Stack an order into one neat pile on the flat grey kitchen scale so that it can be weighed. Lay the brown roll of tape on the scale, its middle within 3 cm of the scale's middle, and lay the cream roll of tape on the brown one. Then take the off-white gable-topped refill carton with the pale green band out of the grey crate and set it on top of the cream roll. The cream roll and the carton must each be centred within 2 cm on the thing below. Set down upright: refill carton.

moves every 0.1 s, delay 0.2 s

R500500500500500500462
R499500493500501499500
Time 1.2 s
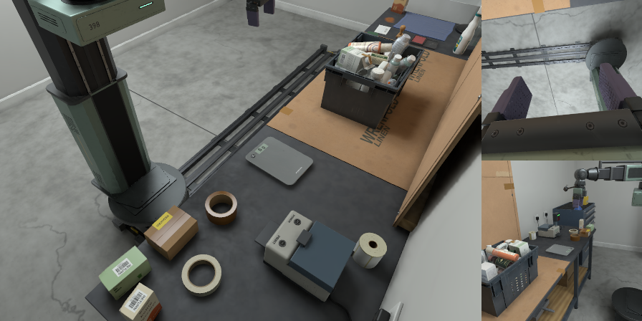C547 R518610519509600502446507416094e489561516

R498500482499502498500
R497499469498503496500
R495499457498504495500
R494498451497504494500
R494498449496505494500
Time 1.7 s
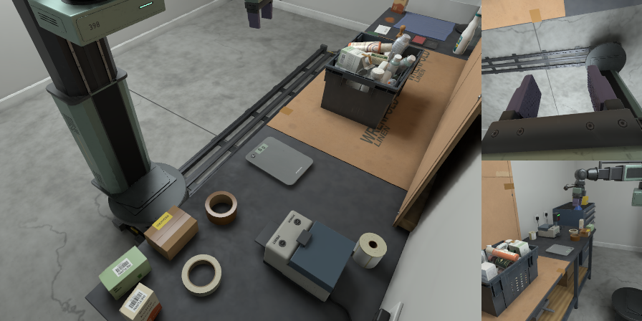C547 R517609509514599500443508418058e486561510

R493498449496505495500
R493498449496505495500
R493497449496505495500
R492497449495506495500
R491497449495506495500
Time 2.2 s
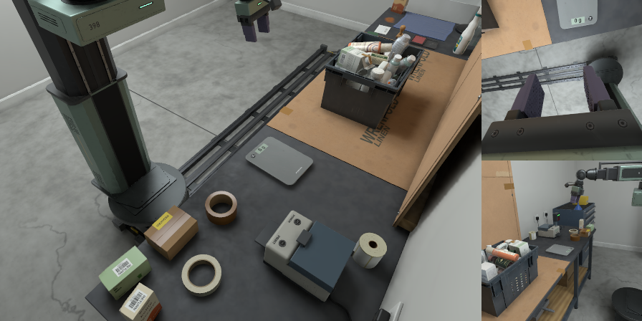C547 R514608483523597493438509422056e478561491

R491497449495505496500
R491497449494505496500
R490497449494506496500
R489497449494506497500
R489496449494505497500
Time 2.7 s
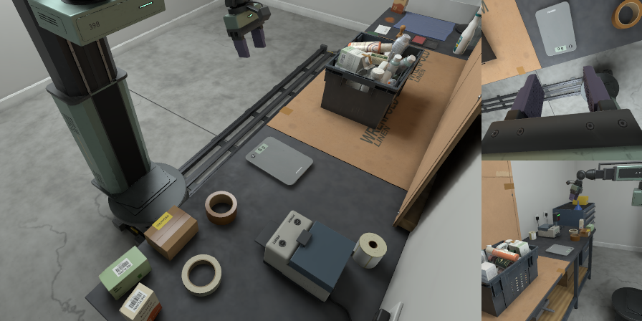C547 R508607453530594481430508429056e471561473

R489496449494505497500
R488496449494505498500
R487496449494505498500
R487495450493505498500
R487495452493505499500
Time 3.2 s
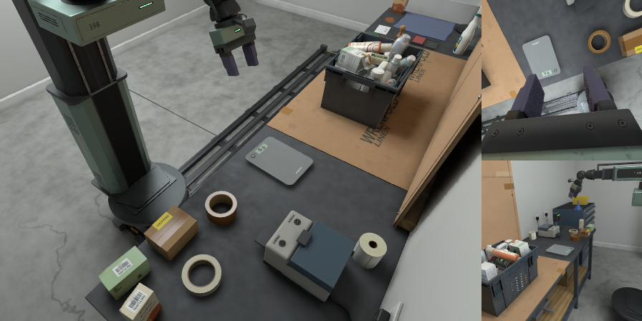C547 R502605425532590469424505435056e465561455

R488496457494504499500
R491496464495503499500
R493497473496502499500
R496498484
R498499494499501500500
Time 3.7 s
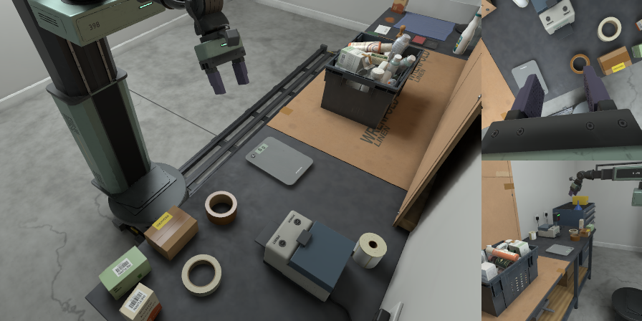C547 R495603402532585458420501440056e461561439

hold
hold
hold
R500501500
R500503500
R500507500e500506500
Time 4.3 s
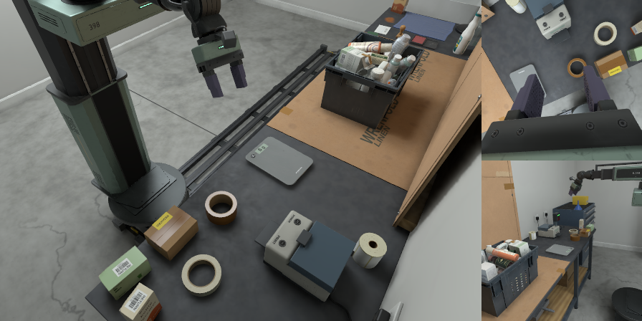C547 R494602399532584457419500441056e460561437

R500510500e500510500
R500513500e500513500
R500516500e500516500
R500520500e501519500
R500523500e501521499
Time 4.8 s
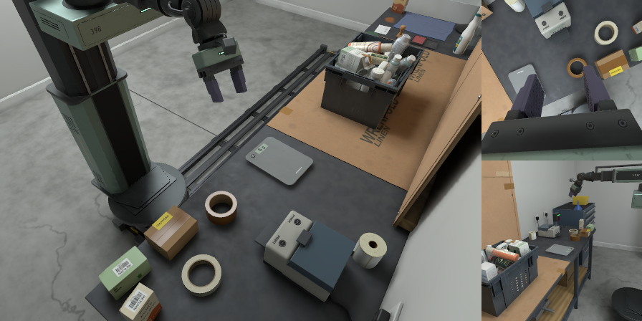C547 R494606399532584457419500441056e460565437

R500525500e501522499
R500528500e502522498
R500528500e502522498
R500527500e501521499
R500527500e501521499
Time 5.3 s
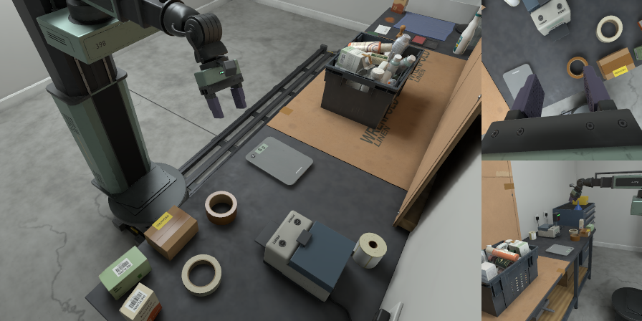C547 R494619399531585458419500441056e460577436

R500526500e501522500
R500527500e501522500
R500527500e501522500
R500527500e501522500
R500527500e501522500
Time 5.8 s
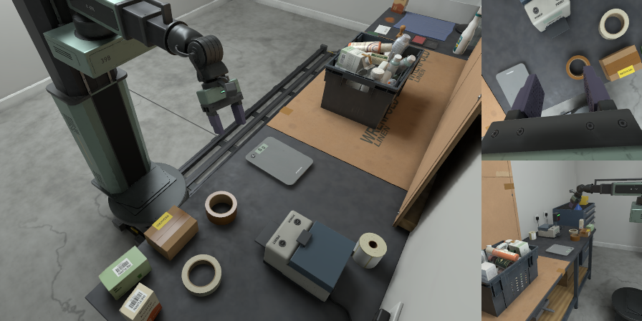C547 R494631399531585458419500441056e461590436

R500527500e501522500
R500527500e501522500
R500526500e500522500
R500526500e500522500
R500527500e501522500
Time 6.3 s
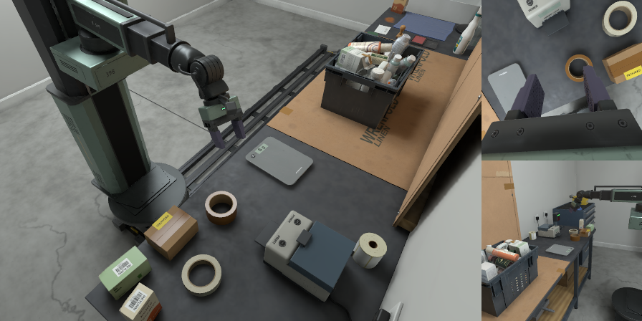C547 R494644399531586458419500441056e461602436

R500527500e501522499
R500527500e501522499
R500526500e500521500
R500526500e500522500
R500526500e501522500
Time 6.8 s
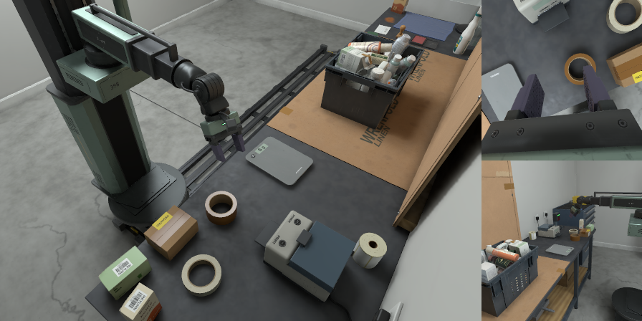C547 R494656399531585458419500441056e461615436

R500526500e501522500
R500526500e501522500
R500527500e501521499
R500527500e501521499
R500527500e501522499
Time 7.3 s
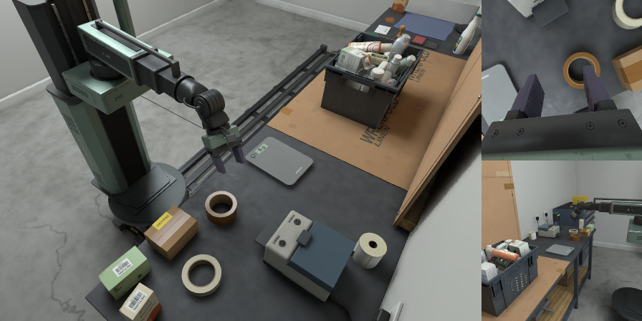C547 R494669399531585458419500441056e460627436

R500527500e501522500
R500527500e501522500
R500526500e500522500
R500526500e500522500
R500527500e501521500
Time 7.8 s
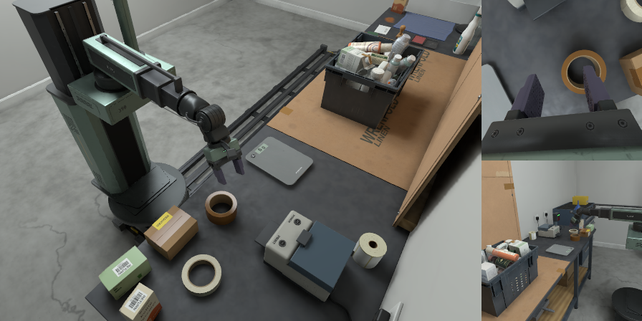C547 R494681399531586458419500441056e461640436

R500527500e501522500
R500526500e500522500
R500524500e500522501
R500521500e499522502
R500517500e499518502
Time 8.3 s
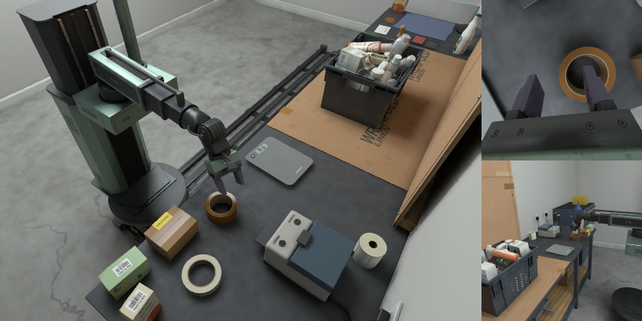C547 R494694399531585458419500441056e461652436

R500512501e500512501
R500507500e500507500
R500504500e500504500
hold
hold
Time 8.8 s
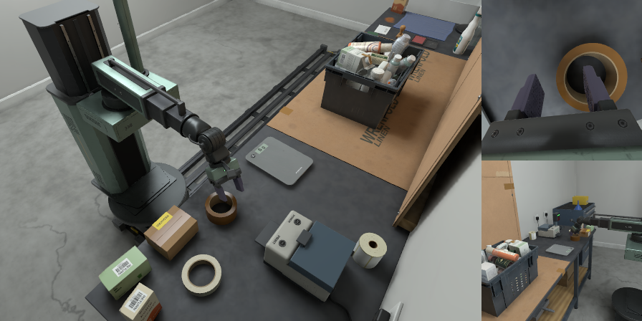C547 R494702399532584457419500441056e460661437

R500500500
R500504500e500504500
R500512500e500511500
R500518500e500518500
R500520500e500519500
R500515500e500515500
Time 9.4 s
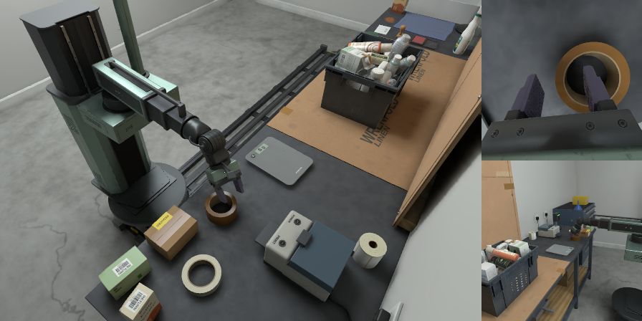C547 R494704399532585457419500441056e460663437

R500507500e500507500
hold
hold
hold
hold
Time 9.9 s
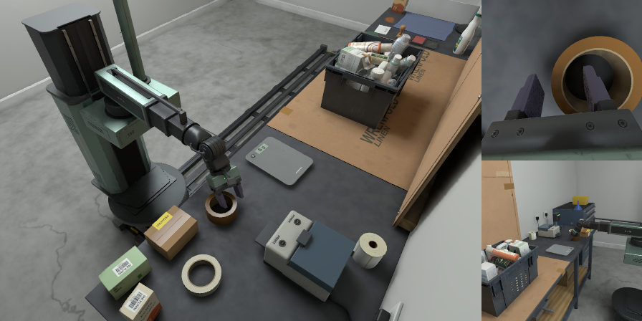C547 R494711399532584457419500441056e460670437

R500500500500500500460
R500500500500500500460
R500500500500500500460
hold
R500500500500500500460
R500500500500500500465
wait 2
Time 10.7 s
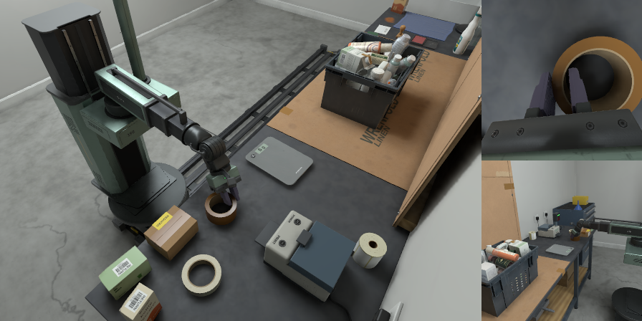C547 R494711399532584457419500441022e460669437

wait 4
R500498500
R500491500e500491500
R500483500e500483500
R500480500e500480500
R500482500e500482500
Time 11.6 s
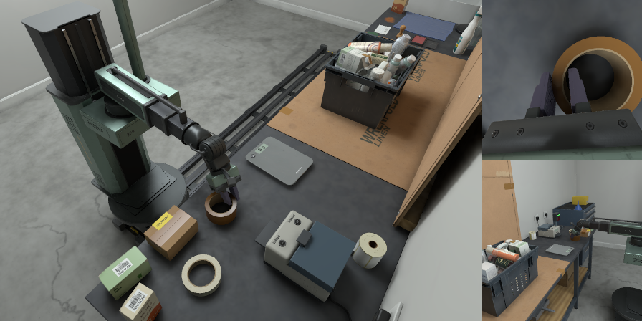C547 R494710399532585457419500441021e460668437

R500489500e500489500
hold
hold
hold
hold
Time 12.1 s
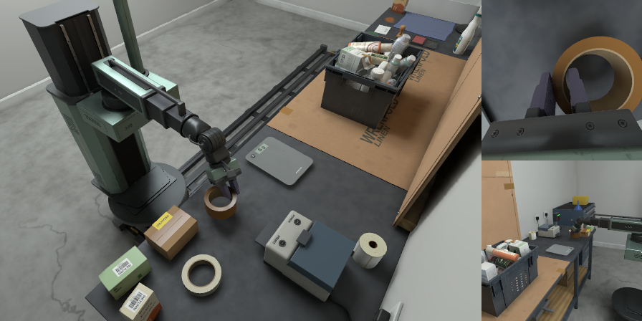C547 R494702399532585457419500441021e460661437

R507500509500498500500
R516500519500495500500
R526500529500493501500
R533500536500491500500
R536499540500490500500
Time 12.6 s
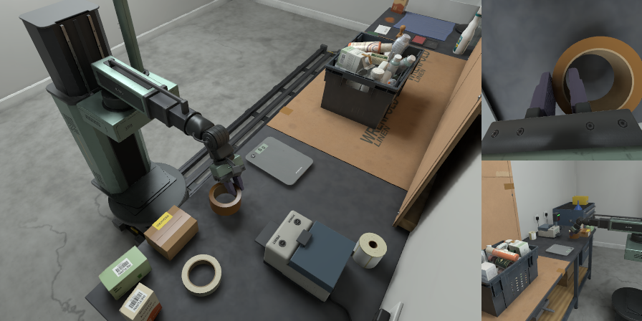C547 R499702405534585459422500437021e462661440

R535499540500490500500
R535500541500490500500
R535501541500490500500
R535500541500491500500
R535500541500491500500
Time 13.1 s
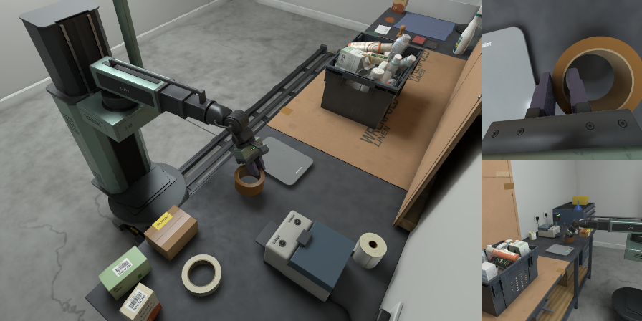C547 R519702427540585465435499424021e476660454

R534500541500491500500
R533500541500491499500
R531500538500491499500
R528500534500492500500
R522500526501494500500
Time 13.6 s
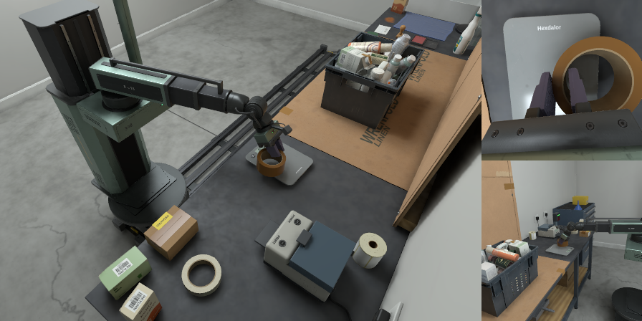C547 R537702449546584472448500414021e490661469

R515500518501496500500
R507500509
R502500504
hold
hold
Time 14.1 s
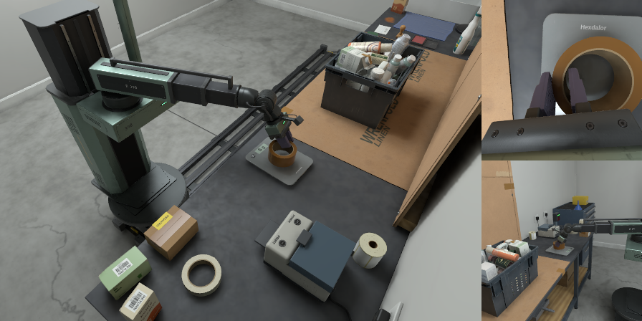C547 R546702459547585476455500411021e499661477

R500501499
R500504499e499505500
R500510500e499510501
R500512500e499513501
R500508500e500509501
Re500503501
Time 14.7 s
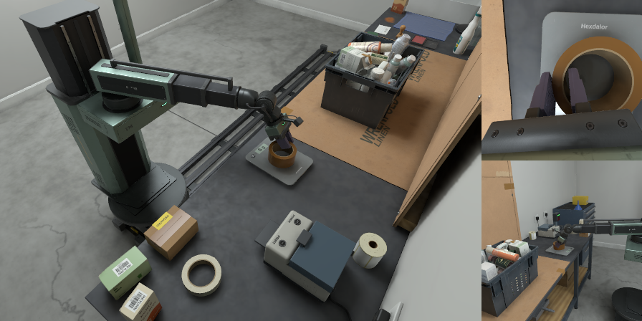C547 R546704459548585476455500411021e499663477

hold
hold
R499500500499500500529
hold
R500501500500500500500
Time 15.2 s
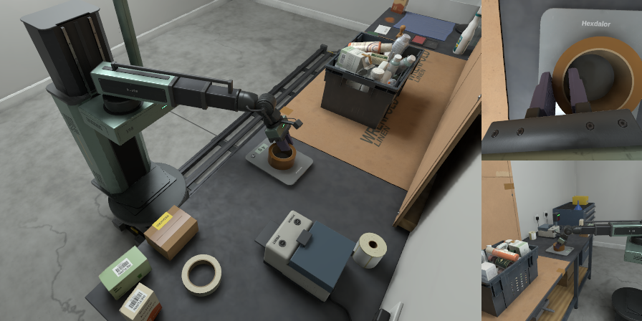C547 R546706459548585476455500411021e499665477

hold
hold
hold
hold
hold
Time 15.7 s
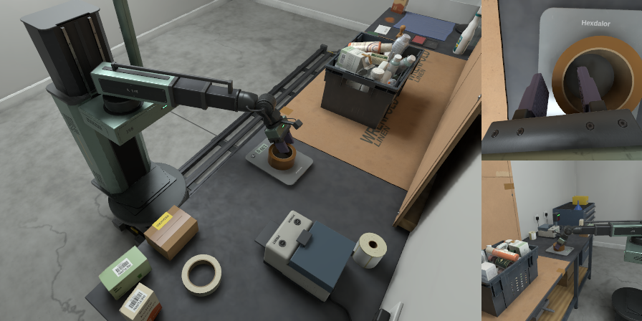C547 R546706459548585476455500411042e499665477

R500499500
R500494500e500494500
R500486500e500486500
R500481500e500481500
R500482500e500482500
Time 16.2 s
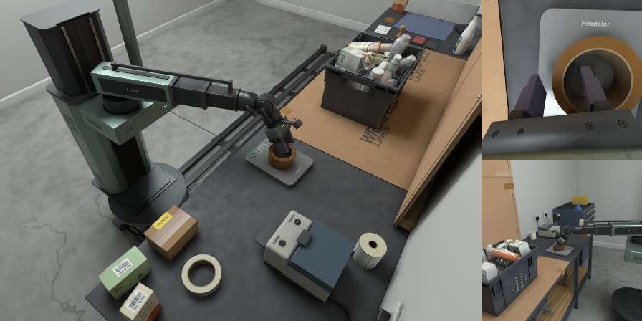C547 R546705459548585476455500411050e499664477

R500488500e500488500
hold
hold
hold
hold
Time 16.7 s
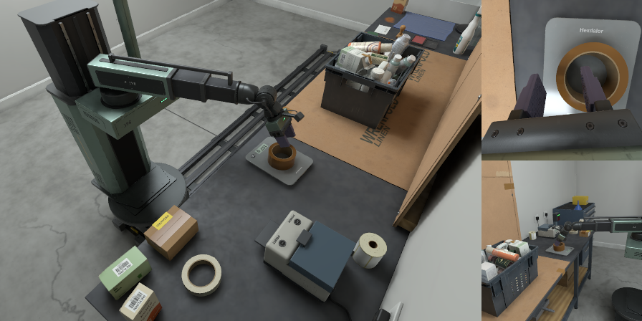C547 R546698459548585476455500411050e499657477

R496500490500502500506
R490500479500504500500
R484500466500506500500
R480499457500508499500
R478499453500509499500
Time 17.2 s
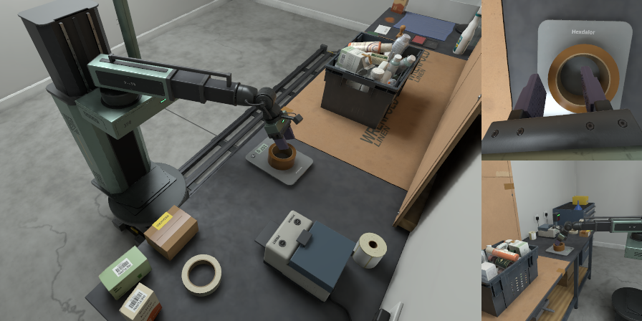C547 R544698455547585475453500412050e497657474

R478500454499509500500
R478500453499508500500
R478500453499508500500
R477500454499509500500
R477500454499509500500
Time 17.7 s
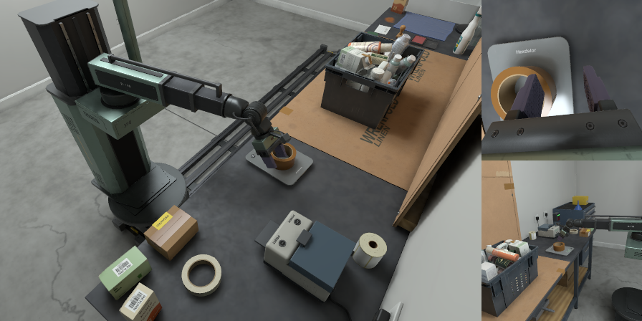C547 R532698430543584468440500420056e489657457

R477499454499509500500
R477499454499509500500
R476499454500509500500
R476500454500509500500
R477500455499508500500
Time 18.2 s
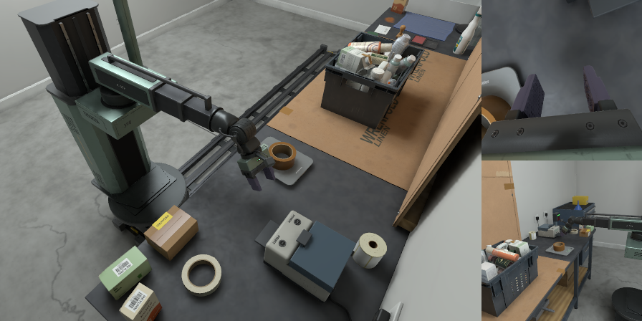C547 R521698407538584461429500430056e481657438

R477500455499508500500
R476499455499508500500
R476499455499508500500
R476499455499508500500
R476499455499508500500
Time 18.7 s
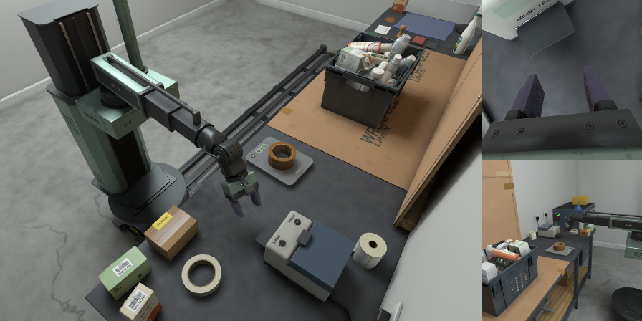C547 R506698380531584455418500443056e473657419

R475499455499508500500
R476500456500507500500
R478500459500506500500
R480499464499506500500
R484499472499505500500
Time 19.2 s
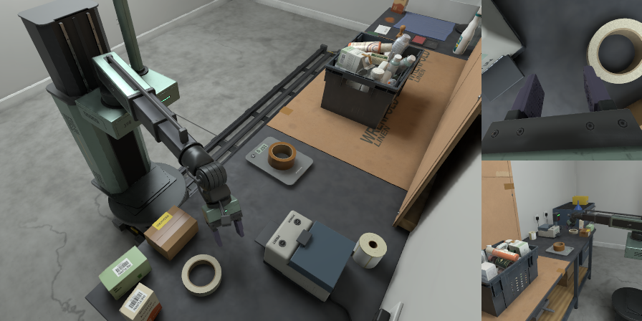C547 R492697355525583450410500456056e465657399

R489500480499503500500
R494500490
hold
hold
hold
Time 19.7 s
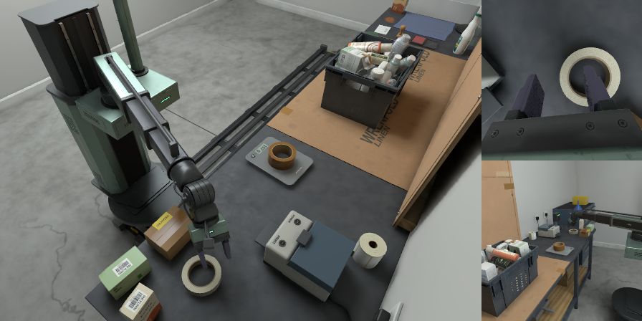C547 R485697341521583448407500462056e460657387

hold
R500505500e501505499
R500513500e501513499
R501521500e501519499
R501523500e501522499
R500519500e500519499
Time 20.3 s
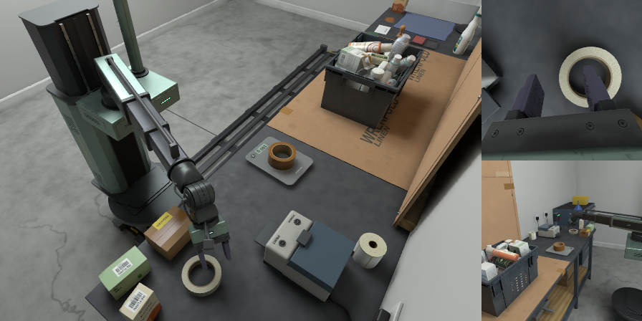C547 R485700341521582448407500462056e460660388

R500511500e500511499
hold
R500500500
hold
hold
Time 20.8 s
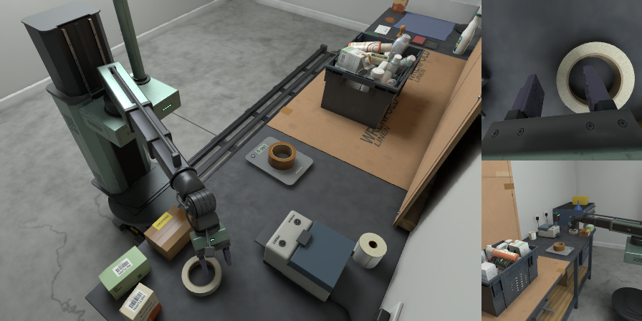C547 R485708341521582448407500462056e460668388

R500501500
R500505500e500505499
R500513500e500512499
R500518500e500518499
R500518500e500517499
R500512500e500512499
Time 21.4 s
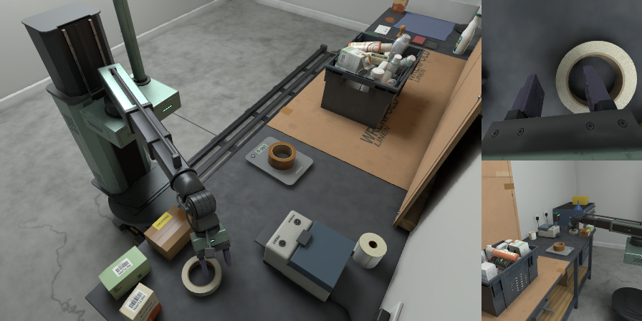C547 R485710341521583448407500462056e460670388

hold
hold
hold
hold
R500500500500500500460
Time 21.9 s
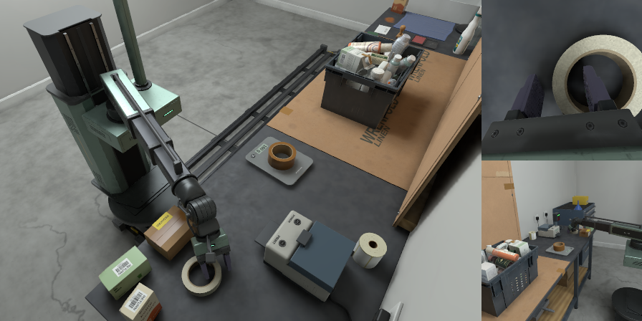C547 R485715341521582448407500462056e460675388

R500500500500500500460
R500500500500500500460
R500500500500500500460
R500500500500500500464
hold
hold
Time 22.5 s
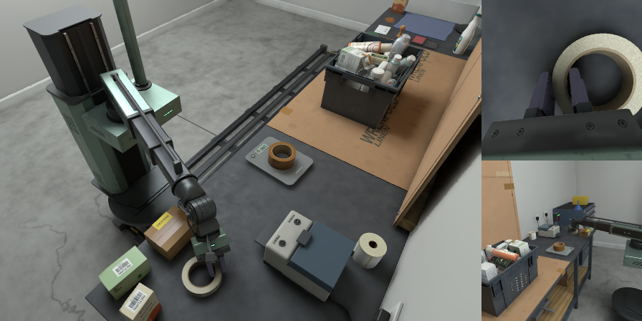C547 R485715341521582448407500462022e460675388

hold
R500498500
R500493500e501492499
R500485500e501485499
R500477500e500480501
R500472500e499478502
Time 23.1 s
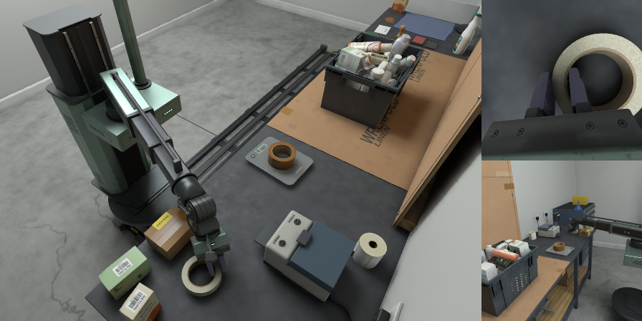C547 R485713341521583448407500462022e460674388

R500472500e499478502
R500473500e500478501
R500474500e500478500
R500477500e501479499
R500484500e501482497
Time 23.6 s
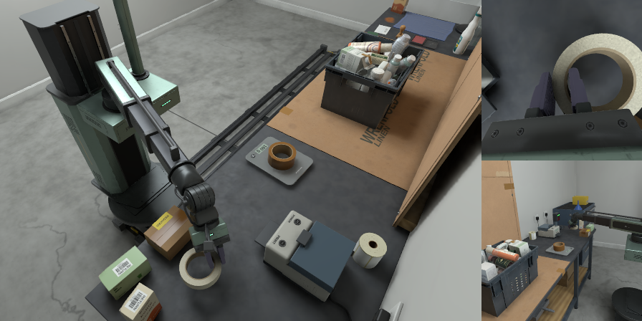C547 R485700341522581446407500462022e460662388

hold
hold
hold
hold
R505500510500499500500
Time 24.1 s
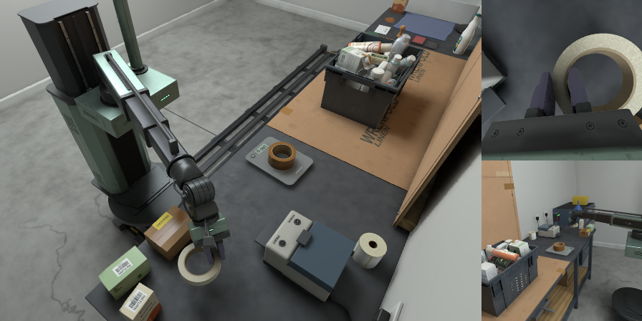C547 R485695341521583448407500462022e460655387

R511500521500497500500
R518499533500495500500
R522500541500494500500
R525500545500493501500
R525500545500492500500
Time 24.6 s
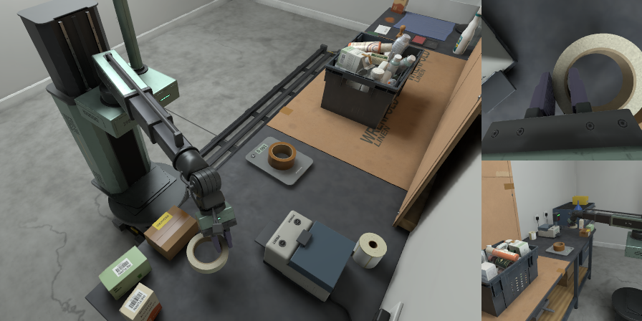C547 R491695352524582449410500457022e463655395

R525500545501492500500
R524500545501492500500
R524500545500492500500
R524500546500492500500
R524501546500492500500
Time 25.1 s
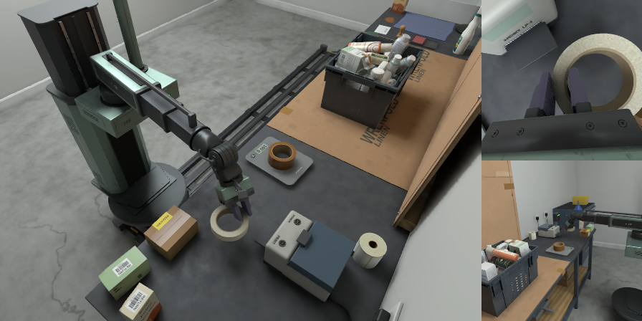C547 R505695377531583453417500445022e471655415

R524501545500492500500
R524500545501491500500
R524500545501491500500
R524500546500491500500
R524500546500491500500
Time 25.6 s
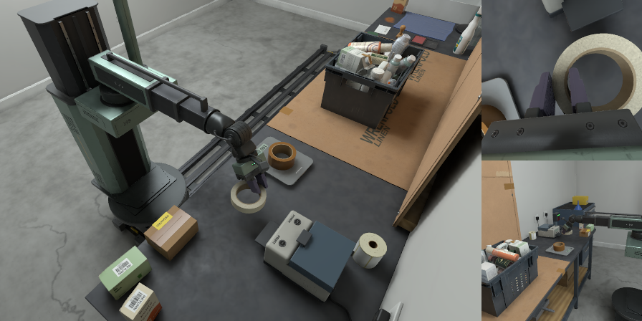C547 R518695402538583459426500432022e478655435

R523500546500491500500
R523500546500491500500
R523500546500491500500
R523500546501491499500
R523500547501491499500
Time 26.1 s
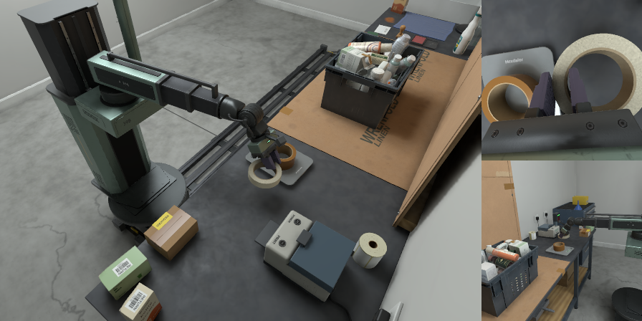C547 R530695425543583464437499422022e486655454

R522500546500492500500
R520501543500492500500
R518501538500493500500
R514500529500494500500
R510499521501496500500
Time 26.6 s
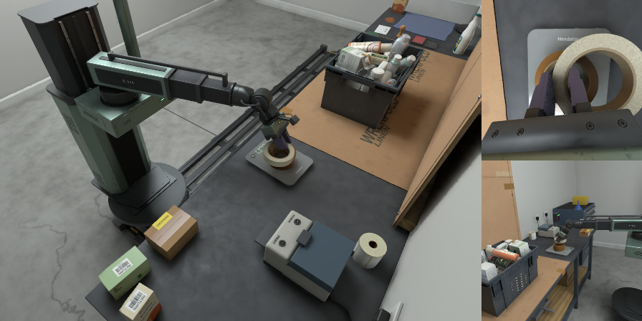C547 R543695453549583472452500413022e494655472

R505499510501498500500
R501500503
hold
hold
hold
R500504500e500505500
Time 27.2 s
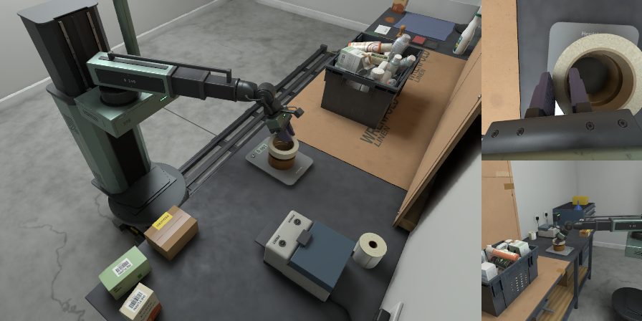C547 R547695460550583476456500410022e498654478

R500510500e500511500
R500512500e500513500
R500508500e500508500
R500502500
hold
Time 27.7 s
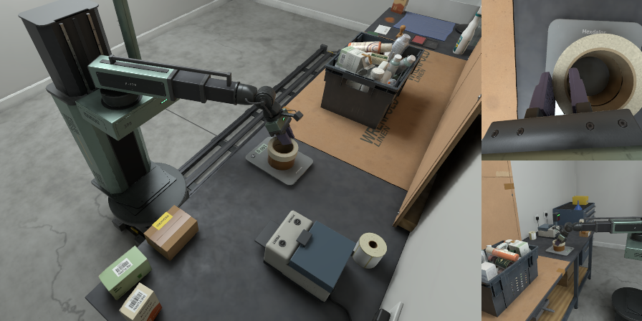C547 R547698460550583475456500410022e498658478

hold
R500500500500500500528
hold
hold
hold
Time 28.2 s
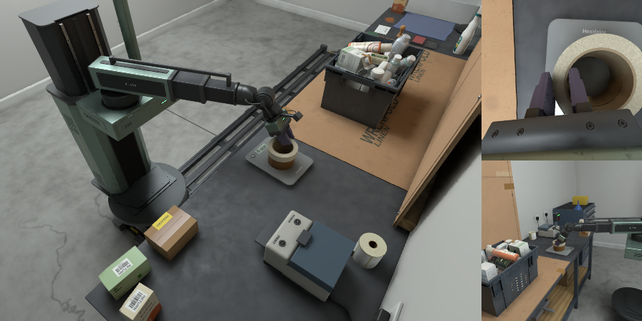C547 R547699460551583475456500410022e498659478

hold
hold
hold
hold
hold
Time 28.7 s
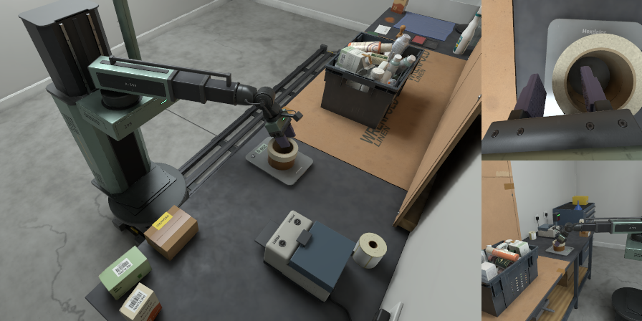C547 R547699460551583475456500410050e498659478

R500497500e501497500
R500492500e501492500
R500487500e501487500
R500482500e500483500
R500478500e500479500
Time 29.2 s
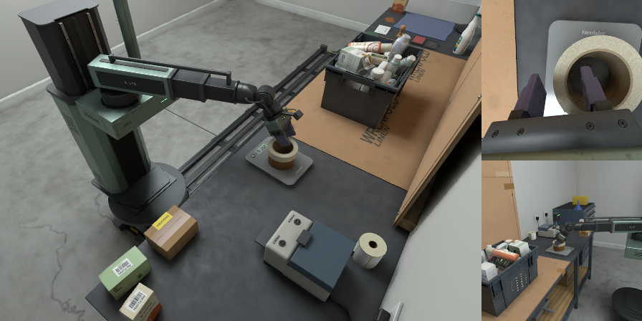C547 R547697460551583475456500410050e498657478

R500474500e499478501
R500472500e498478501
R500473500e498478501
R500473500e499478500
R500474500e500478500
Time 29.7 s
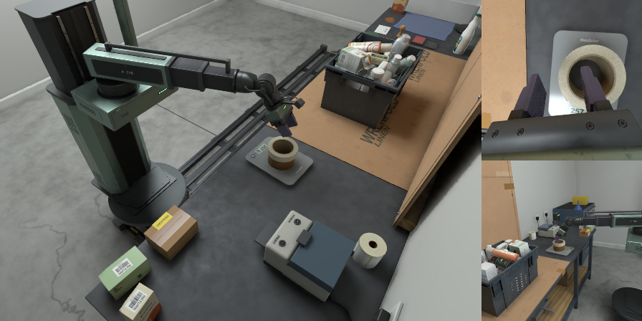C547 R547684460552582475456500410050e497646479

R500475500e500478500
R500473500e500479500
R500473499e499478500
R500474500e500479500
R500474500e500478500
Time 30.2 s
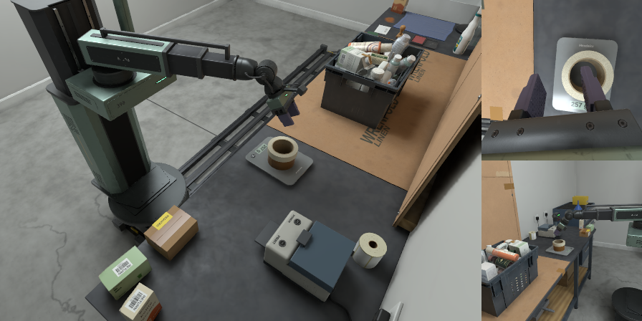C547 R547672460552581475456500410050e497633479

R500474500e500478500
R500473500e500479500
R500474500e500478500
R500474500e500478500
R500475500e501478500
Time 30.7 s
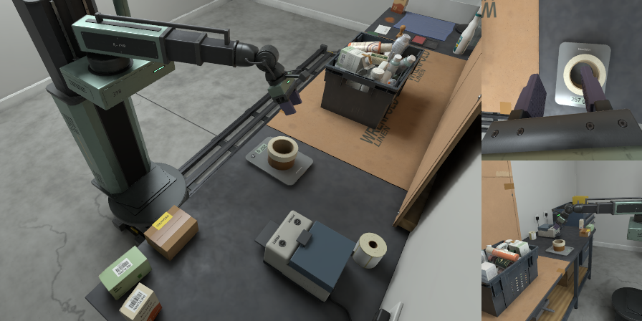C547 R547660460552581475456500410050e497621479

R500475500e500478500
R500474500e500479500
R500474500e500478500
R500477500e501478500
R500481500e503479499
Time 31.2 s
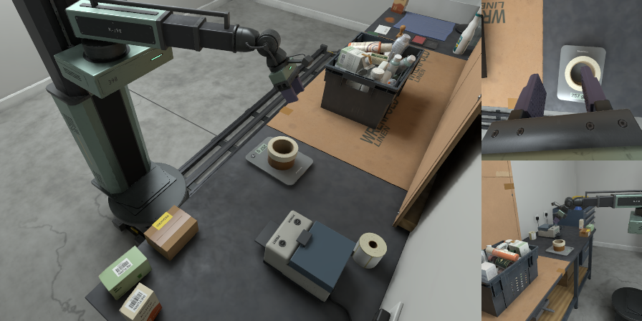C547 R547648460552582475456500410050e497608479

R500487500e502485499
R500493500e501493500
hold
hold
hold
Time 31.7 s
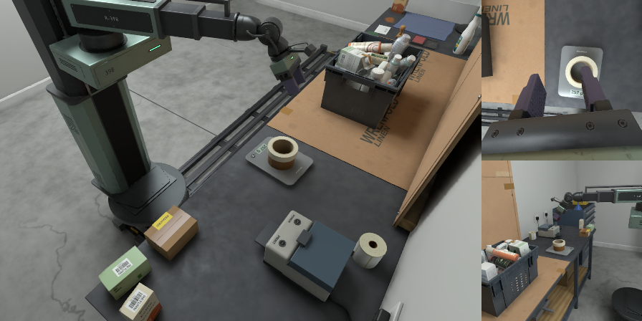C547 R546639460551583475456500410050e498599478

hold
B500502500
B500510500
B500521500
B500533500
B500544500
B500552500
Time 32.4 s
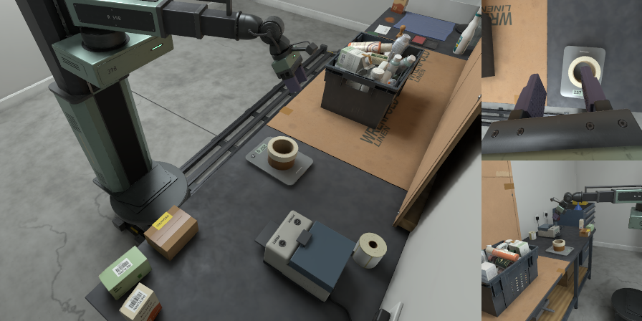C547 R549639463551583475456500410050e500599482

B500558500
B500562499
B500564499
B500564500
B500561500
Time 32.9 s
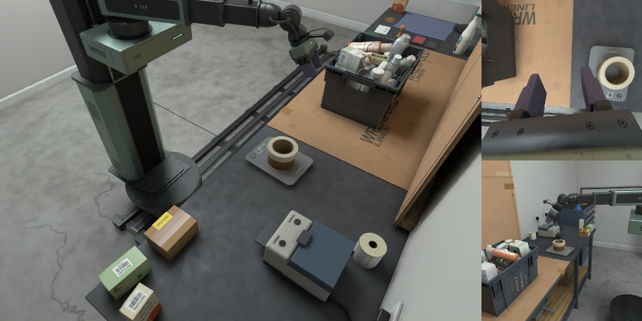C547 R566639487551583475456500410050e517599505

B500557500
B500550500
R500500499 B500541500
B500531500
B500520500
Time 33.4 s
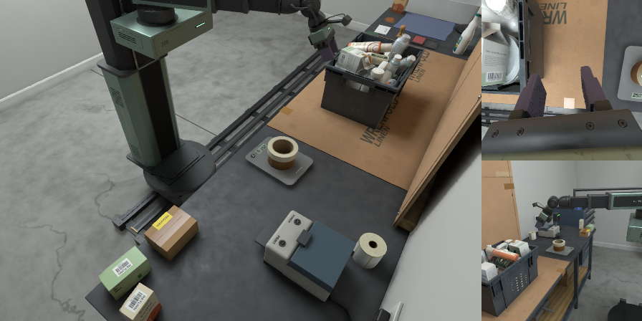C547 R586639513551583475456500410050e537599531

B500508500
hold
R499500499
hold
hold
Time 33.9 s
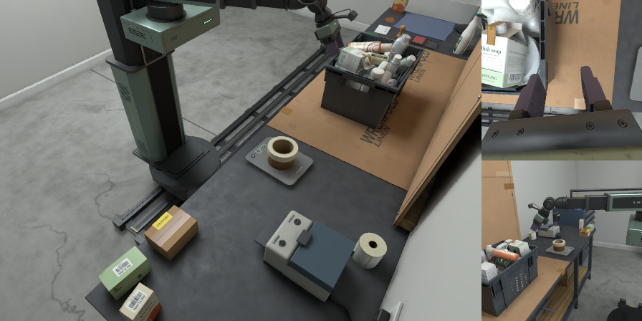C547 R591639520551583475456500410050e542599539

hold
R504503503502501503535
R509507506505503506500
R515510509508504509500
R518511511510506511500
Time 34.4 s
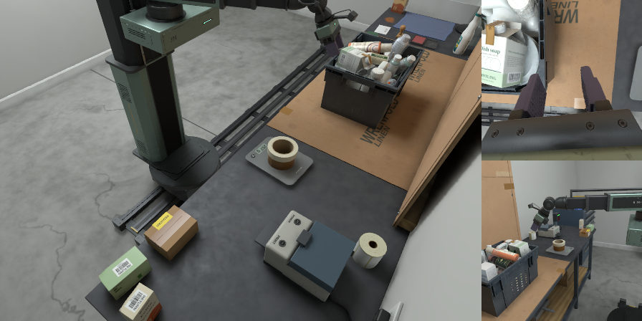C547 R591640520550583475456500410050e544599539

R519511513511506512500
R518510514511506513500
R517508514510506514500
R517507514509506514500
R517505513509506514500
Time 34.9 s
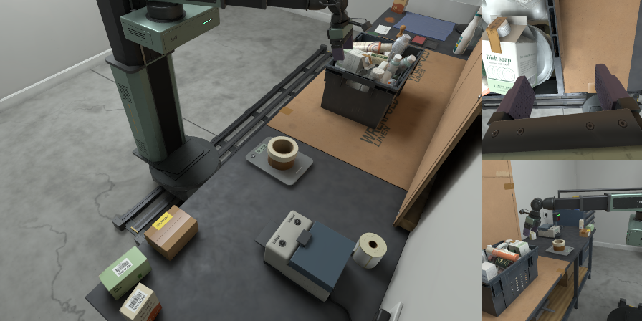C547 R600645526531594487447506416084e563599538

R516503513509506515500
R516502514509506515500
R516500514508505515500
R516497513507505515500
R516495512507505516500
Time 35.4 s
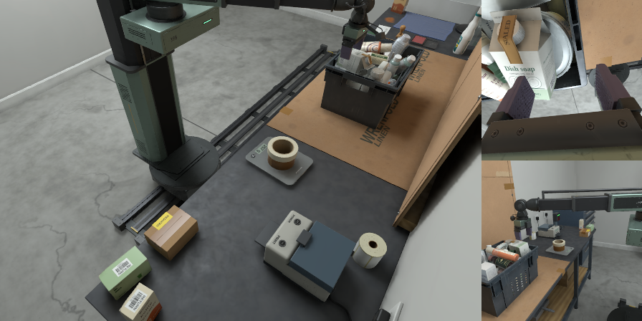C547 R609648534504600502435504424085e585599538

R515495511506504515500
R514495509505503513500
R511495507504503510500
R507495505502502507500
R504497503501501504500
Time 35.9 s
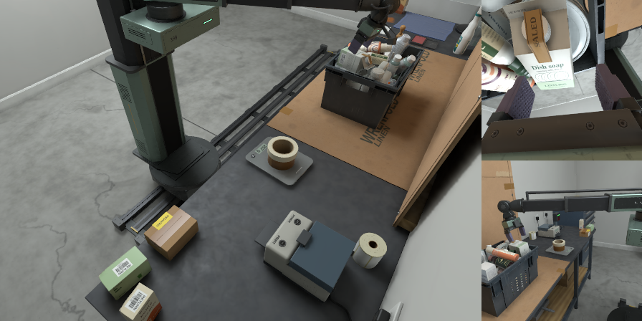C547 R619646541475595516429493430085e606599537

hold
hold
hold
R500503500
R500509500e500509500
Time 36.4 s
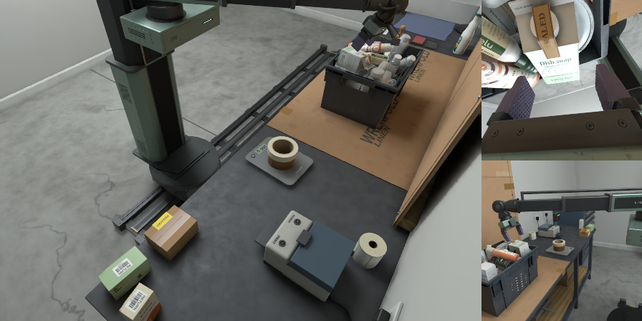C547 R621644543468593519428489431085e611599537

R500517500e500516500
R500523500e499521500
R500525500e499522500
R500522500e500522500
R500515500e501515499
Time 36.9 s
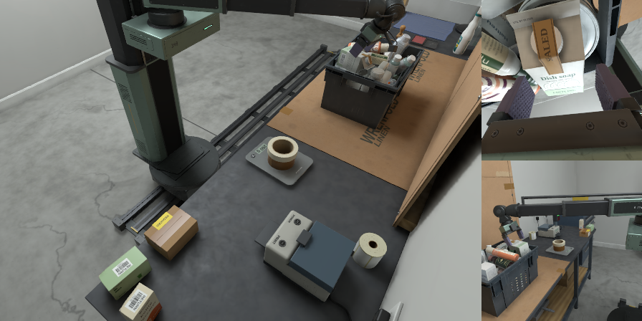C547 R621651543469593519428489431085e611605537

hold
hold
hold
hold
R500500500500500500496
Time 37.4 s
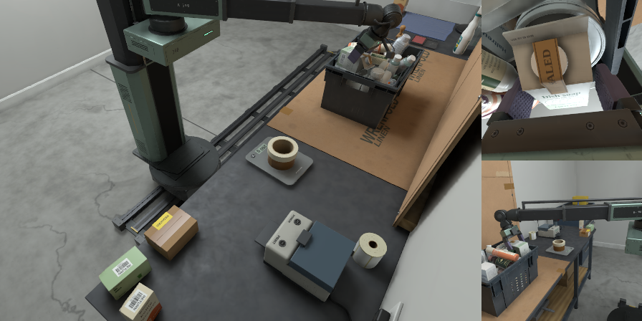C547 R621657542468593519428489431085e611612537

hold
hold
R500500500500500500496
hold
R500500500500500500496
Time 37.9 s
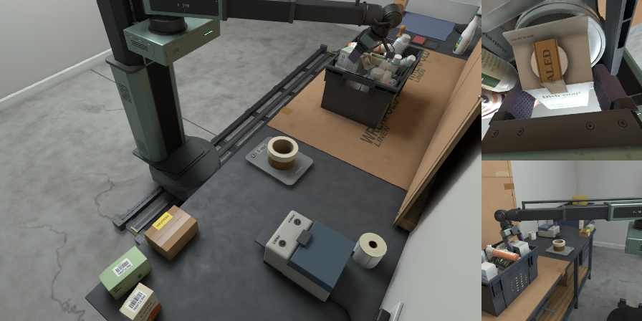C547 R621657542468593519428489432077e611612537

hold
R500500500500500500496
hold
R500500500500500500496
hold
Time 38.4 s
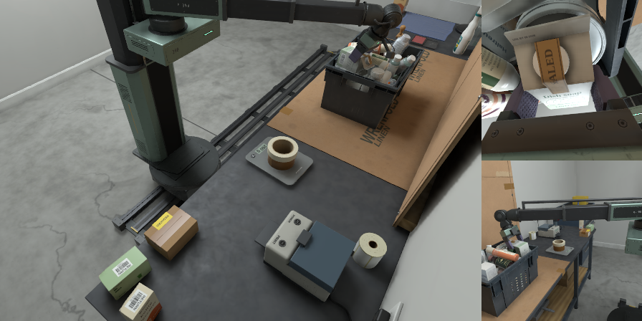C547 R621657542469593519428490431070e611612537

R500500500500500500496
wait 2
R500499500500500500505
R500494499e500495500
R499486500e501487500
R499478500e502481499
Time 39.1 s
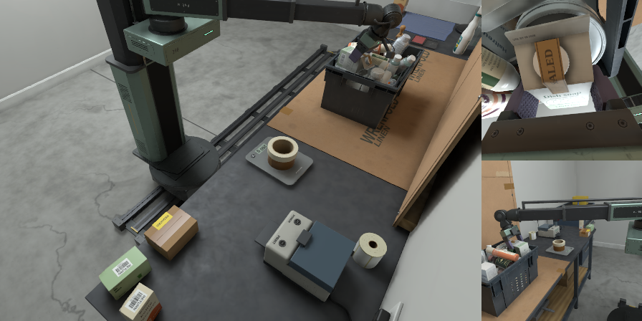C547 R621657543469593519428489431069e611612537

R500471500e504478498
R501470500e505478498
R500471500e503478499
R499471500e502478499
R499473500e501478500
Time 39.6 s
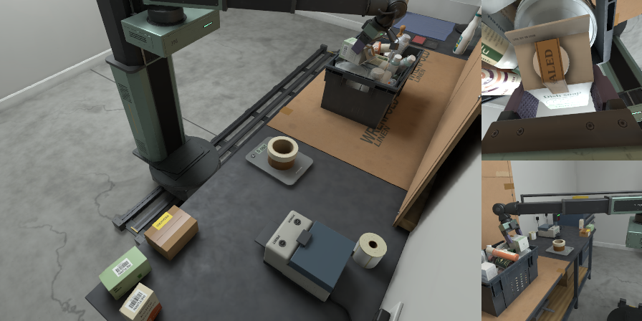C547 R621647542467593519428489431069e612601537

R500479500e499480501
Re499489501
R500497500
hold
hold
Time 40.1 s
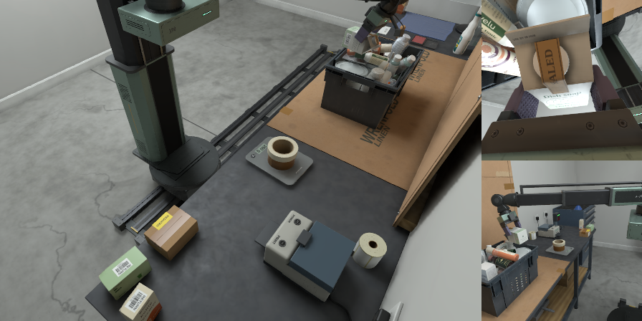C547 R621636542469593519428489431069e611591537

hold
R494502490496502498500
R486504480491505495500
R477505469487507492500
R472505460483509489500
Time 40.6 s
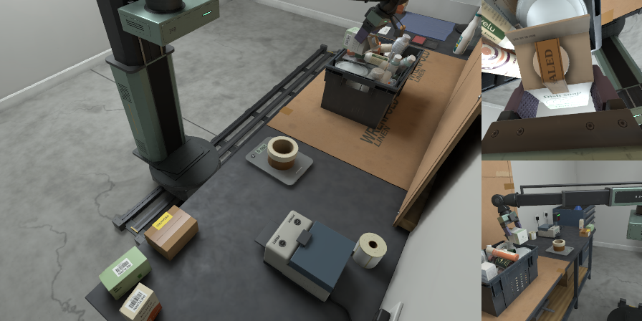C547 R620637541470594516427489433069e610591537

R470503455482509488500
R469501455482508488500
R469498456482508488500
R468495456482507489500
R467493456482506489500
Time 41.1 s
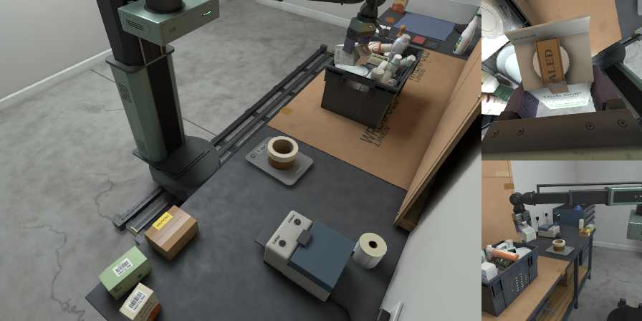C547 R606639520490599490415487449069e586591530

R467490457483506489500
R466488458483505489500
R466486460483504490500
R465484461483504490500
R465482462483503490500
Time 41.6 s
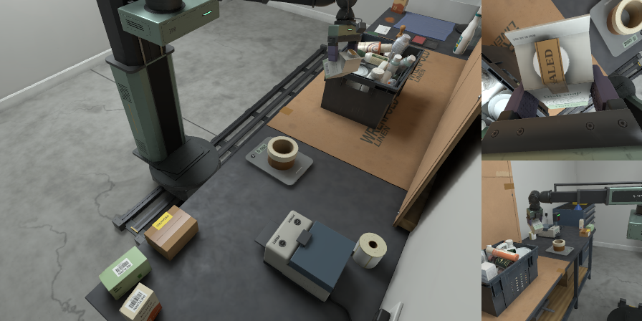C547 R588635496508591458408491463069e560591524

R464481463483502491500
R462479465483502491500
R461478467484502492500
R461477468484501493500
R461477470484500493500
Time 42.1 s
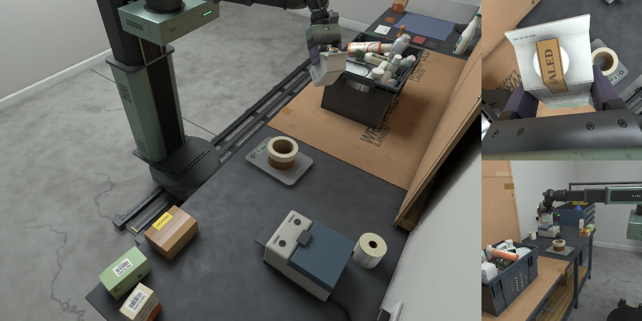C547 R571627477519573435405497469069e536591519

R460476472484500493500
R462477475485500495500
R466480479487500496500
R473484484490500497500
R480488490492500498500
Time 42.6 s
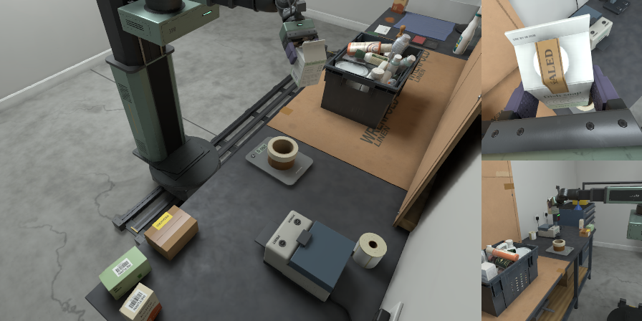C547 R548614460527547416405501470069e513591514

R489493495
hold
hold
hold
hold
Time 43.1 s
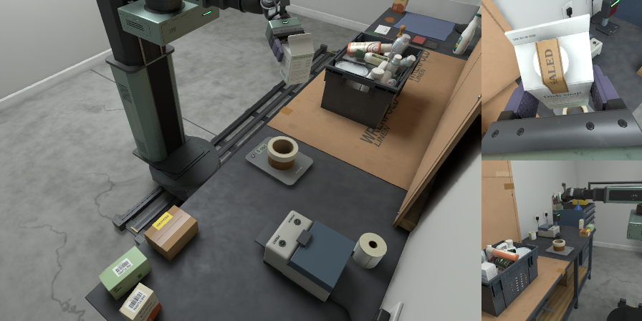C547 R539609455528537411405500470069e505591512

R500499500499500499500
R500500500
R499503500e499506501
R499508501e499510501
R500512501499500500500e500514501
R500516500e500518500
R500520500e500520500
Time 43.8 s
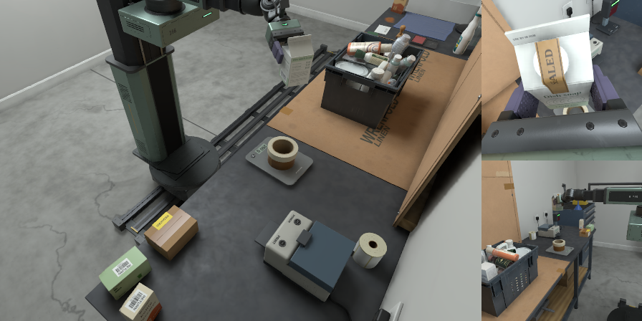C547 R539611454528536411405501470069e504593512

R500524500e500522500
R500527501e500522499
R499526501e500522500
R499525500e499522500
R500523500e500522500
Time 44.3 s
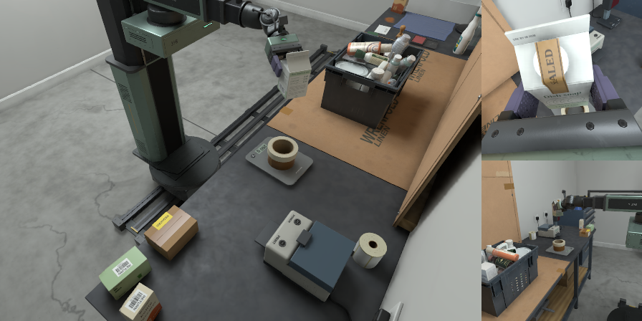C547 R539623454528537412405501470069e505604512

R500523501e500521501
R500524501e500521500
R499525500e500521500
R499524500e500522500
R500524501e500522500
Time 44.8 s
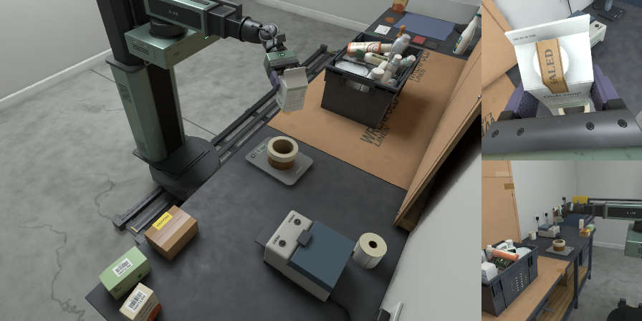C547 R539635455528538412405501470069e505617512

R500524501e500522500
R500524500e500522500
R499523500e500522500
R500523500e500521500
R500524501e500521500
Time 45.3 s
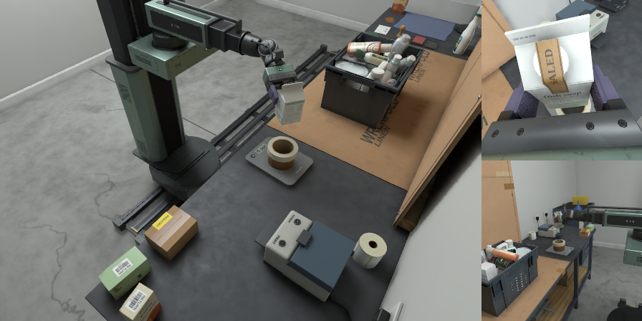C547 R539647455528538412405501470069e505629512

R500525501e500522500
R499524500e500522500
R499523500e500521500
R500523500e500521500
R500523501e500522500
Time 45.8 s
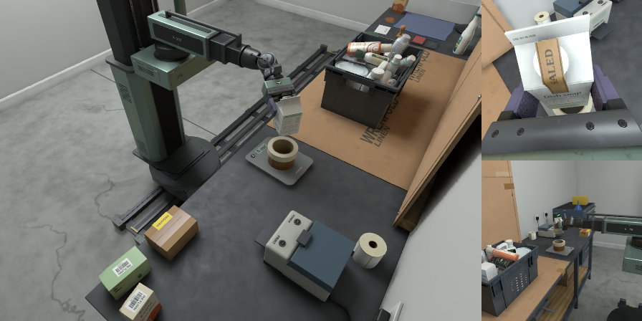C547 R539659455528538412405501470069e505642512

R500523501e500522501
R500521501e500522501
R500517500e499521501
R500511500e499515501
R499506500e500507500
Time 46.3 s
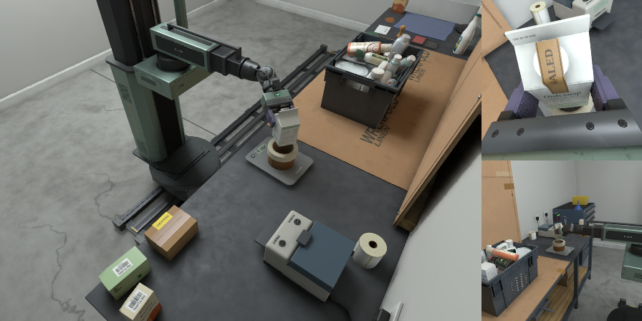C547 R539672455528537411405501470069e505654512

hold
hold
hold
R500501501
R500507501e500508501
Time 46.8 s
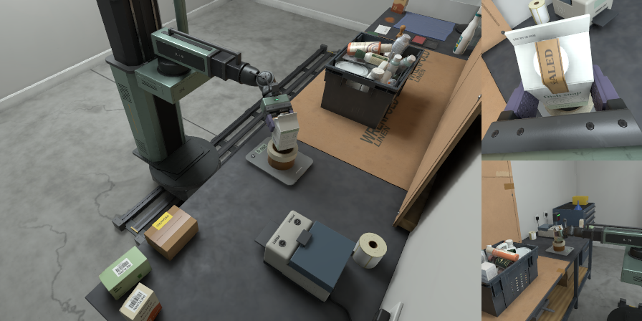C547 R539676454528536411405501470069e504659512

R500511500e500512500
R500510500e500511500
hold
hold
hold
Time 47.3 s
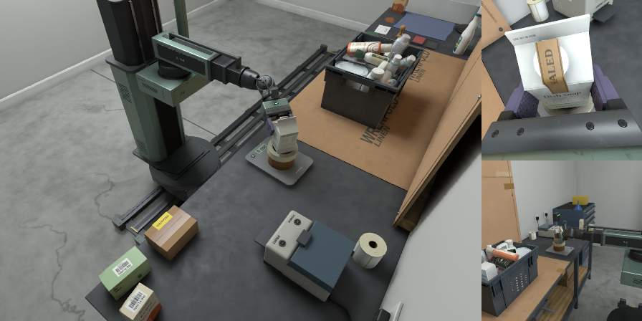C547 R539680454528536411405500470069e504663512

hold
R500500500500500500525
hold
hold
hold
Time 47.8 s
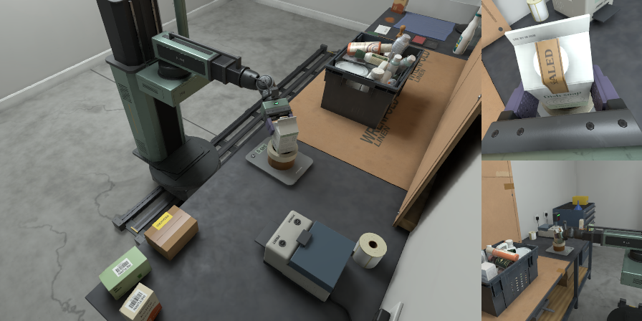C547 R539680454528536411405500470070e505663512

hold
hold
hold
hold
R497500508
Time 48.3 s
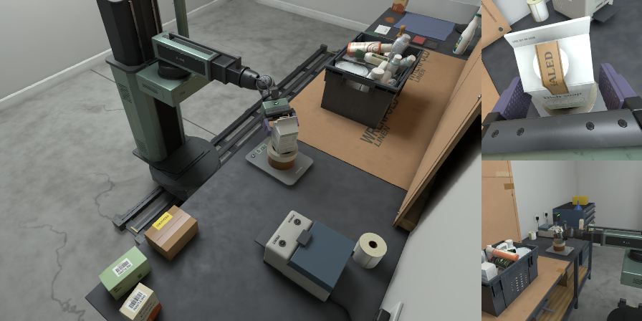C547 R539680455528536411405500470094e505663512

R494500517
R492500525
R490500531
R488500535
R488500536
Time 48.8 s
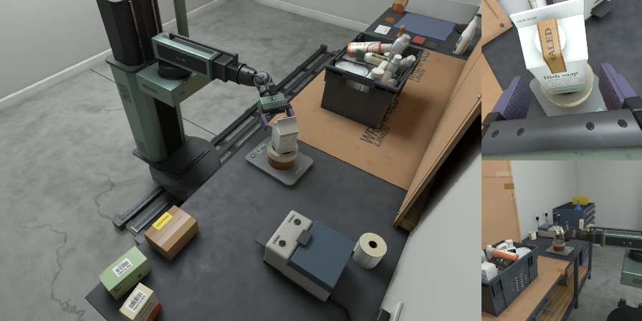C547 R536680463528536411405501470094e502663518

R490500531
R493500524
R496500512
R499500504
hold
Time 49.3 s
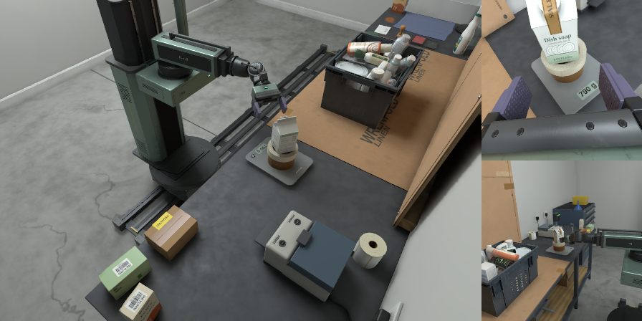C547 R531680479528536411405500470094e495663533

hold
R500500499
hold
hold
hold
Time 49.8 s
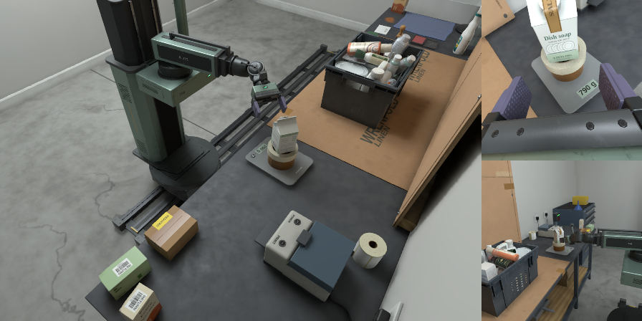C547 R531680479528536411405500470094e494663534

hold
hold
hold
hold
hold
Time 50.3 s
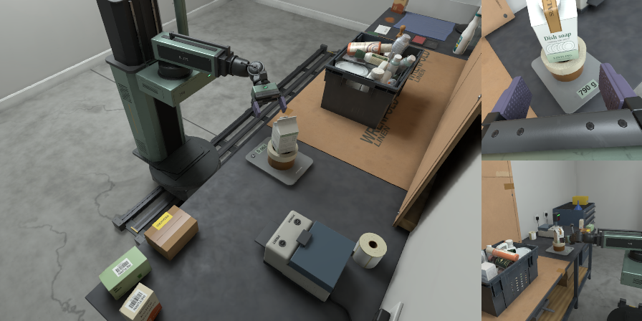C547 R531680479528536411405500470094e494663534

done
